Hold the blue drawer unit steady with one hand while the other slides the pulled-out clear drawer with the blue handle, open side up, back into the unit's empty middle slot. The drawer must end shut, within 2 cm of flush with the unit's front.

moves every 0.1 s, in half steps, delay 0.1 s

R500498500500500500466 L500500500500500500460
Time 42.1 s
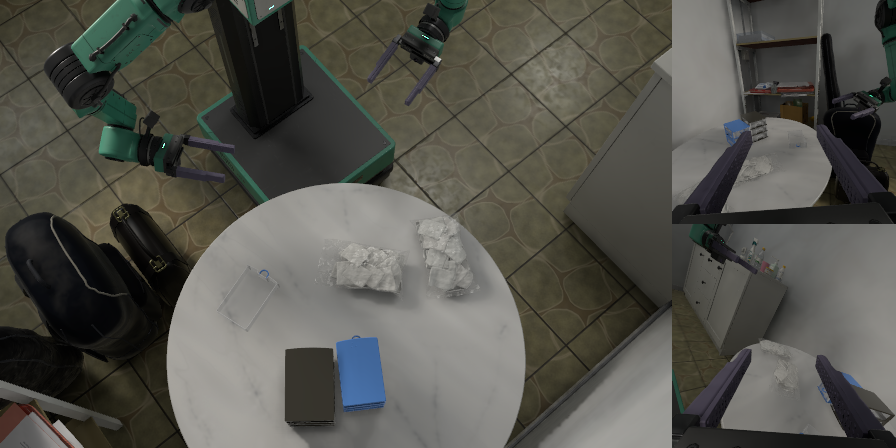C569 R441846414598507484487462408080e389768419 L524827445443507418418495557080e508796543

R502498498500502502500 L499494494500500498460
R503496492503504506500 L500486482498498496460
R504490482507506509500 L499470462497498494460
R506486471509510513500 L497454442495496492460
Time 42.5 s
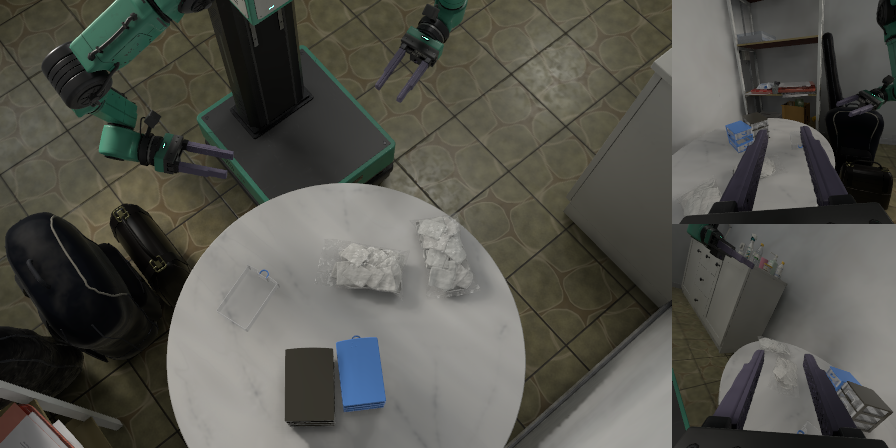C569 R442845412598511481486464408046e388764417 L523824441444508417417498556020e508796542

R507482461512514517500 L498442430495496490500
R508478457514516519500 L498434428495496490500
R510476457514514519500 L498430428495496490500
R510472455514514519500 L498430430495494490500
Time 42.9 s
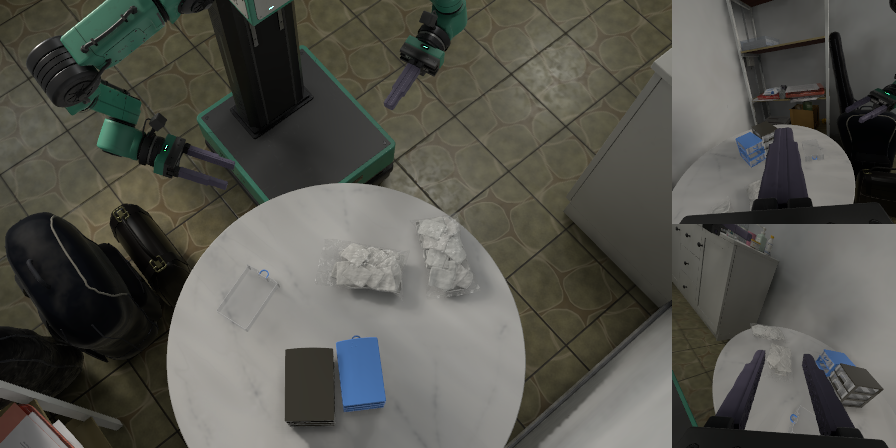C569 R443841404593524474482469407046e388755413 L523813427446509416416505554000e510799538

R508470453514516519500 L498430430497494490500
R508468453514516517500 L498428428497496490500e517518444
R510468453516514517500 L498428428495496490500e518518434
R510470451516514517500 L498428426495496490500
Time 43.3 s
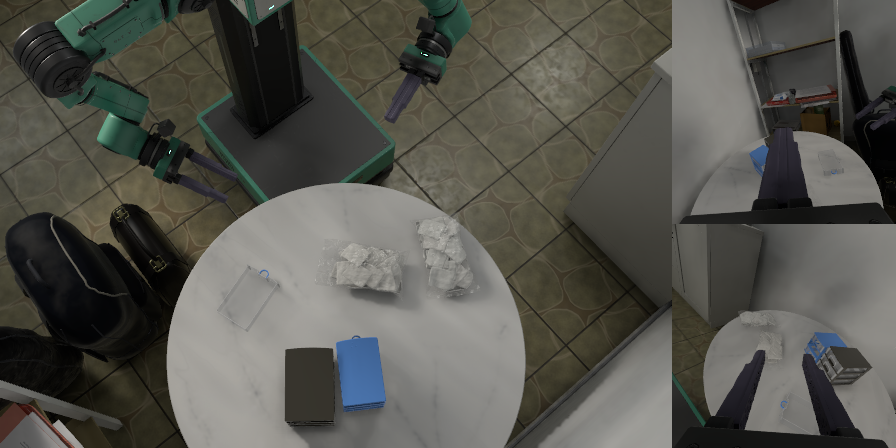C569 R445835394586539467475477406046e390739408 L522798412449510414415513552000e514802528

R510470453516514517500 L498430426497496490500
R508470455516516517500 L498430426497494490500
R508474457516516517500 L498432426497494490500
R508478457516514517500 L498434426497496490500
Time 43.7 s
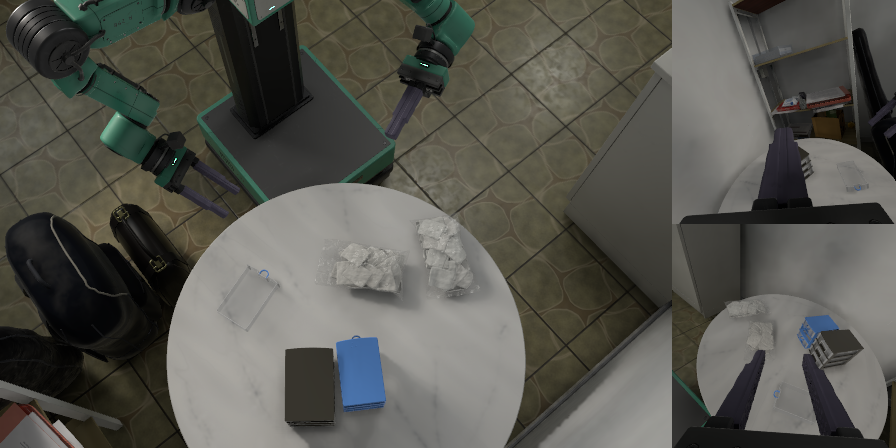C569 R447829384576554464467484407046e394724407 L521783395453511413415520548000e520805512

R509482459516514517500 L497438424497496492500
R509486463515516515500 L497440422495496490500
R507494469517516515500 L495442420495496490500
R508500473517514515500 L495446418497494490500
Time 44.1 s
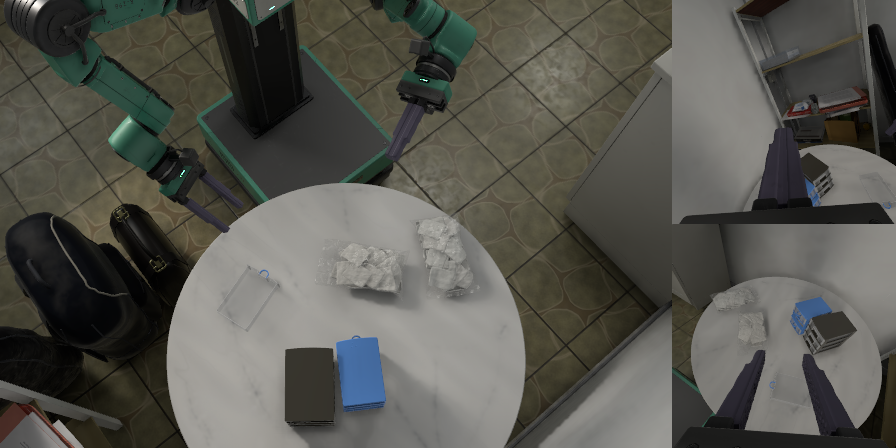C569 R448826374564568464457492410046e398713410 L520768376456512411416528546000e525800488

R508508477517514515500 L497450416497494488500
R508514481517514515500 L497454414497494488500
R507516487515512513500 L495460414497494488500e518446430
R505512494511508509500 L496466412497494488500e525442438
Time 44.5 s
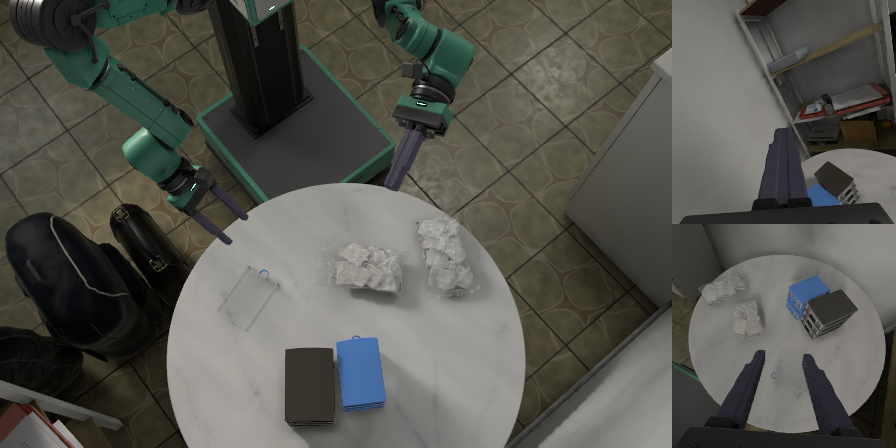C569 R450829370554577467450498414046e401712408 L519759359460514410416535543000e527793476

R502506498504506504500 L496476412497494486500e527436443
L492486410497494484500e521432446
R498498504500500500500 L492500412496492482500e516430450
L493514416496492482500e502432456
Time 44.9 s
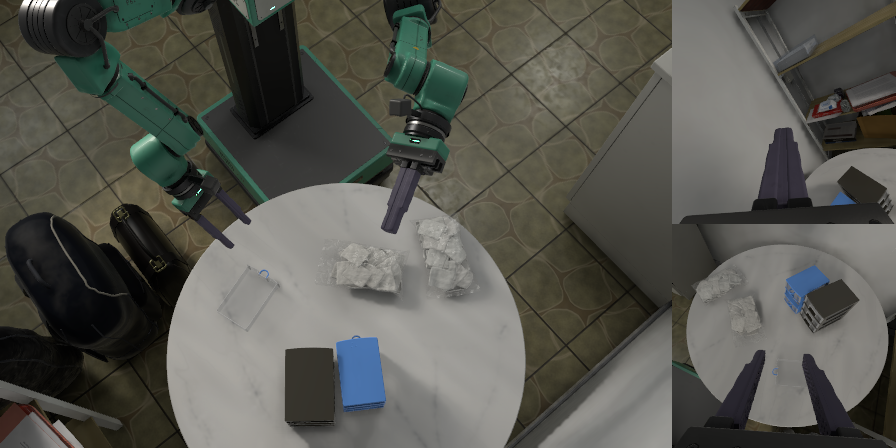C569 R450830369551580468447500415046e404711405 L517754340465516408419545539000e532779463

R500498502 L496520434497492486500e495442466
L498520458499494490500e492458477
L502514482499496494500
L504508496
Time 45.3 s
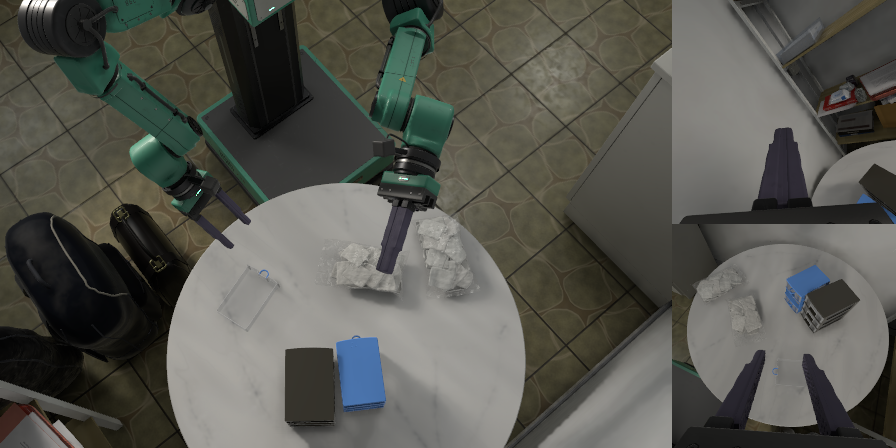C569 R450830369551580468447500415046e404711405 L516758327470518406423553534000e532767455

hold
hold
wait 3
R500496504 L501498506
hold
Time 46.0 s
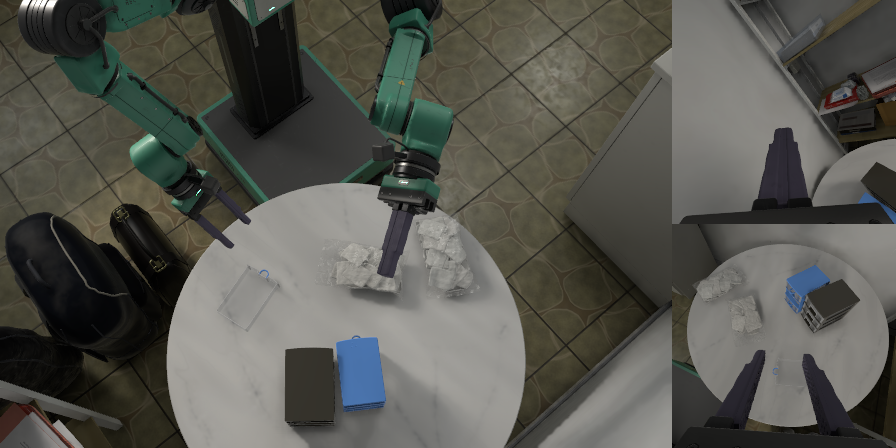C569 R450830369551580468447500415046e404711405 L516758326471517406423553534000e531767455

L501496506
hold
L498498504
hold
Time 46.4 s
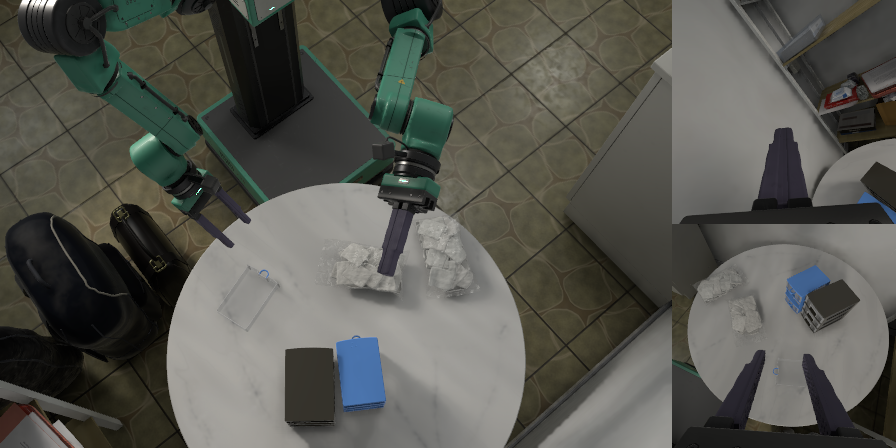C569 R450830369551580468447500415046e404711405 L516758327471518406423553534000e531767455

R500504502e502506500 L498504504e500504498
R500512504e502516500 L500512504e500514498
R500524502e500526500 L502522504e500524498
R500532502e498536500 L500532504e498532498
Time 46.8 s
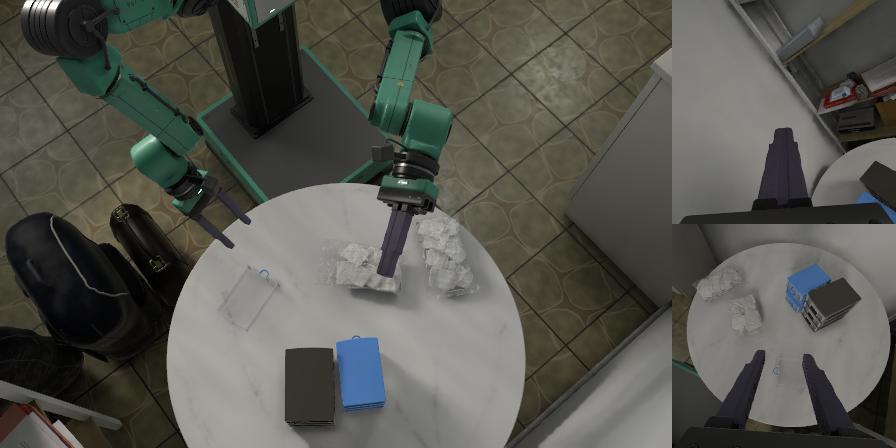C569 R450832370551580468447500415046e405713405 L516761327471518406423553534000e531769455

R500542502e500544498 L500542502e498538500
R500550502e499552494 L498548502e498544500
R500550502e499554494 L500550504e498546500
R500544502e500546498 L500544504e498542500
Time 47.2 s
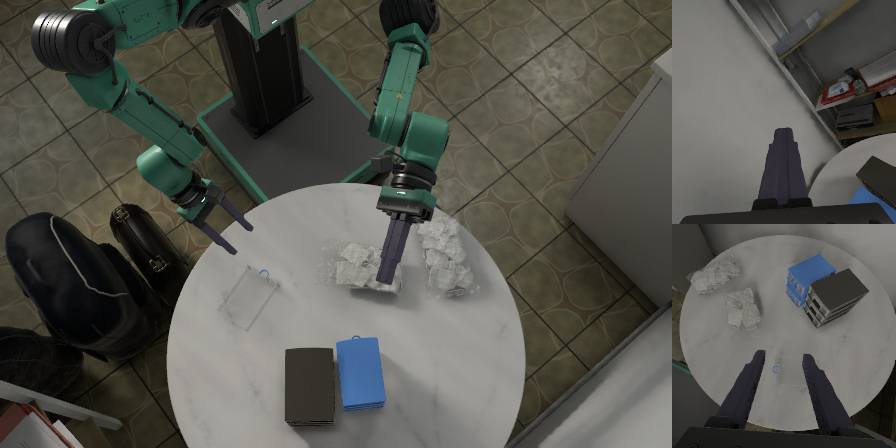C569 R450844369551580468447500415046e404725405 L516772327471518406423553534000e531780456

R500542502e500544498 L500542504e500540500
R500538502e500542500 L500538504e500540498
R500538502e500542500 L500540504e500540498
R500540502e500544498 L498540504e498540498
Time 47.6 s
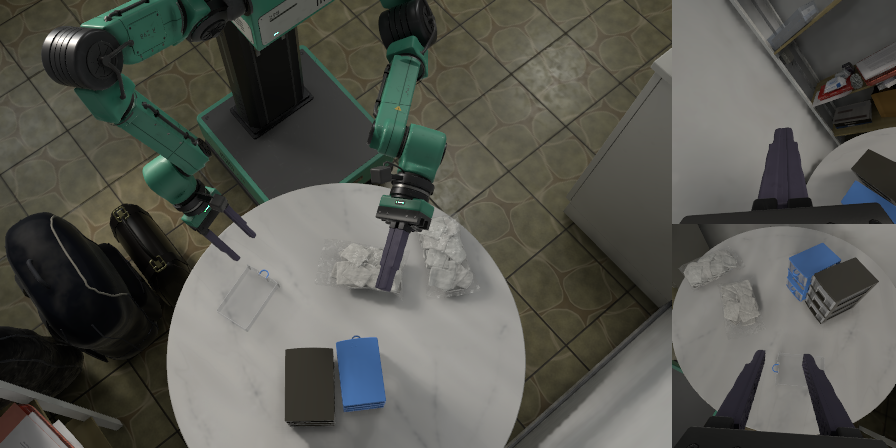C569 R450852369551580468447500415046e405732404 L516780327471517406423553534000e531787456

R500540502e500542498 L500540504e498538498
R500538502e500540500 L500536502e500536498
R500538502e500542500 L500538502e500538498
R500538502e500540502 L500538504e500540498
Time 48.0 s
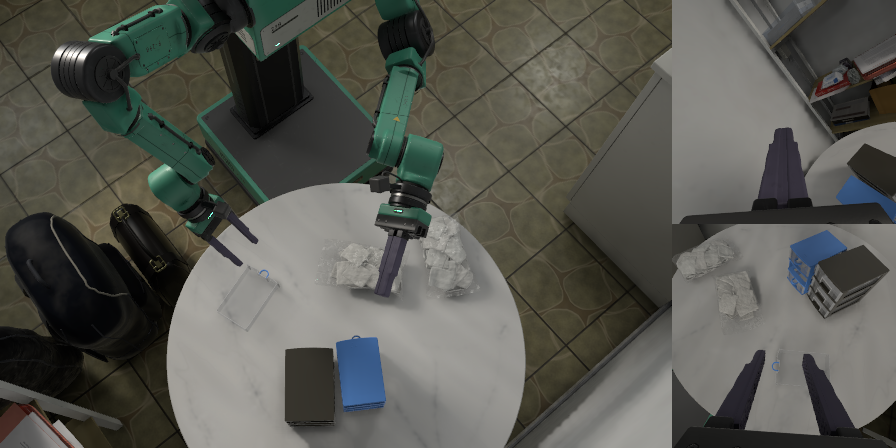C569 R451862369551580468447500415046e405743404 L516790327471517406423553534000e531797455

R500538502e500542500 L500538504e500542498
R500540502e500544500 L500538504e500540498
R500540502e500544500 L500540504e500540498
R500542502e500544498 L500542502e498542500
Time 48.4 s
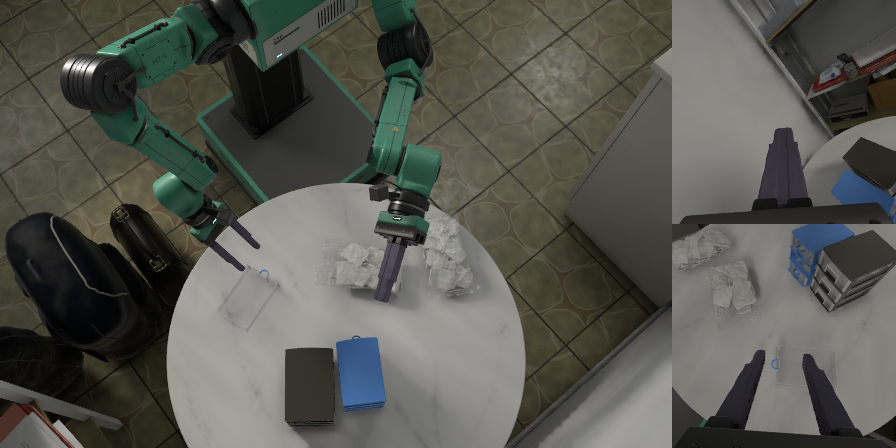C569 R451869369551580468447500415046e405749404 L516798327471518406423553534000e531804456

R498542502e500546498 L500542502e498542498
R500540502e498544500 L500540504e500542498
R500538502e498542500 L500540504e500540500
R500538502e500540500 L500538504e500538498
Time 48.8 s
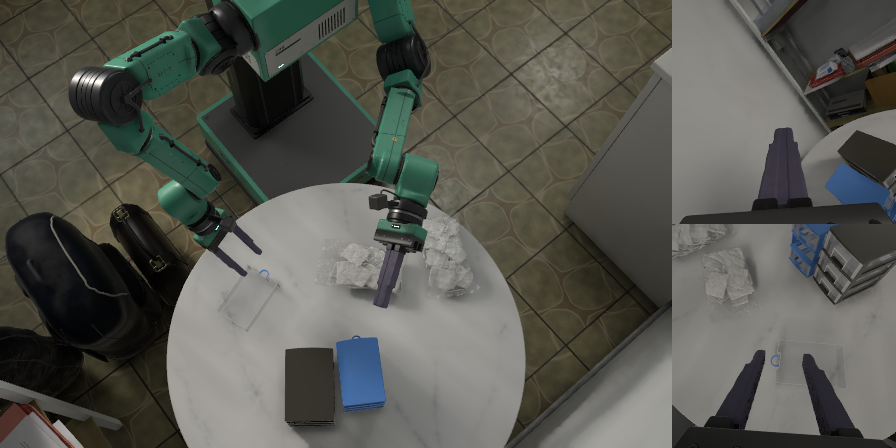C569 R451880370551580468447500415046e404761405 L516808327471518406423553534000e531816456

R500536502e500540500 L498536502e500538498
R500532502e500536504 L498530502e500536498
R500522502e501528506 L500522502e500530498
R500512502e500516504 L500510504
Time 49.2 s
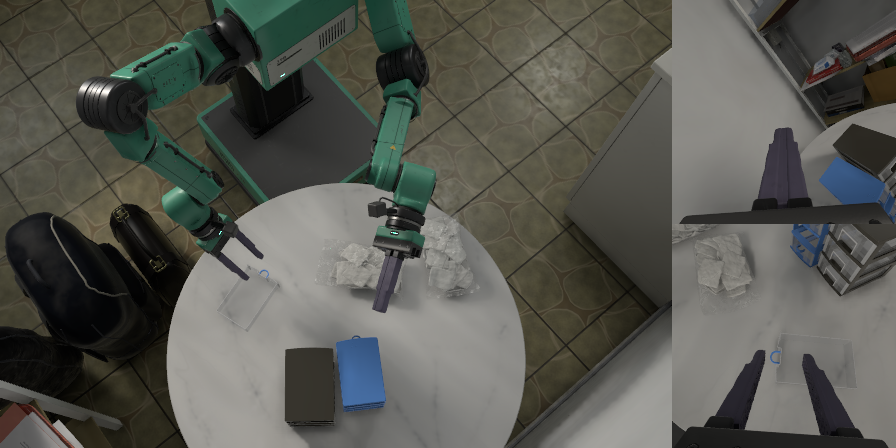C569 R450886370551580468447500415046e405767405 L516815327471518406423553534000e531822455

Re500506500 L500502504
hold
hold
hold
hold
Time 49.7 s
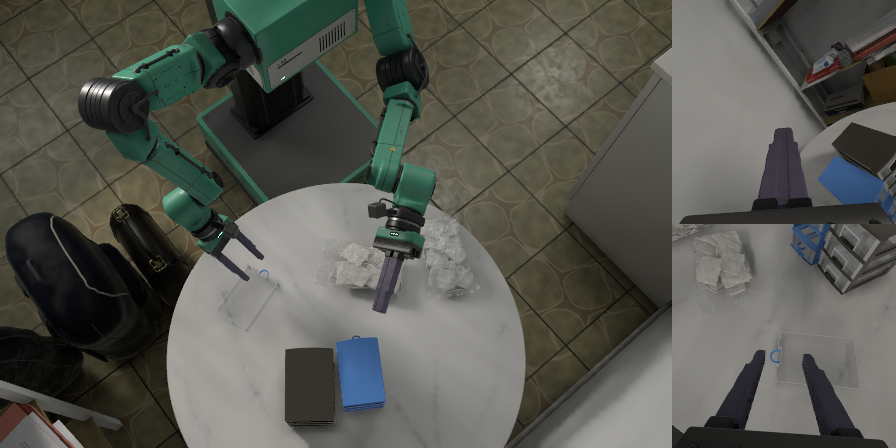C569 R450887370551580468447500415046e405768406 L516816327471518406423553534000e531824455

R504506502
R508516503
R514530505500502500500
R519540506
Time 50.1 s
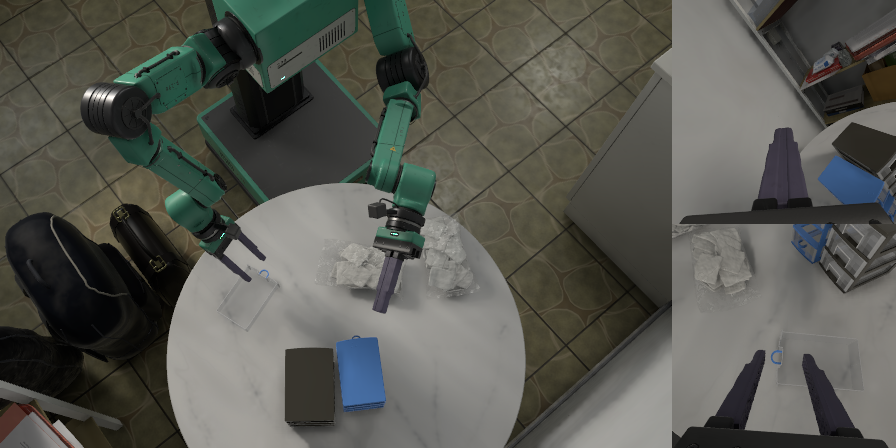C569 R452890370551580468447500415046e405770404 L516816327471518406423553534000e531824455

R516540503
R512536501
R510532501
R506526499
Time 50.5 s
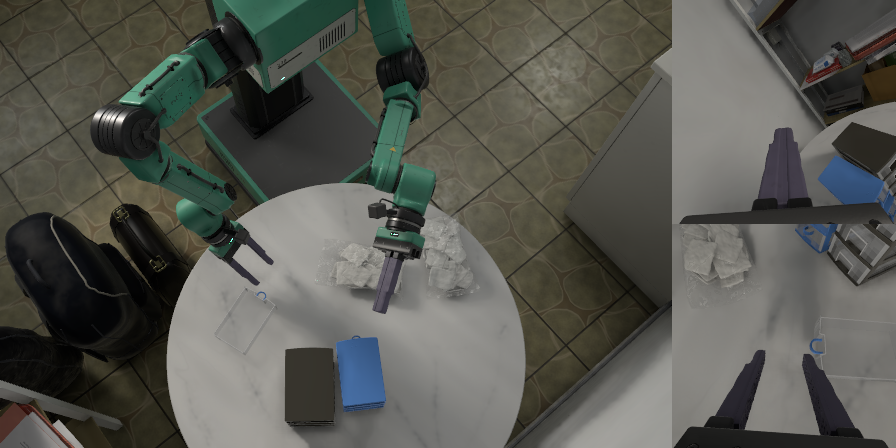C569 R455899370551580468447500415046e407778398 L516816327471518406423553534000e531825455

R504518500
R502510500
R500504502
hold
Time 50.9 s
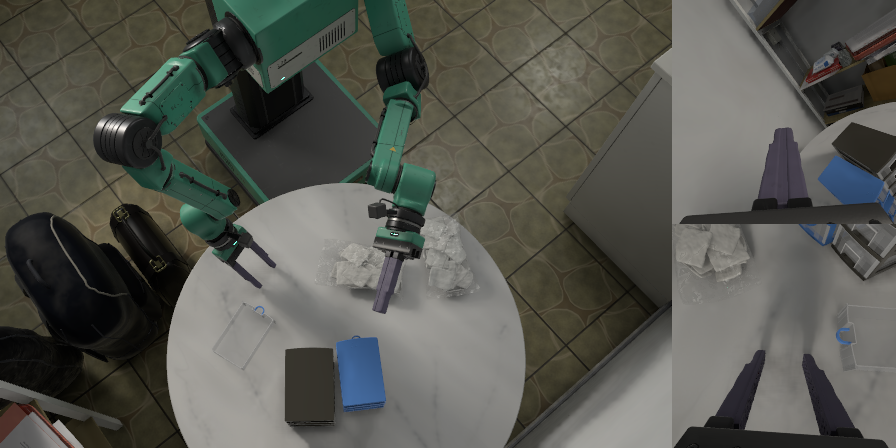C569 R456903370551580468447500416046e407783397 L516816327471518406423553534000e531825455

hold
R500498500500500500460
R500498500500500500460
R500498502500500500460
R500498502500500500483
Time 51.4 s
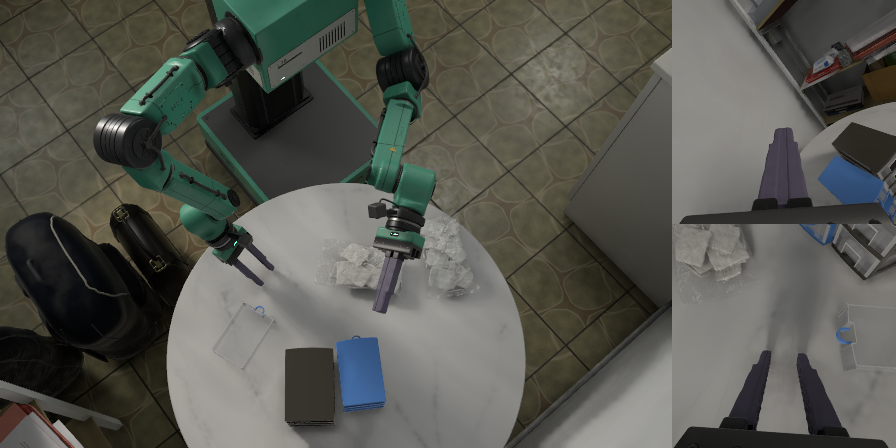C569 R456903370551580468447500415004e407783397 L516816327471518406423553534000e531825455

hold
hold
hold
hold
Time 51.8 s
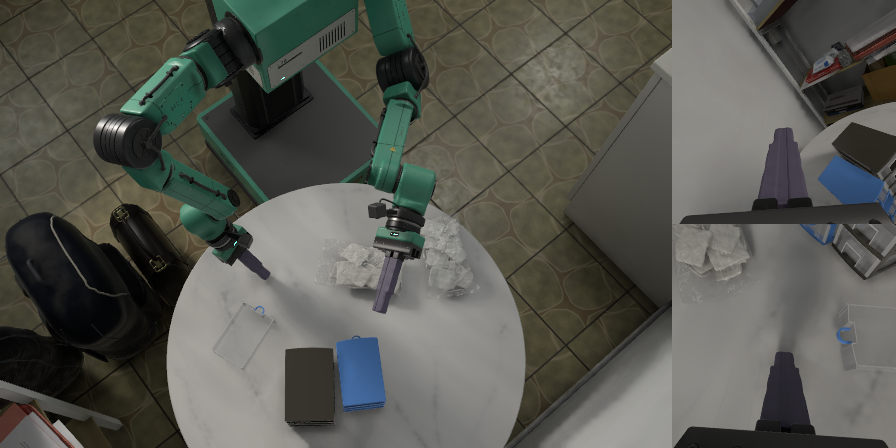C569 R456903370551580468447500415000e407783397 L516816327471518406423553534000e531825455

R500488500500500500540
R498476498500500500540
R496458498500500500540
R495446494500500500528
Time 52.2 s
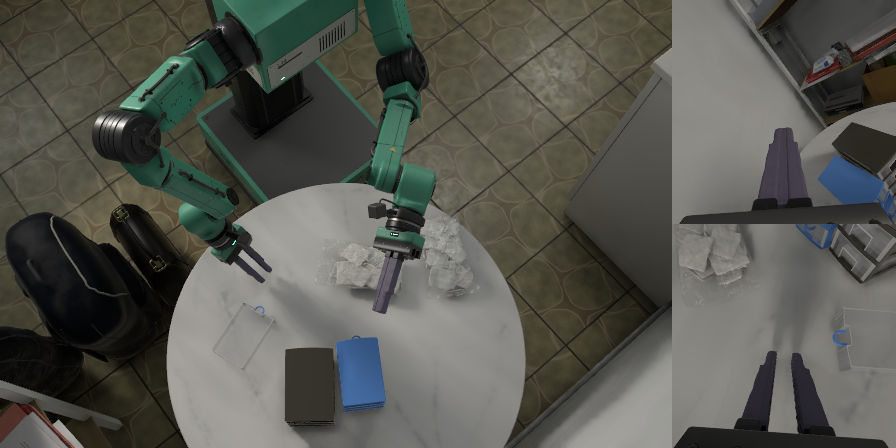C569 R455898369551580468447500416040e407779398 L516816327471517406423553534000e531825455

R495446484
R494456472
R492474455498498500500
R491490443
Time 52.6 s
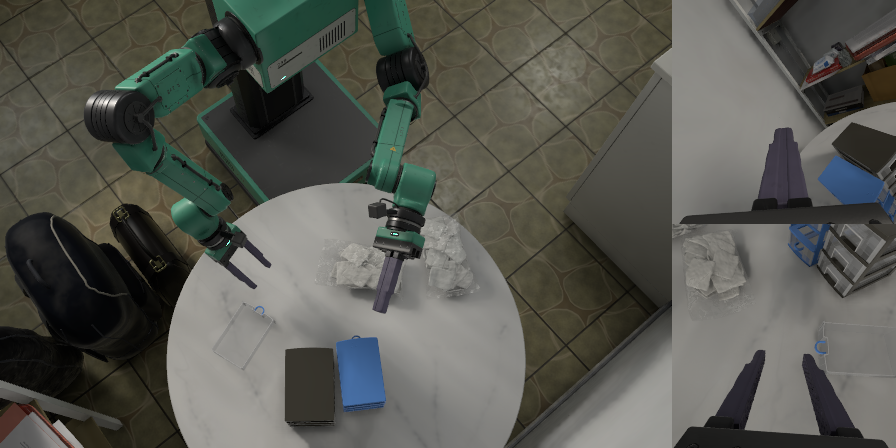C569 R454889365551580468447500415046e406772402 L516816327471517406423553534000e531825455

R491502441500498500500
R493510442
R498520456
R502530472
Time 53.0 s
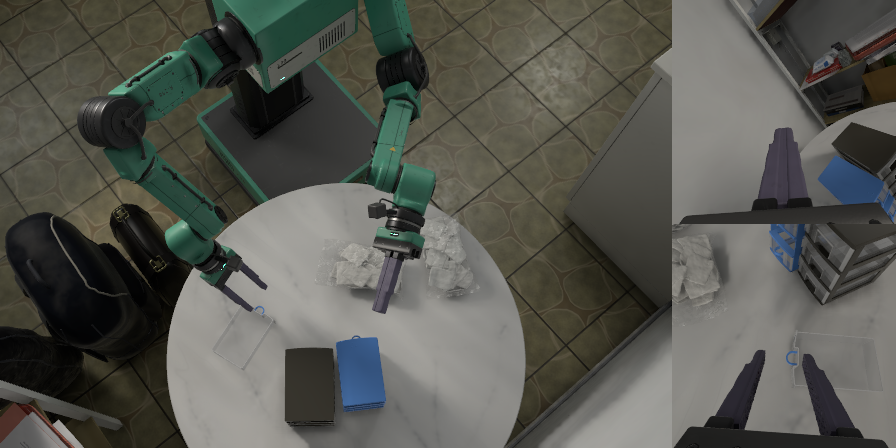C569 R453892351551580469448500415046e401780402 L516816327471518406423553534000e531825455

R503534486
R501534494
R504530498
R504526500
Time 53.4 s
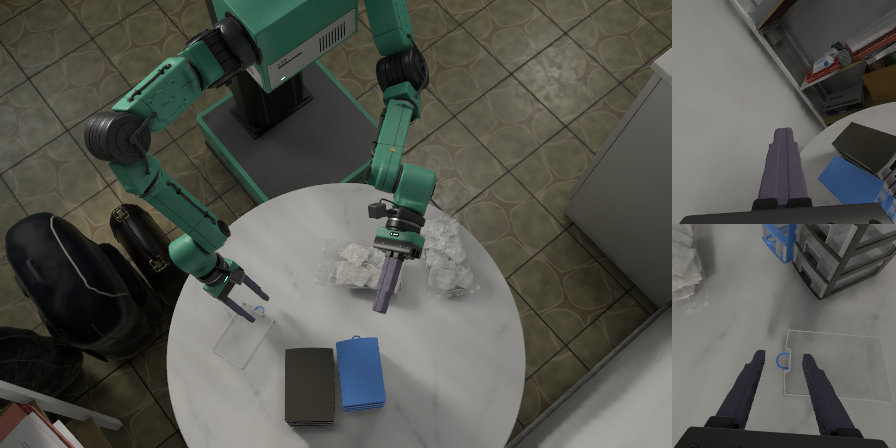C569 R453899349551580469448500415046e402786399 L516816327471518406423553534000e531825455

R504518498
R502510500
hold
hold
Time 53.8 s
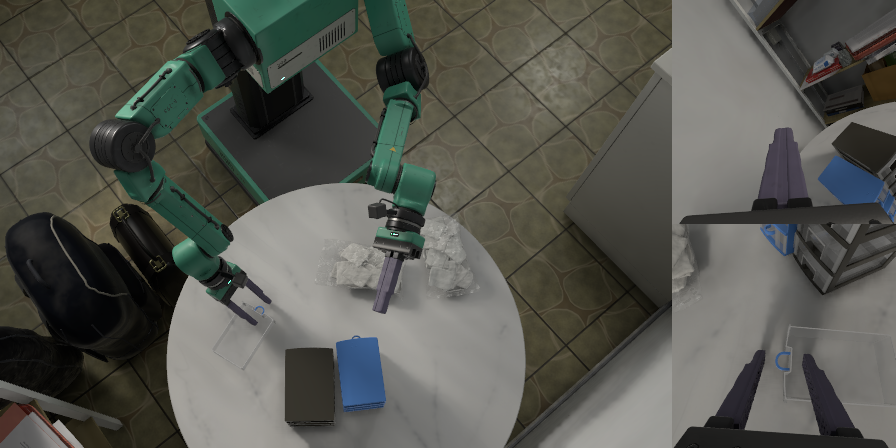C569 R454903348551580469448500415046e403790398 L516816327471518406423553534000e531825455

hold
R500498502500498500460
R500498502500498500460
R500498502500500500460
R500496502500500500474
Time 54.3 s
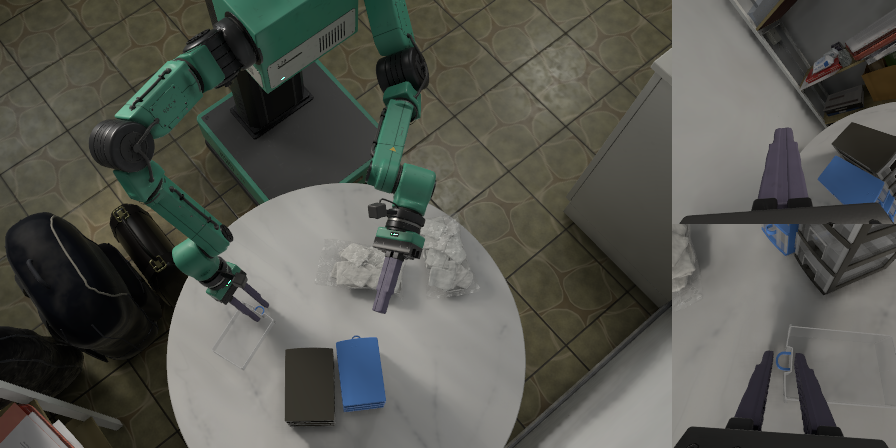C569 R454903348552580469449500414019e402790398 L516816327471518406423553534000e531825455

hold
hold
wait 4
R500484502
R502468504
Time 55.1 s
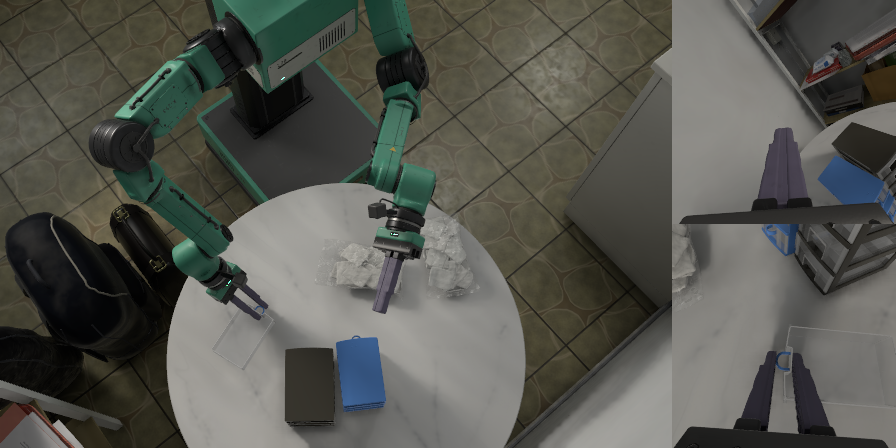C569 R454903348552580469449500414019e402790398 L516816327471518406423553534000e531825455

R508444505
R513426507
R517416513500498500500
R523414516502496500500
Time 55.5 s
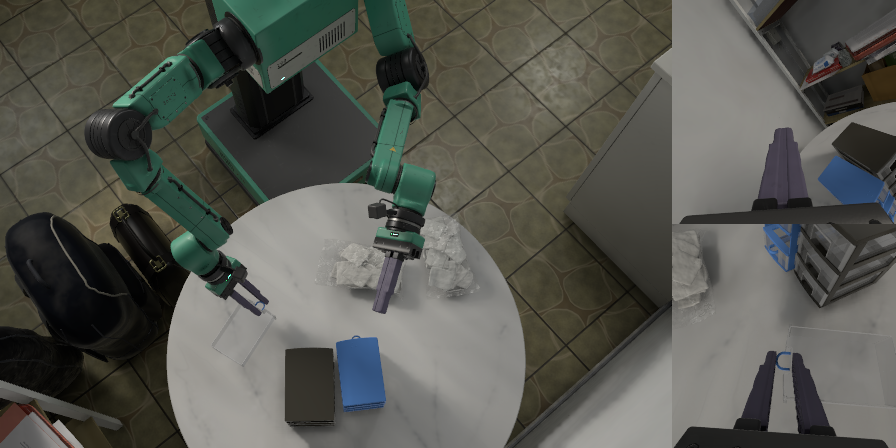C569 R455892349551580469448500414019e403780400 L516816327471517406423553534000e531825455

R532416521502490498500
R540418525504484498500
R547420530506478497500
R553422534508474497500
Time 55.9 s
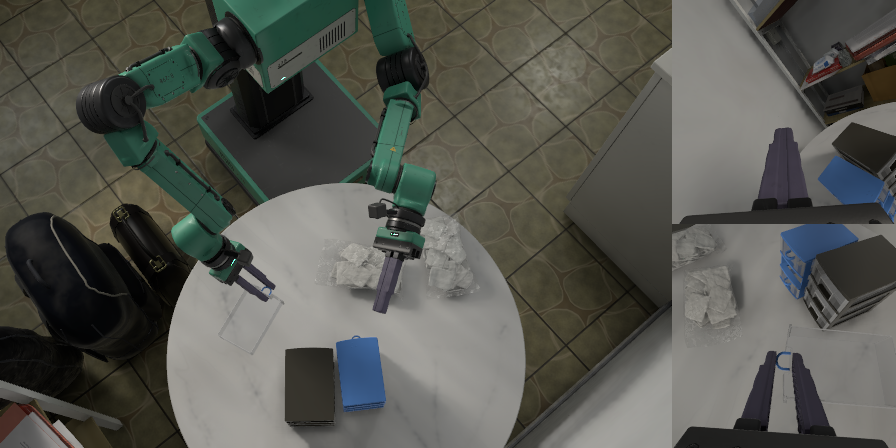C569 R463872354554580475456502410019e402767409 L516816327471517406423553534000e531825455

R557426535508472495500
R559430535508472495500
R563434537506472497500
R563436537508472497500
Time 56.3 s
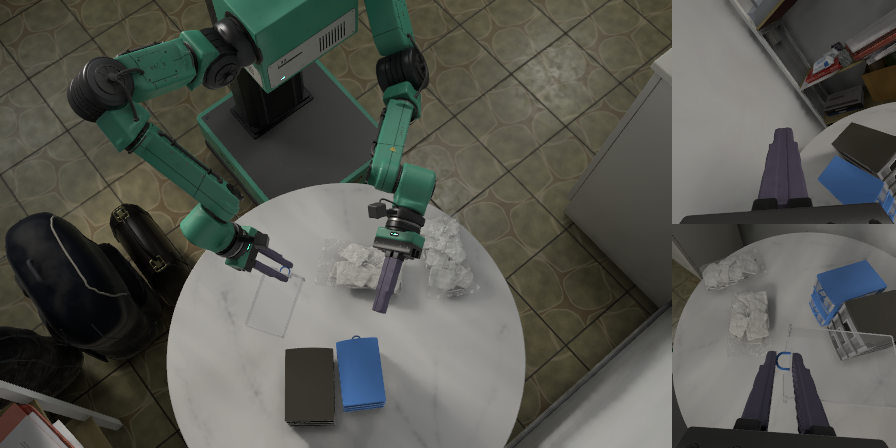C569 R473859360559580488472507404019e398767412 L516816327471517406423553534000e531825455

R565438534508470497500
R565442533508468499500
R563448527510466499500
R558452519510466499500
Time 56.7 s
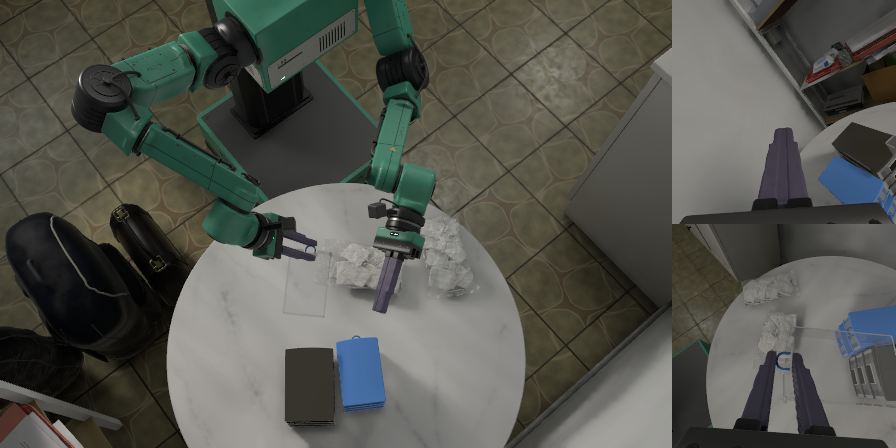C569 R487846367560580506493512401019e399771409 L516816327471518406423553534000e531825455

R547458506508468501500
R540466497508470501500
R532476493506478499500
R519486492504486498500
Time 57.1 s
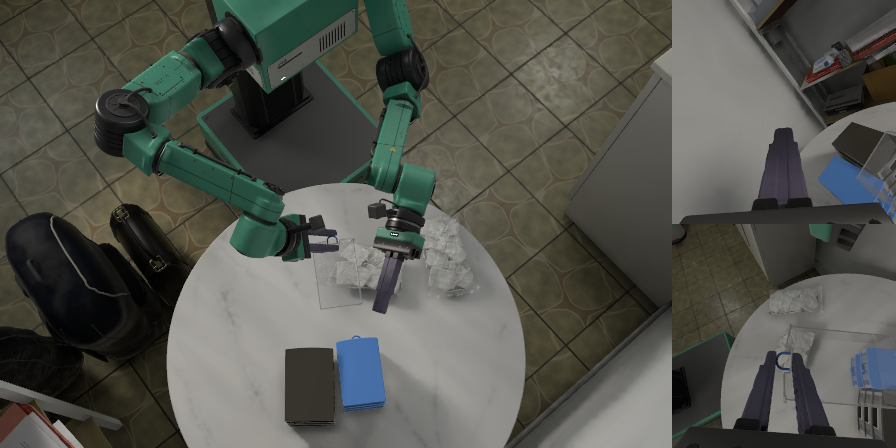C569 R497838368555580526517520403019e409774399 L516816327471518406423553534000e531825455

R510492495500492498500
hold
hold
hold
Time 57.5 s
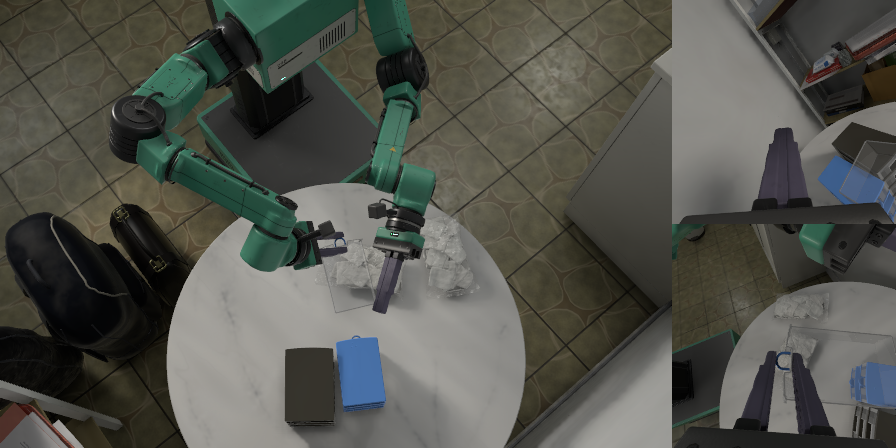C569 R500836367553579531524521405019e414774397 L516816327471518406423553534000e531825455

R498500502 L500500502
R500508502e502510498 L500508502e500508498
R500518502e504522498 L498518504e500520500
R500530502e504534498 L500530504e500532500
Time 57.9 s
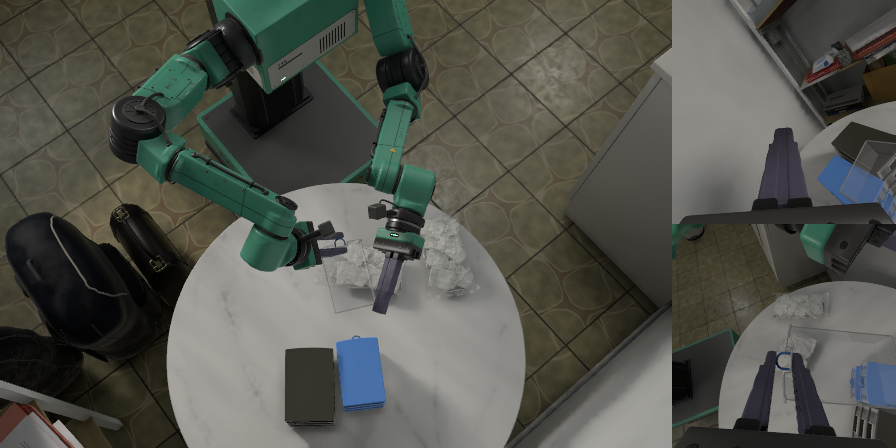C569 R500838367553579530524521405019e414774397 L516817327471517406423553534000e531825455

R500540502e504540498 L500540502e500538500
R500548502e504546498 L500548502e498544500
R500552502e504548496 L500552504e498546500
R500544502e502544498 L500544504e498542500
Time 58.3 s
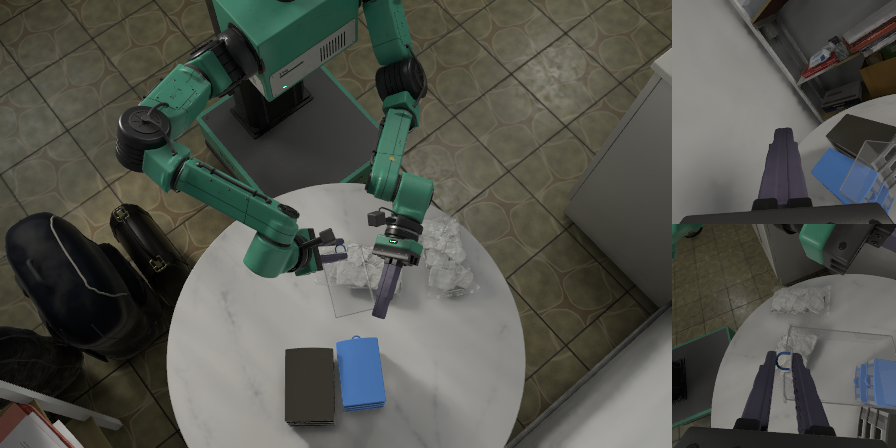C569 R500849367553579531524521405019e414785397 L516829327471518406422553534000e531836456

R500538502e502540500 L500538502e500538498
R498538502e502542500 L498536502e500538498
R498540502e502544498 L500540504e500542498
R500542502e504544498 L500542504e500542500
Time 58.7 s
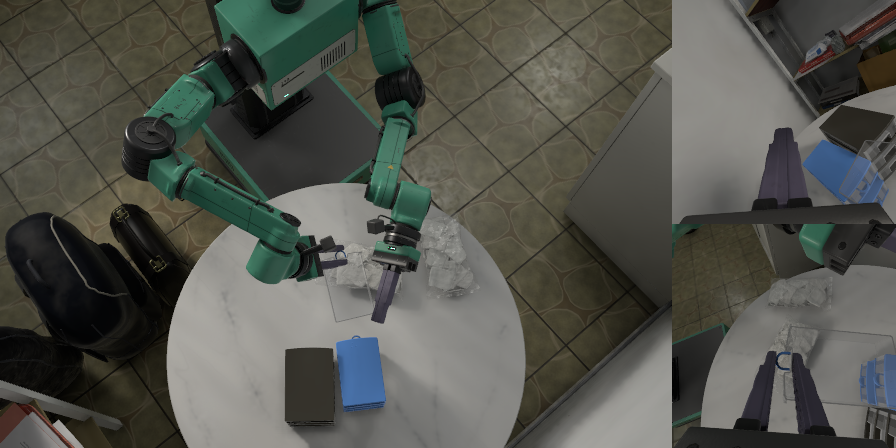C569 R500857367554579530524521405019e414792397 L516836327471517406423553534000e531843455

R500538502e504542498 L500538502e500540498
R500542502e502544498 L500540502e498542498
R500542504e502544498 L500542502e498542500
R500540504e502542498 L500540502e500540500
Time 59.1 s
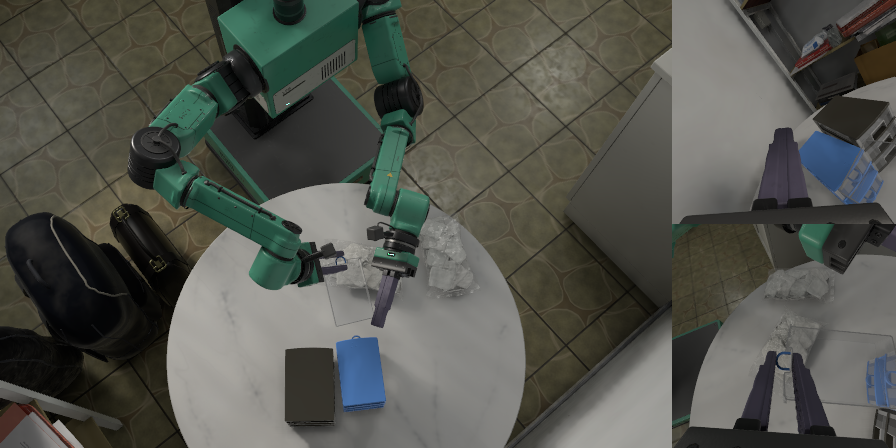C569 R500866367553579531524521405019e414801397 L516846327471517406423553534000e531852455

R500538502e502542498 L500540504e500540500
R500536502e504540498 L500536504e500538500
R500538502e504540500 L500536502e500538498
R498540502e502542500 L498538502e500540498
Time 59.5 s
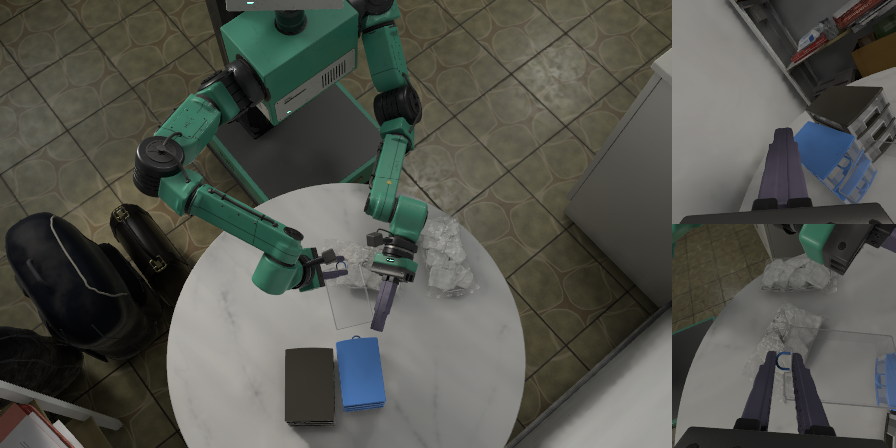C569 R500875367553579531524521405019e414810397 L516854327471517406423553534000e531861456

R498542502e502544498 L498542502e500542500
R500538502e502542498 L500540502e500540500
R500532502e504540500 L500532502e500538498
R500524502e502536500 L500522504e500532498
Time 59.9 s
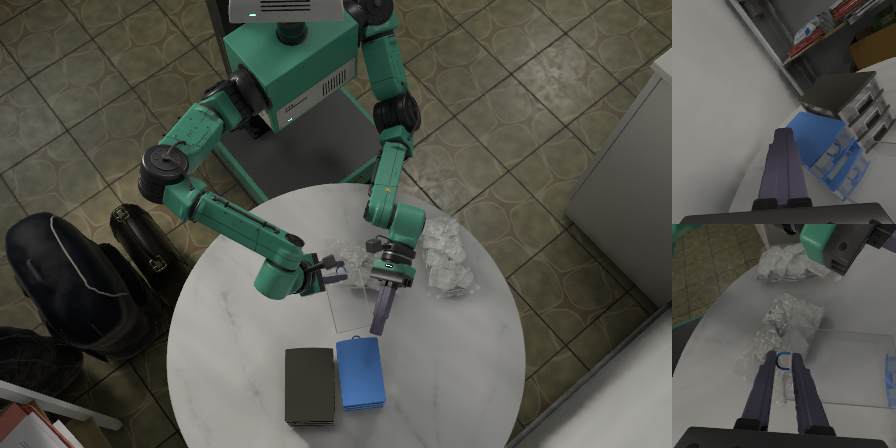C569 R500885367553579531524521405019e414821397 L516864327471517406423553534000e531872455

R500512502e502522500 L500510504e500518498
hold
hold
hold
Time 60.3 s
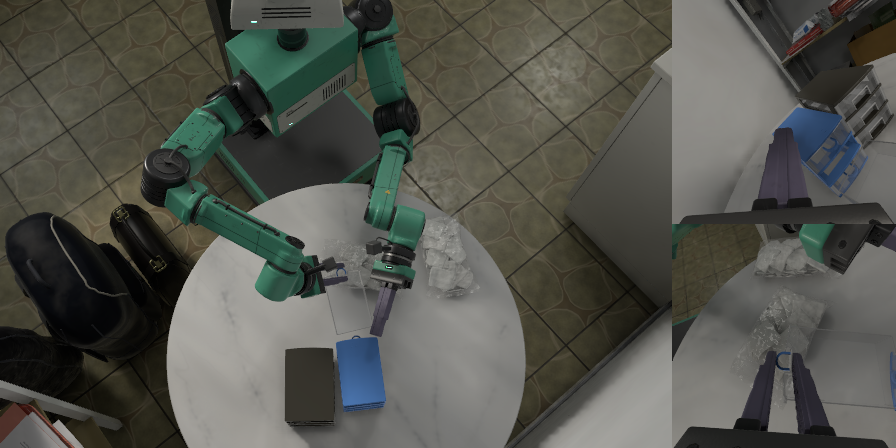C569 R500886367553579530524521405019e414823397 L516866327471518406423553534000e531874455

hold
hold
R500498498 L500506498
R501498494e503510494 L498512496
R501498492e503514492 L497524492e500492496
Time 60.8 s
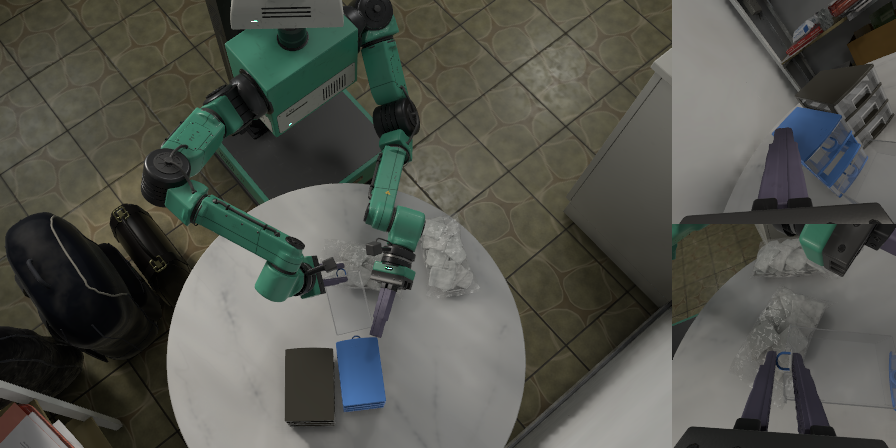C569 R500886366553579531524521405019e414824396 L516867326471517406423553534000e531874455

R499500492e505512494 L499532488e504488496
R499500492 L501532490e499488494
R501498494502500500500 L499528494
R501496494 L498520498498500498500
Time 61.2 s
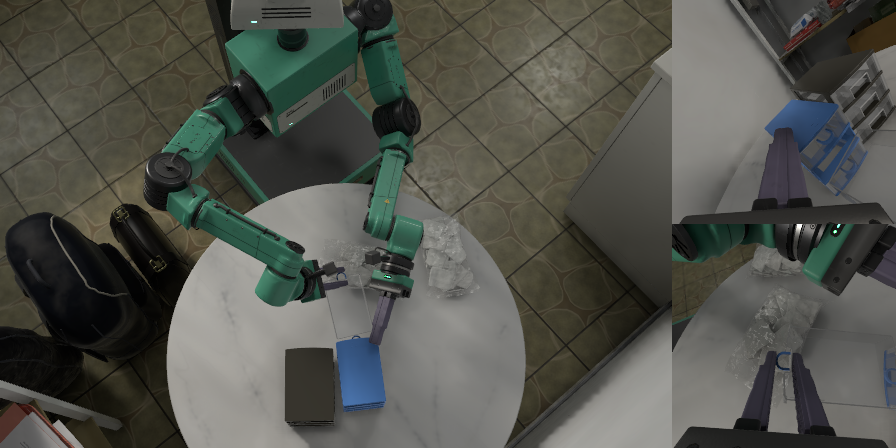C569 R500886364553579531524521405019e414825396 L515873324471517406422553534000e531873454

R501498492 L500518502
R501498490 L500514502
R501500488 L502516502
R503500488
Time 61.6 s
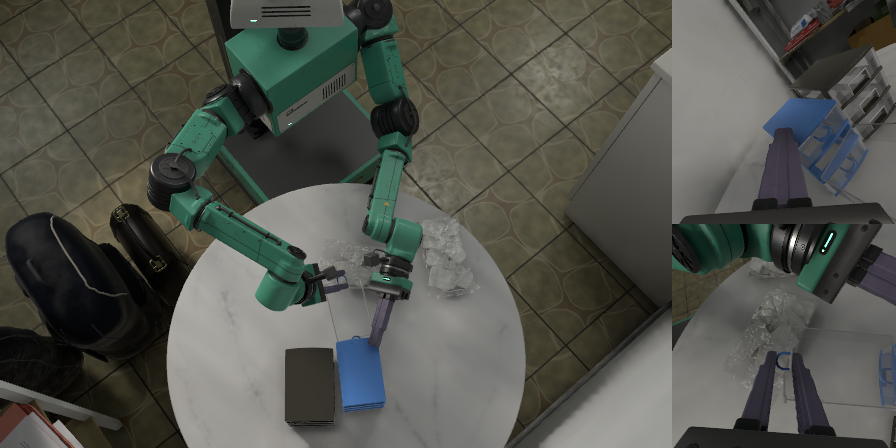C569 R500886362553579531524522405019e417825395 L515875324471515406423555532000e530873454

R503500492
R502498496498500500500
R500498498496500498500
R498506498490500499500
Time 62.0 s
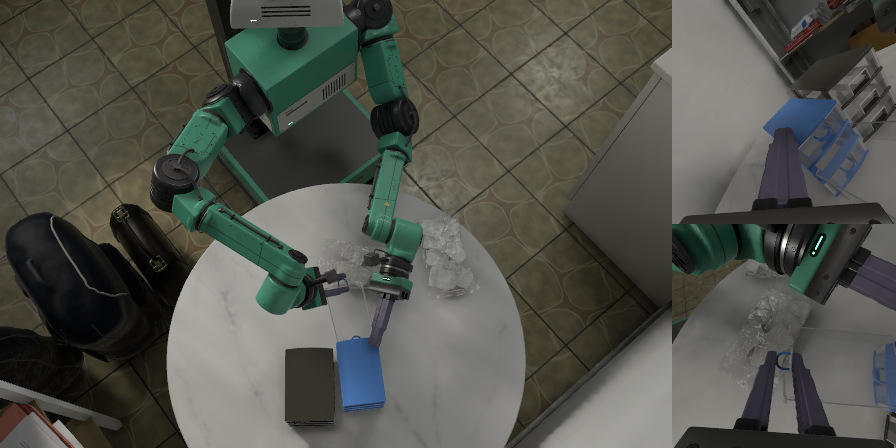C569 R501886361554579531524521405019e418825394 L515875324471515405423555532000e530873454

R500514496486500497500
R501516494484500495500 L500516502506500499500
R501516490486500495500
R499510490490502497500
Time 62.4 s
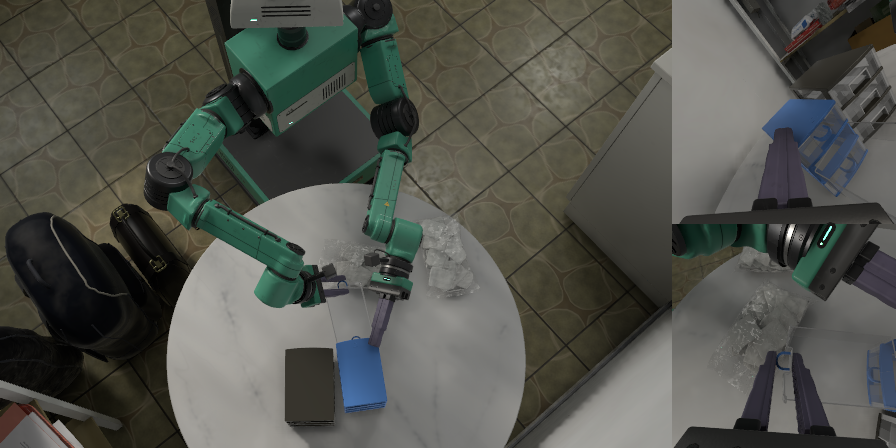C569 R501889360556580523524511404019e415826395 L515875324471515405423554532000e530873454

R497506492
R501504494496506500500
R509506491496510500500
R513506485494512499500
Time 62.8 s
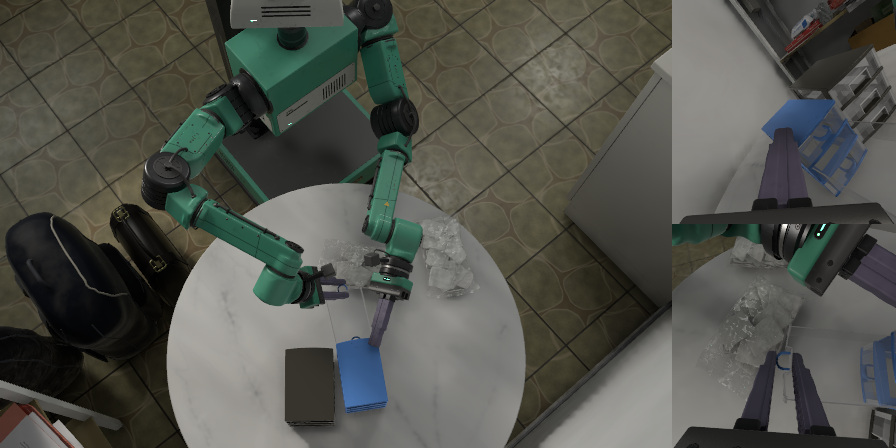C569 R501891358557580517521506402019e414826396 L515875323471515405422554532000e530873454

R512506481494510499500
R507504487
hold
hold
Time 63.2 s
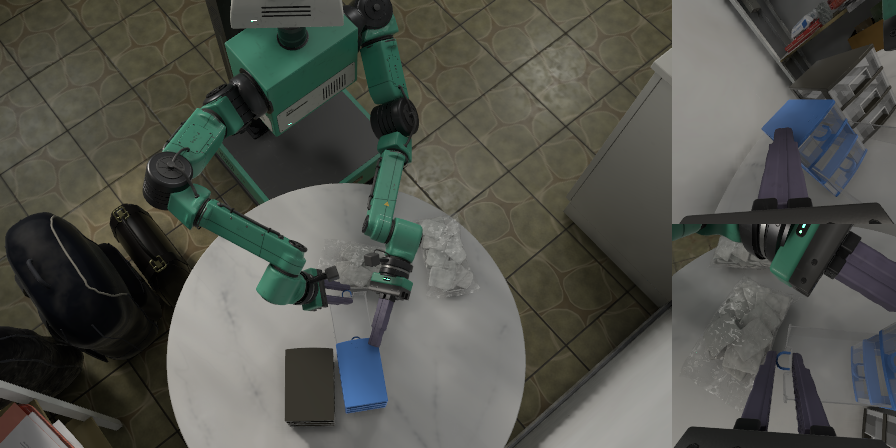C569 R503892355558580513517504401019e415825396 L515875323471515405422554532000e530873454

hold
hold
hold
R500500498
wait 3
R502502496
R501502492498502500500
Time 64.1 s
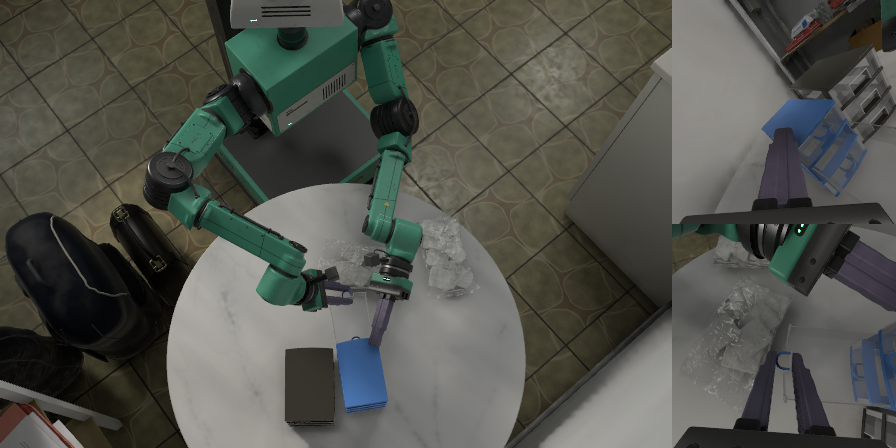C569 R503892355558580513517504401019e415826395 L515875323471515405422554532000e530873454

R503502484
R504502478496502502500
R506504473496504502500
R508502471
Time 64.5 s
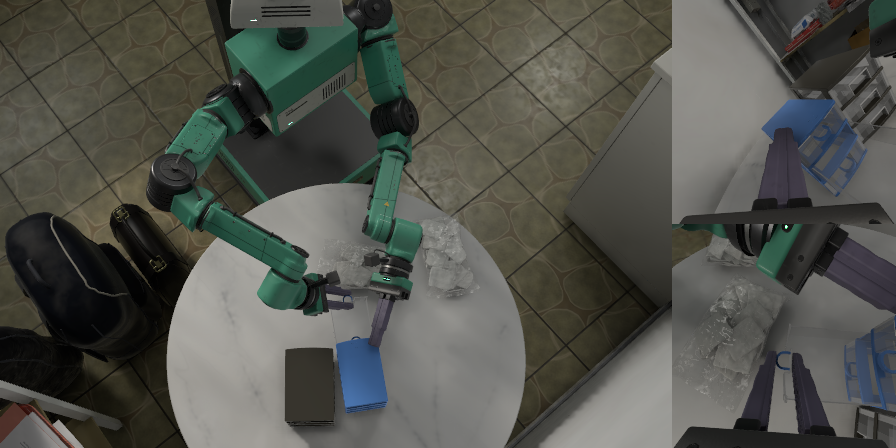C569 R504892352558581512516502401019e417826395 L515875323471515405423554532000e530873454

R507502467
R507502467498502500500
R506500473
R502500482500502500512
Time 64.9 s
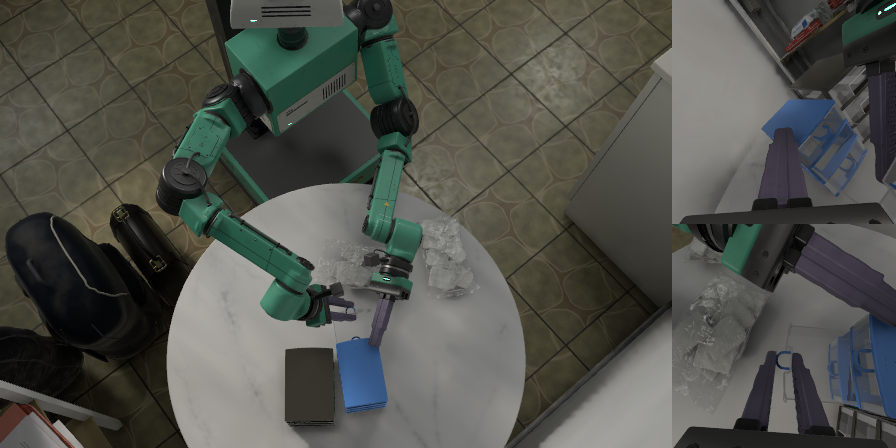C569 R505893345557581509515501401019e423827392 L515875323471515405422554532000e530873454

R501500490
hold
hold
R500498500
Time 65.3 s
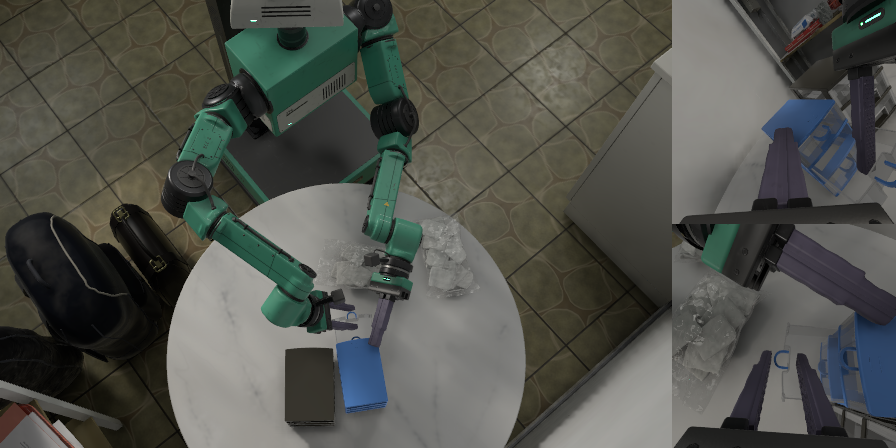C569 R505893343558581509514501401031e424827392 L515875323471515405422554532000e530873454

R494492499
R488482499
R480470500498500500500
R474464500496498500500
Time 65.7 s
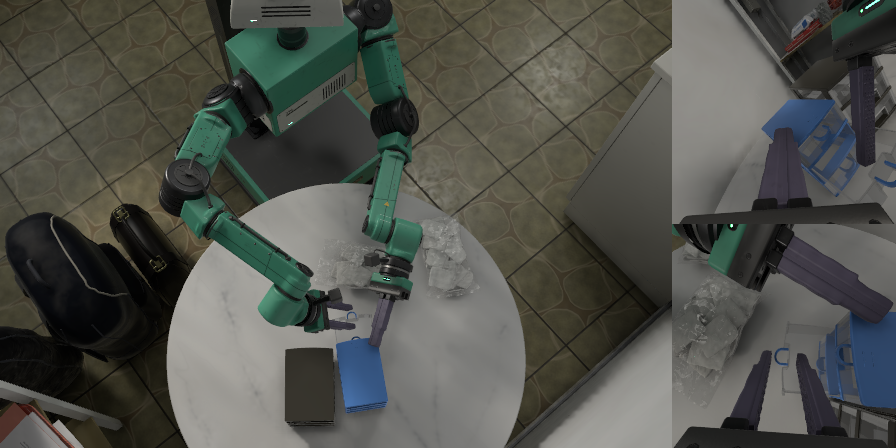C569 R504890343558581509514501401031e423827392 L515875323471515405422554532000e530873454

R472468504488498501500
R477478514478498504470
R484490521470498505500
R488498525466496505500
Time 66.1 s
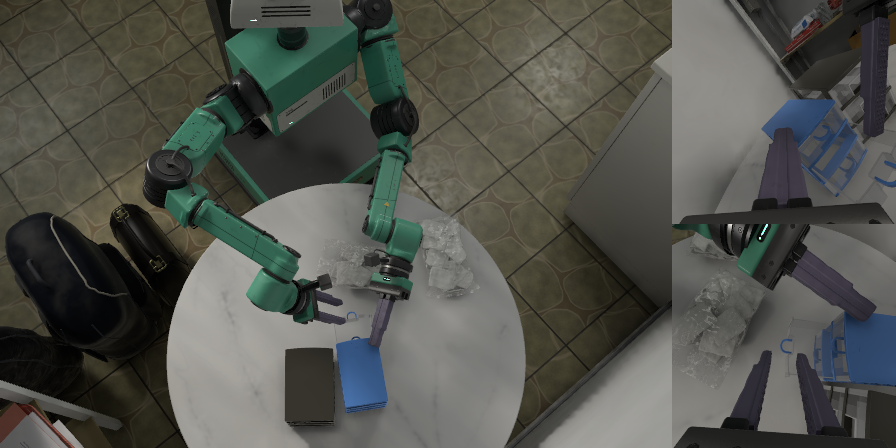C569 R498884345556583497516486402029e412824398 L515875323471515405423554532000e530873454

R492508523464496505500
R495516516464496503500
R498526504466496503500e483494516
R501530490470496503500
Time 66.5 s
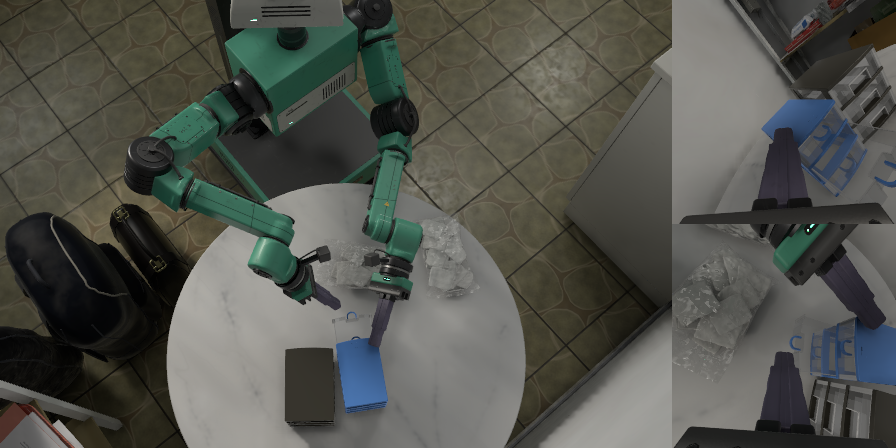C569 R497887348555581480518465408000e406822402 L515875324471515405423554532000e530873454

R506526473478496502500
R509516459488498501500
R507508447
R507502443
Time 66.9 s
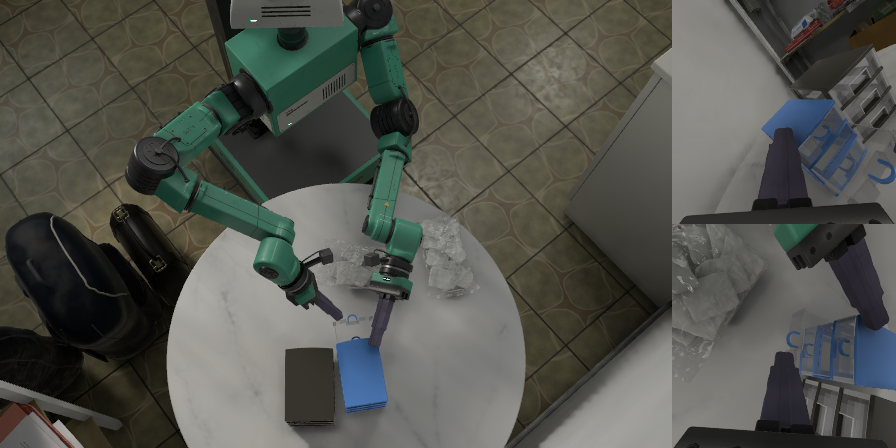C569 R498891342554579470521453414000e407821402 L515875324471515405423554532000e530873454

R507500447
R508500455
R505500467
R504500478
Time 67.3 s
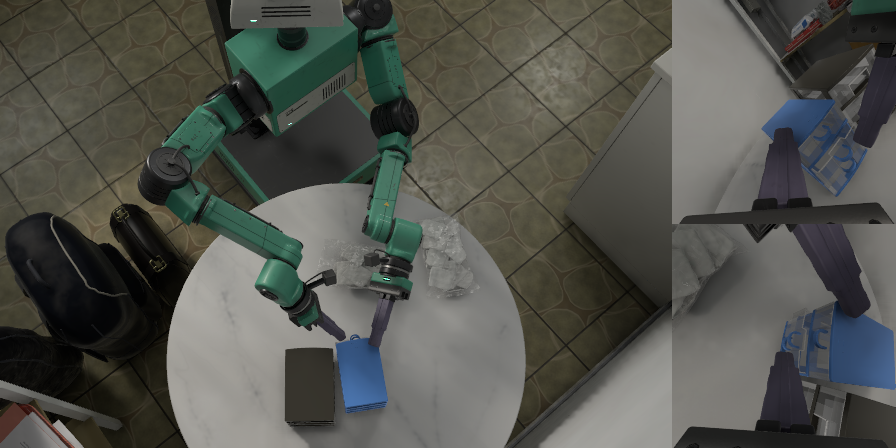C569 R500892331554579470521454414000e414824397 L515875323471515405422554532000e530873454

R500500482
R501500488
hold
hold
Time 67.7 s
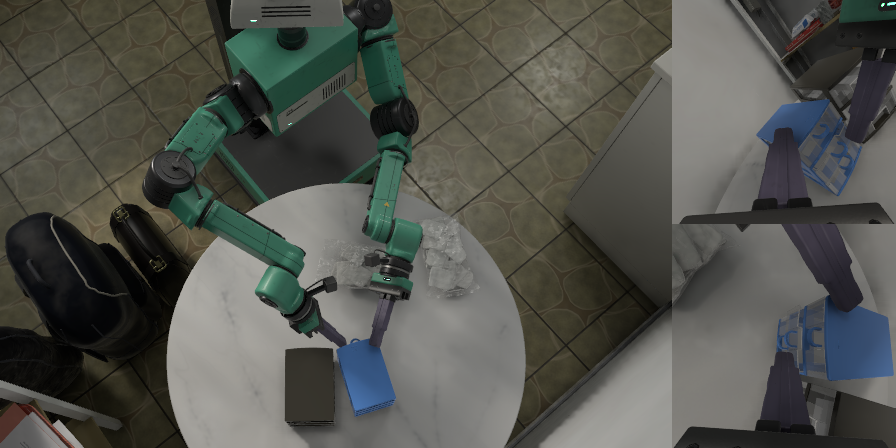C569 R500892328554579470521453414000e416824396 L516875323471515405422554532000e530873454

R498498504 L498508504
R495496514 L498498504
R490492527 L501480506
R483484538 L501458510
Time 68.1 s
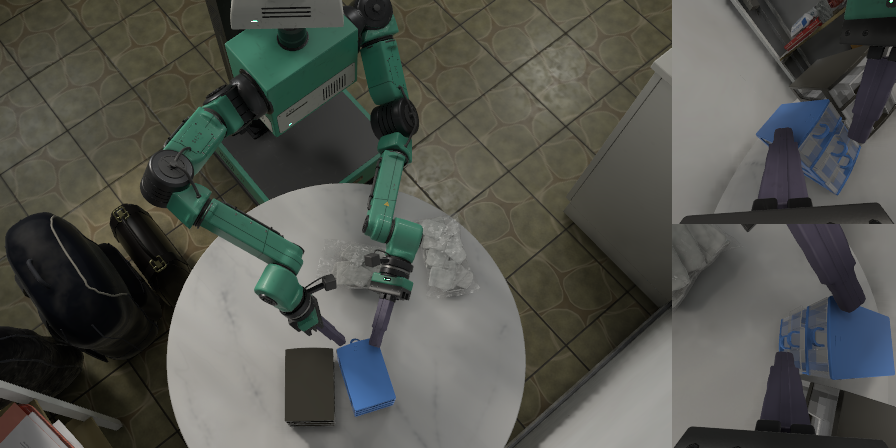C569 R499892330554579470521453414000e414824396 L515875323471517406423554533000e530873454

R467470539 L508440525
R453460534500500502540 L520438544500500500540
R442448527500500502540 L529438560500500500540e549526530
R437444519500500502540e443528533 L532440566500502500540
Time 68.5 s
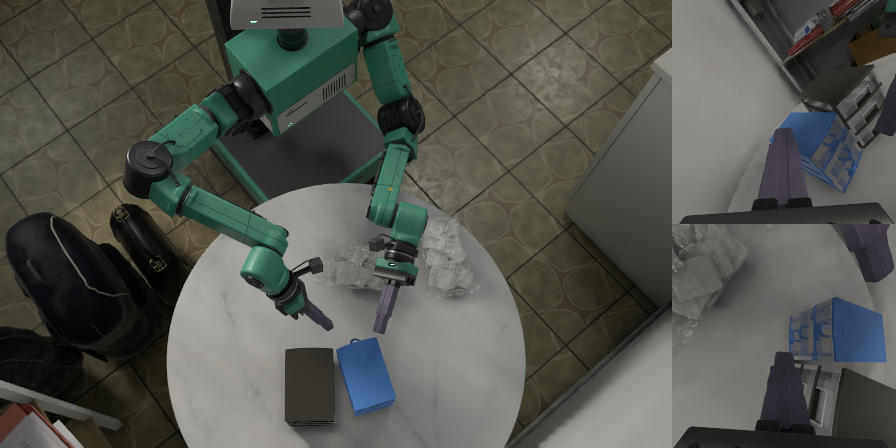C569 R491885337554579470521453414000e404825402 L518863330471517406423554534000e534875456

R449454514500500500540e460522526 L525452556500502500540
R465472511500500500540 L517468539500500500540
R481488508 L508484519500500500538
hold
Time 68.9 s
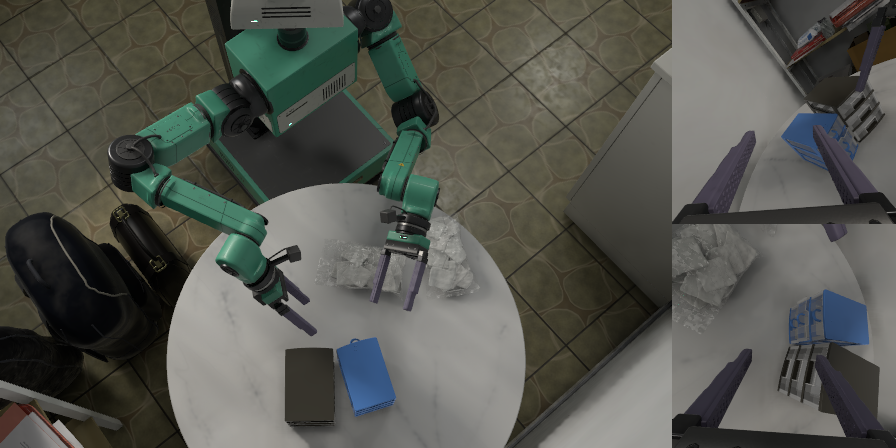C569 R482877340554578469520452414080e394830408 L523854340471518406423554534080e543878462

R498498502
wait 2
L500498502
R498496502
hold
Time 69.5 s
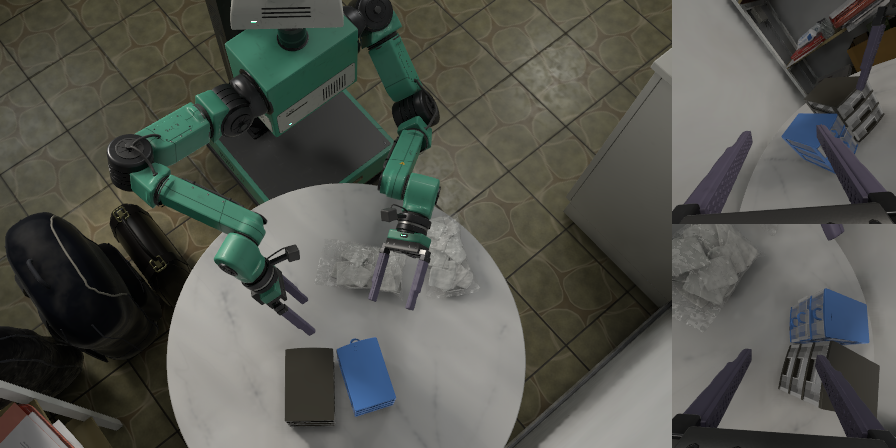C569 R482877340554579469520453414080e394830408 L523854340471517406423554534080e543878462

L500498500
hold
hold
hold
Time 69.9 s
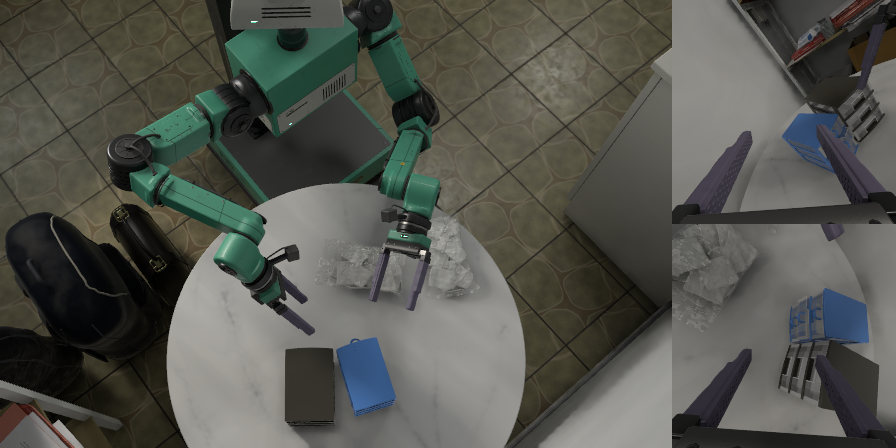C569 R481876340554579469520453414080e394830408 L523854340471517406423554534080e543878462

hold
hold
hold
hold
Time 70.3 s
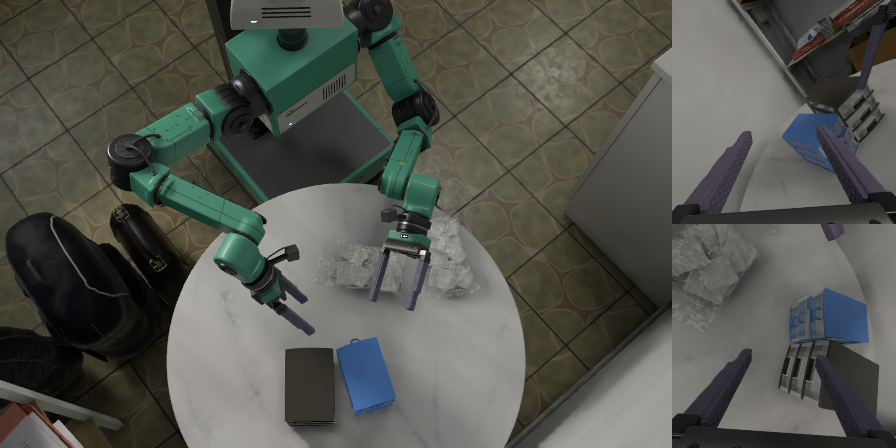C569 R481876340554579469520453414080e394830408 L523854340471517406423554534080e543878462

hold
hold
hold
hold
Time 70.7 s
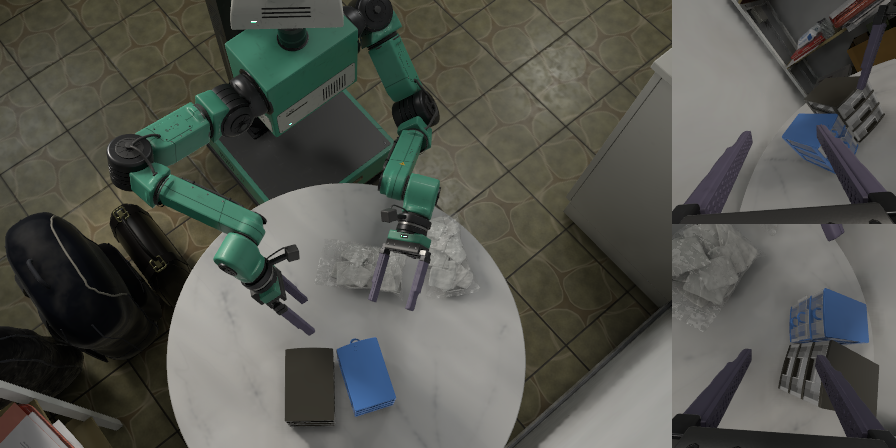C569 R481876340554579469520453414080e394830408 L523854340471517406423554534080e543878462

done
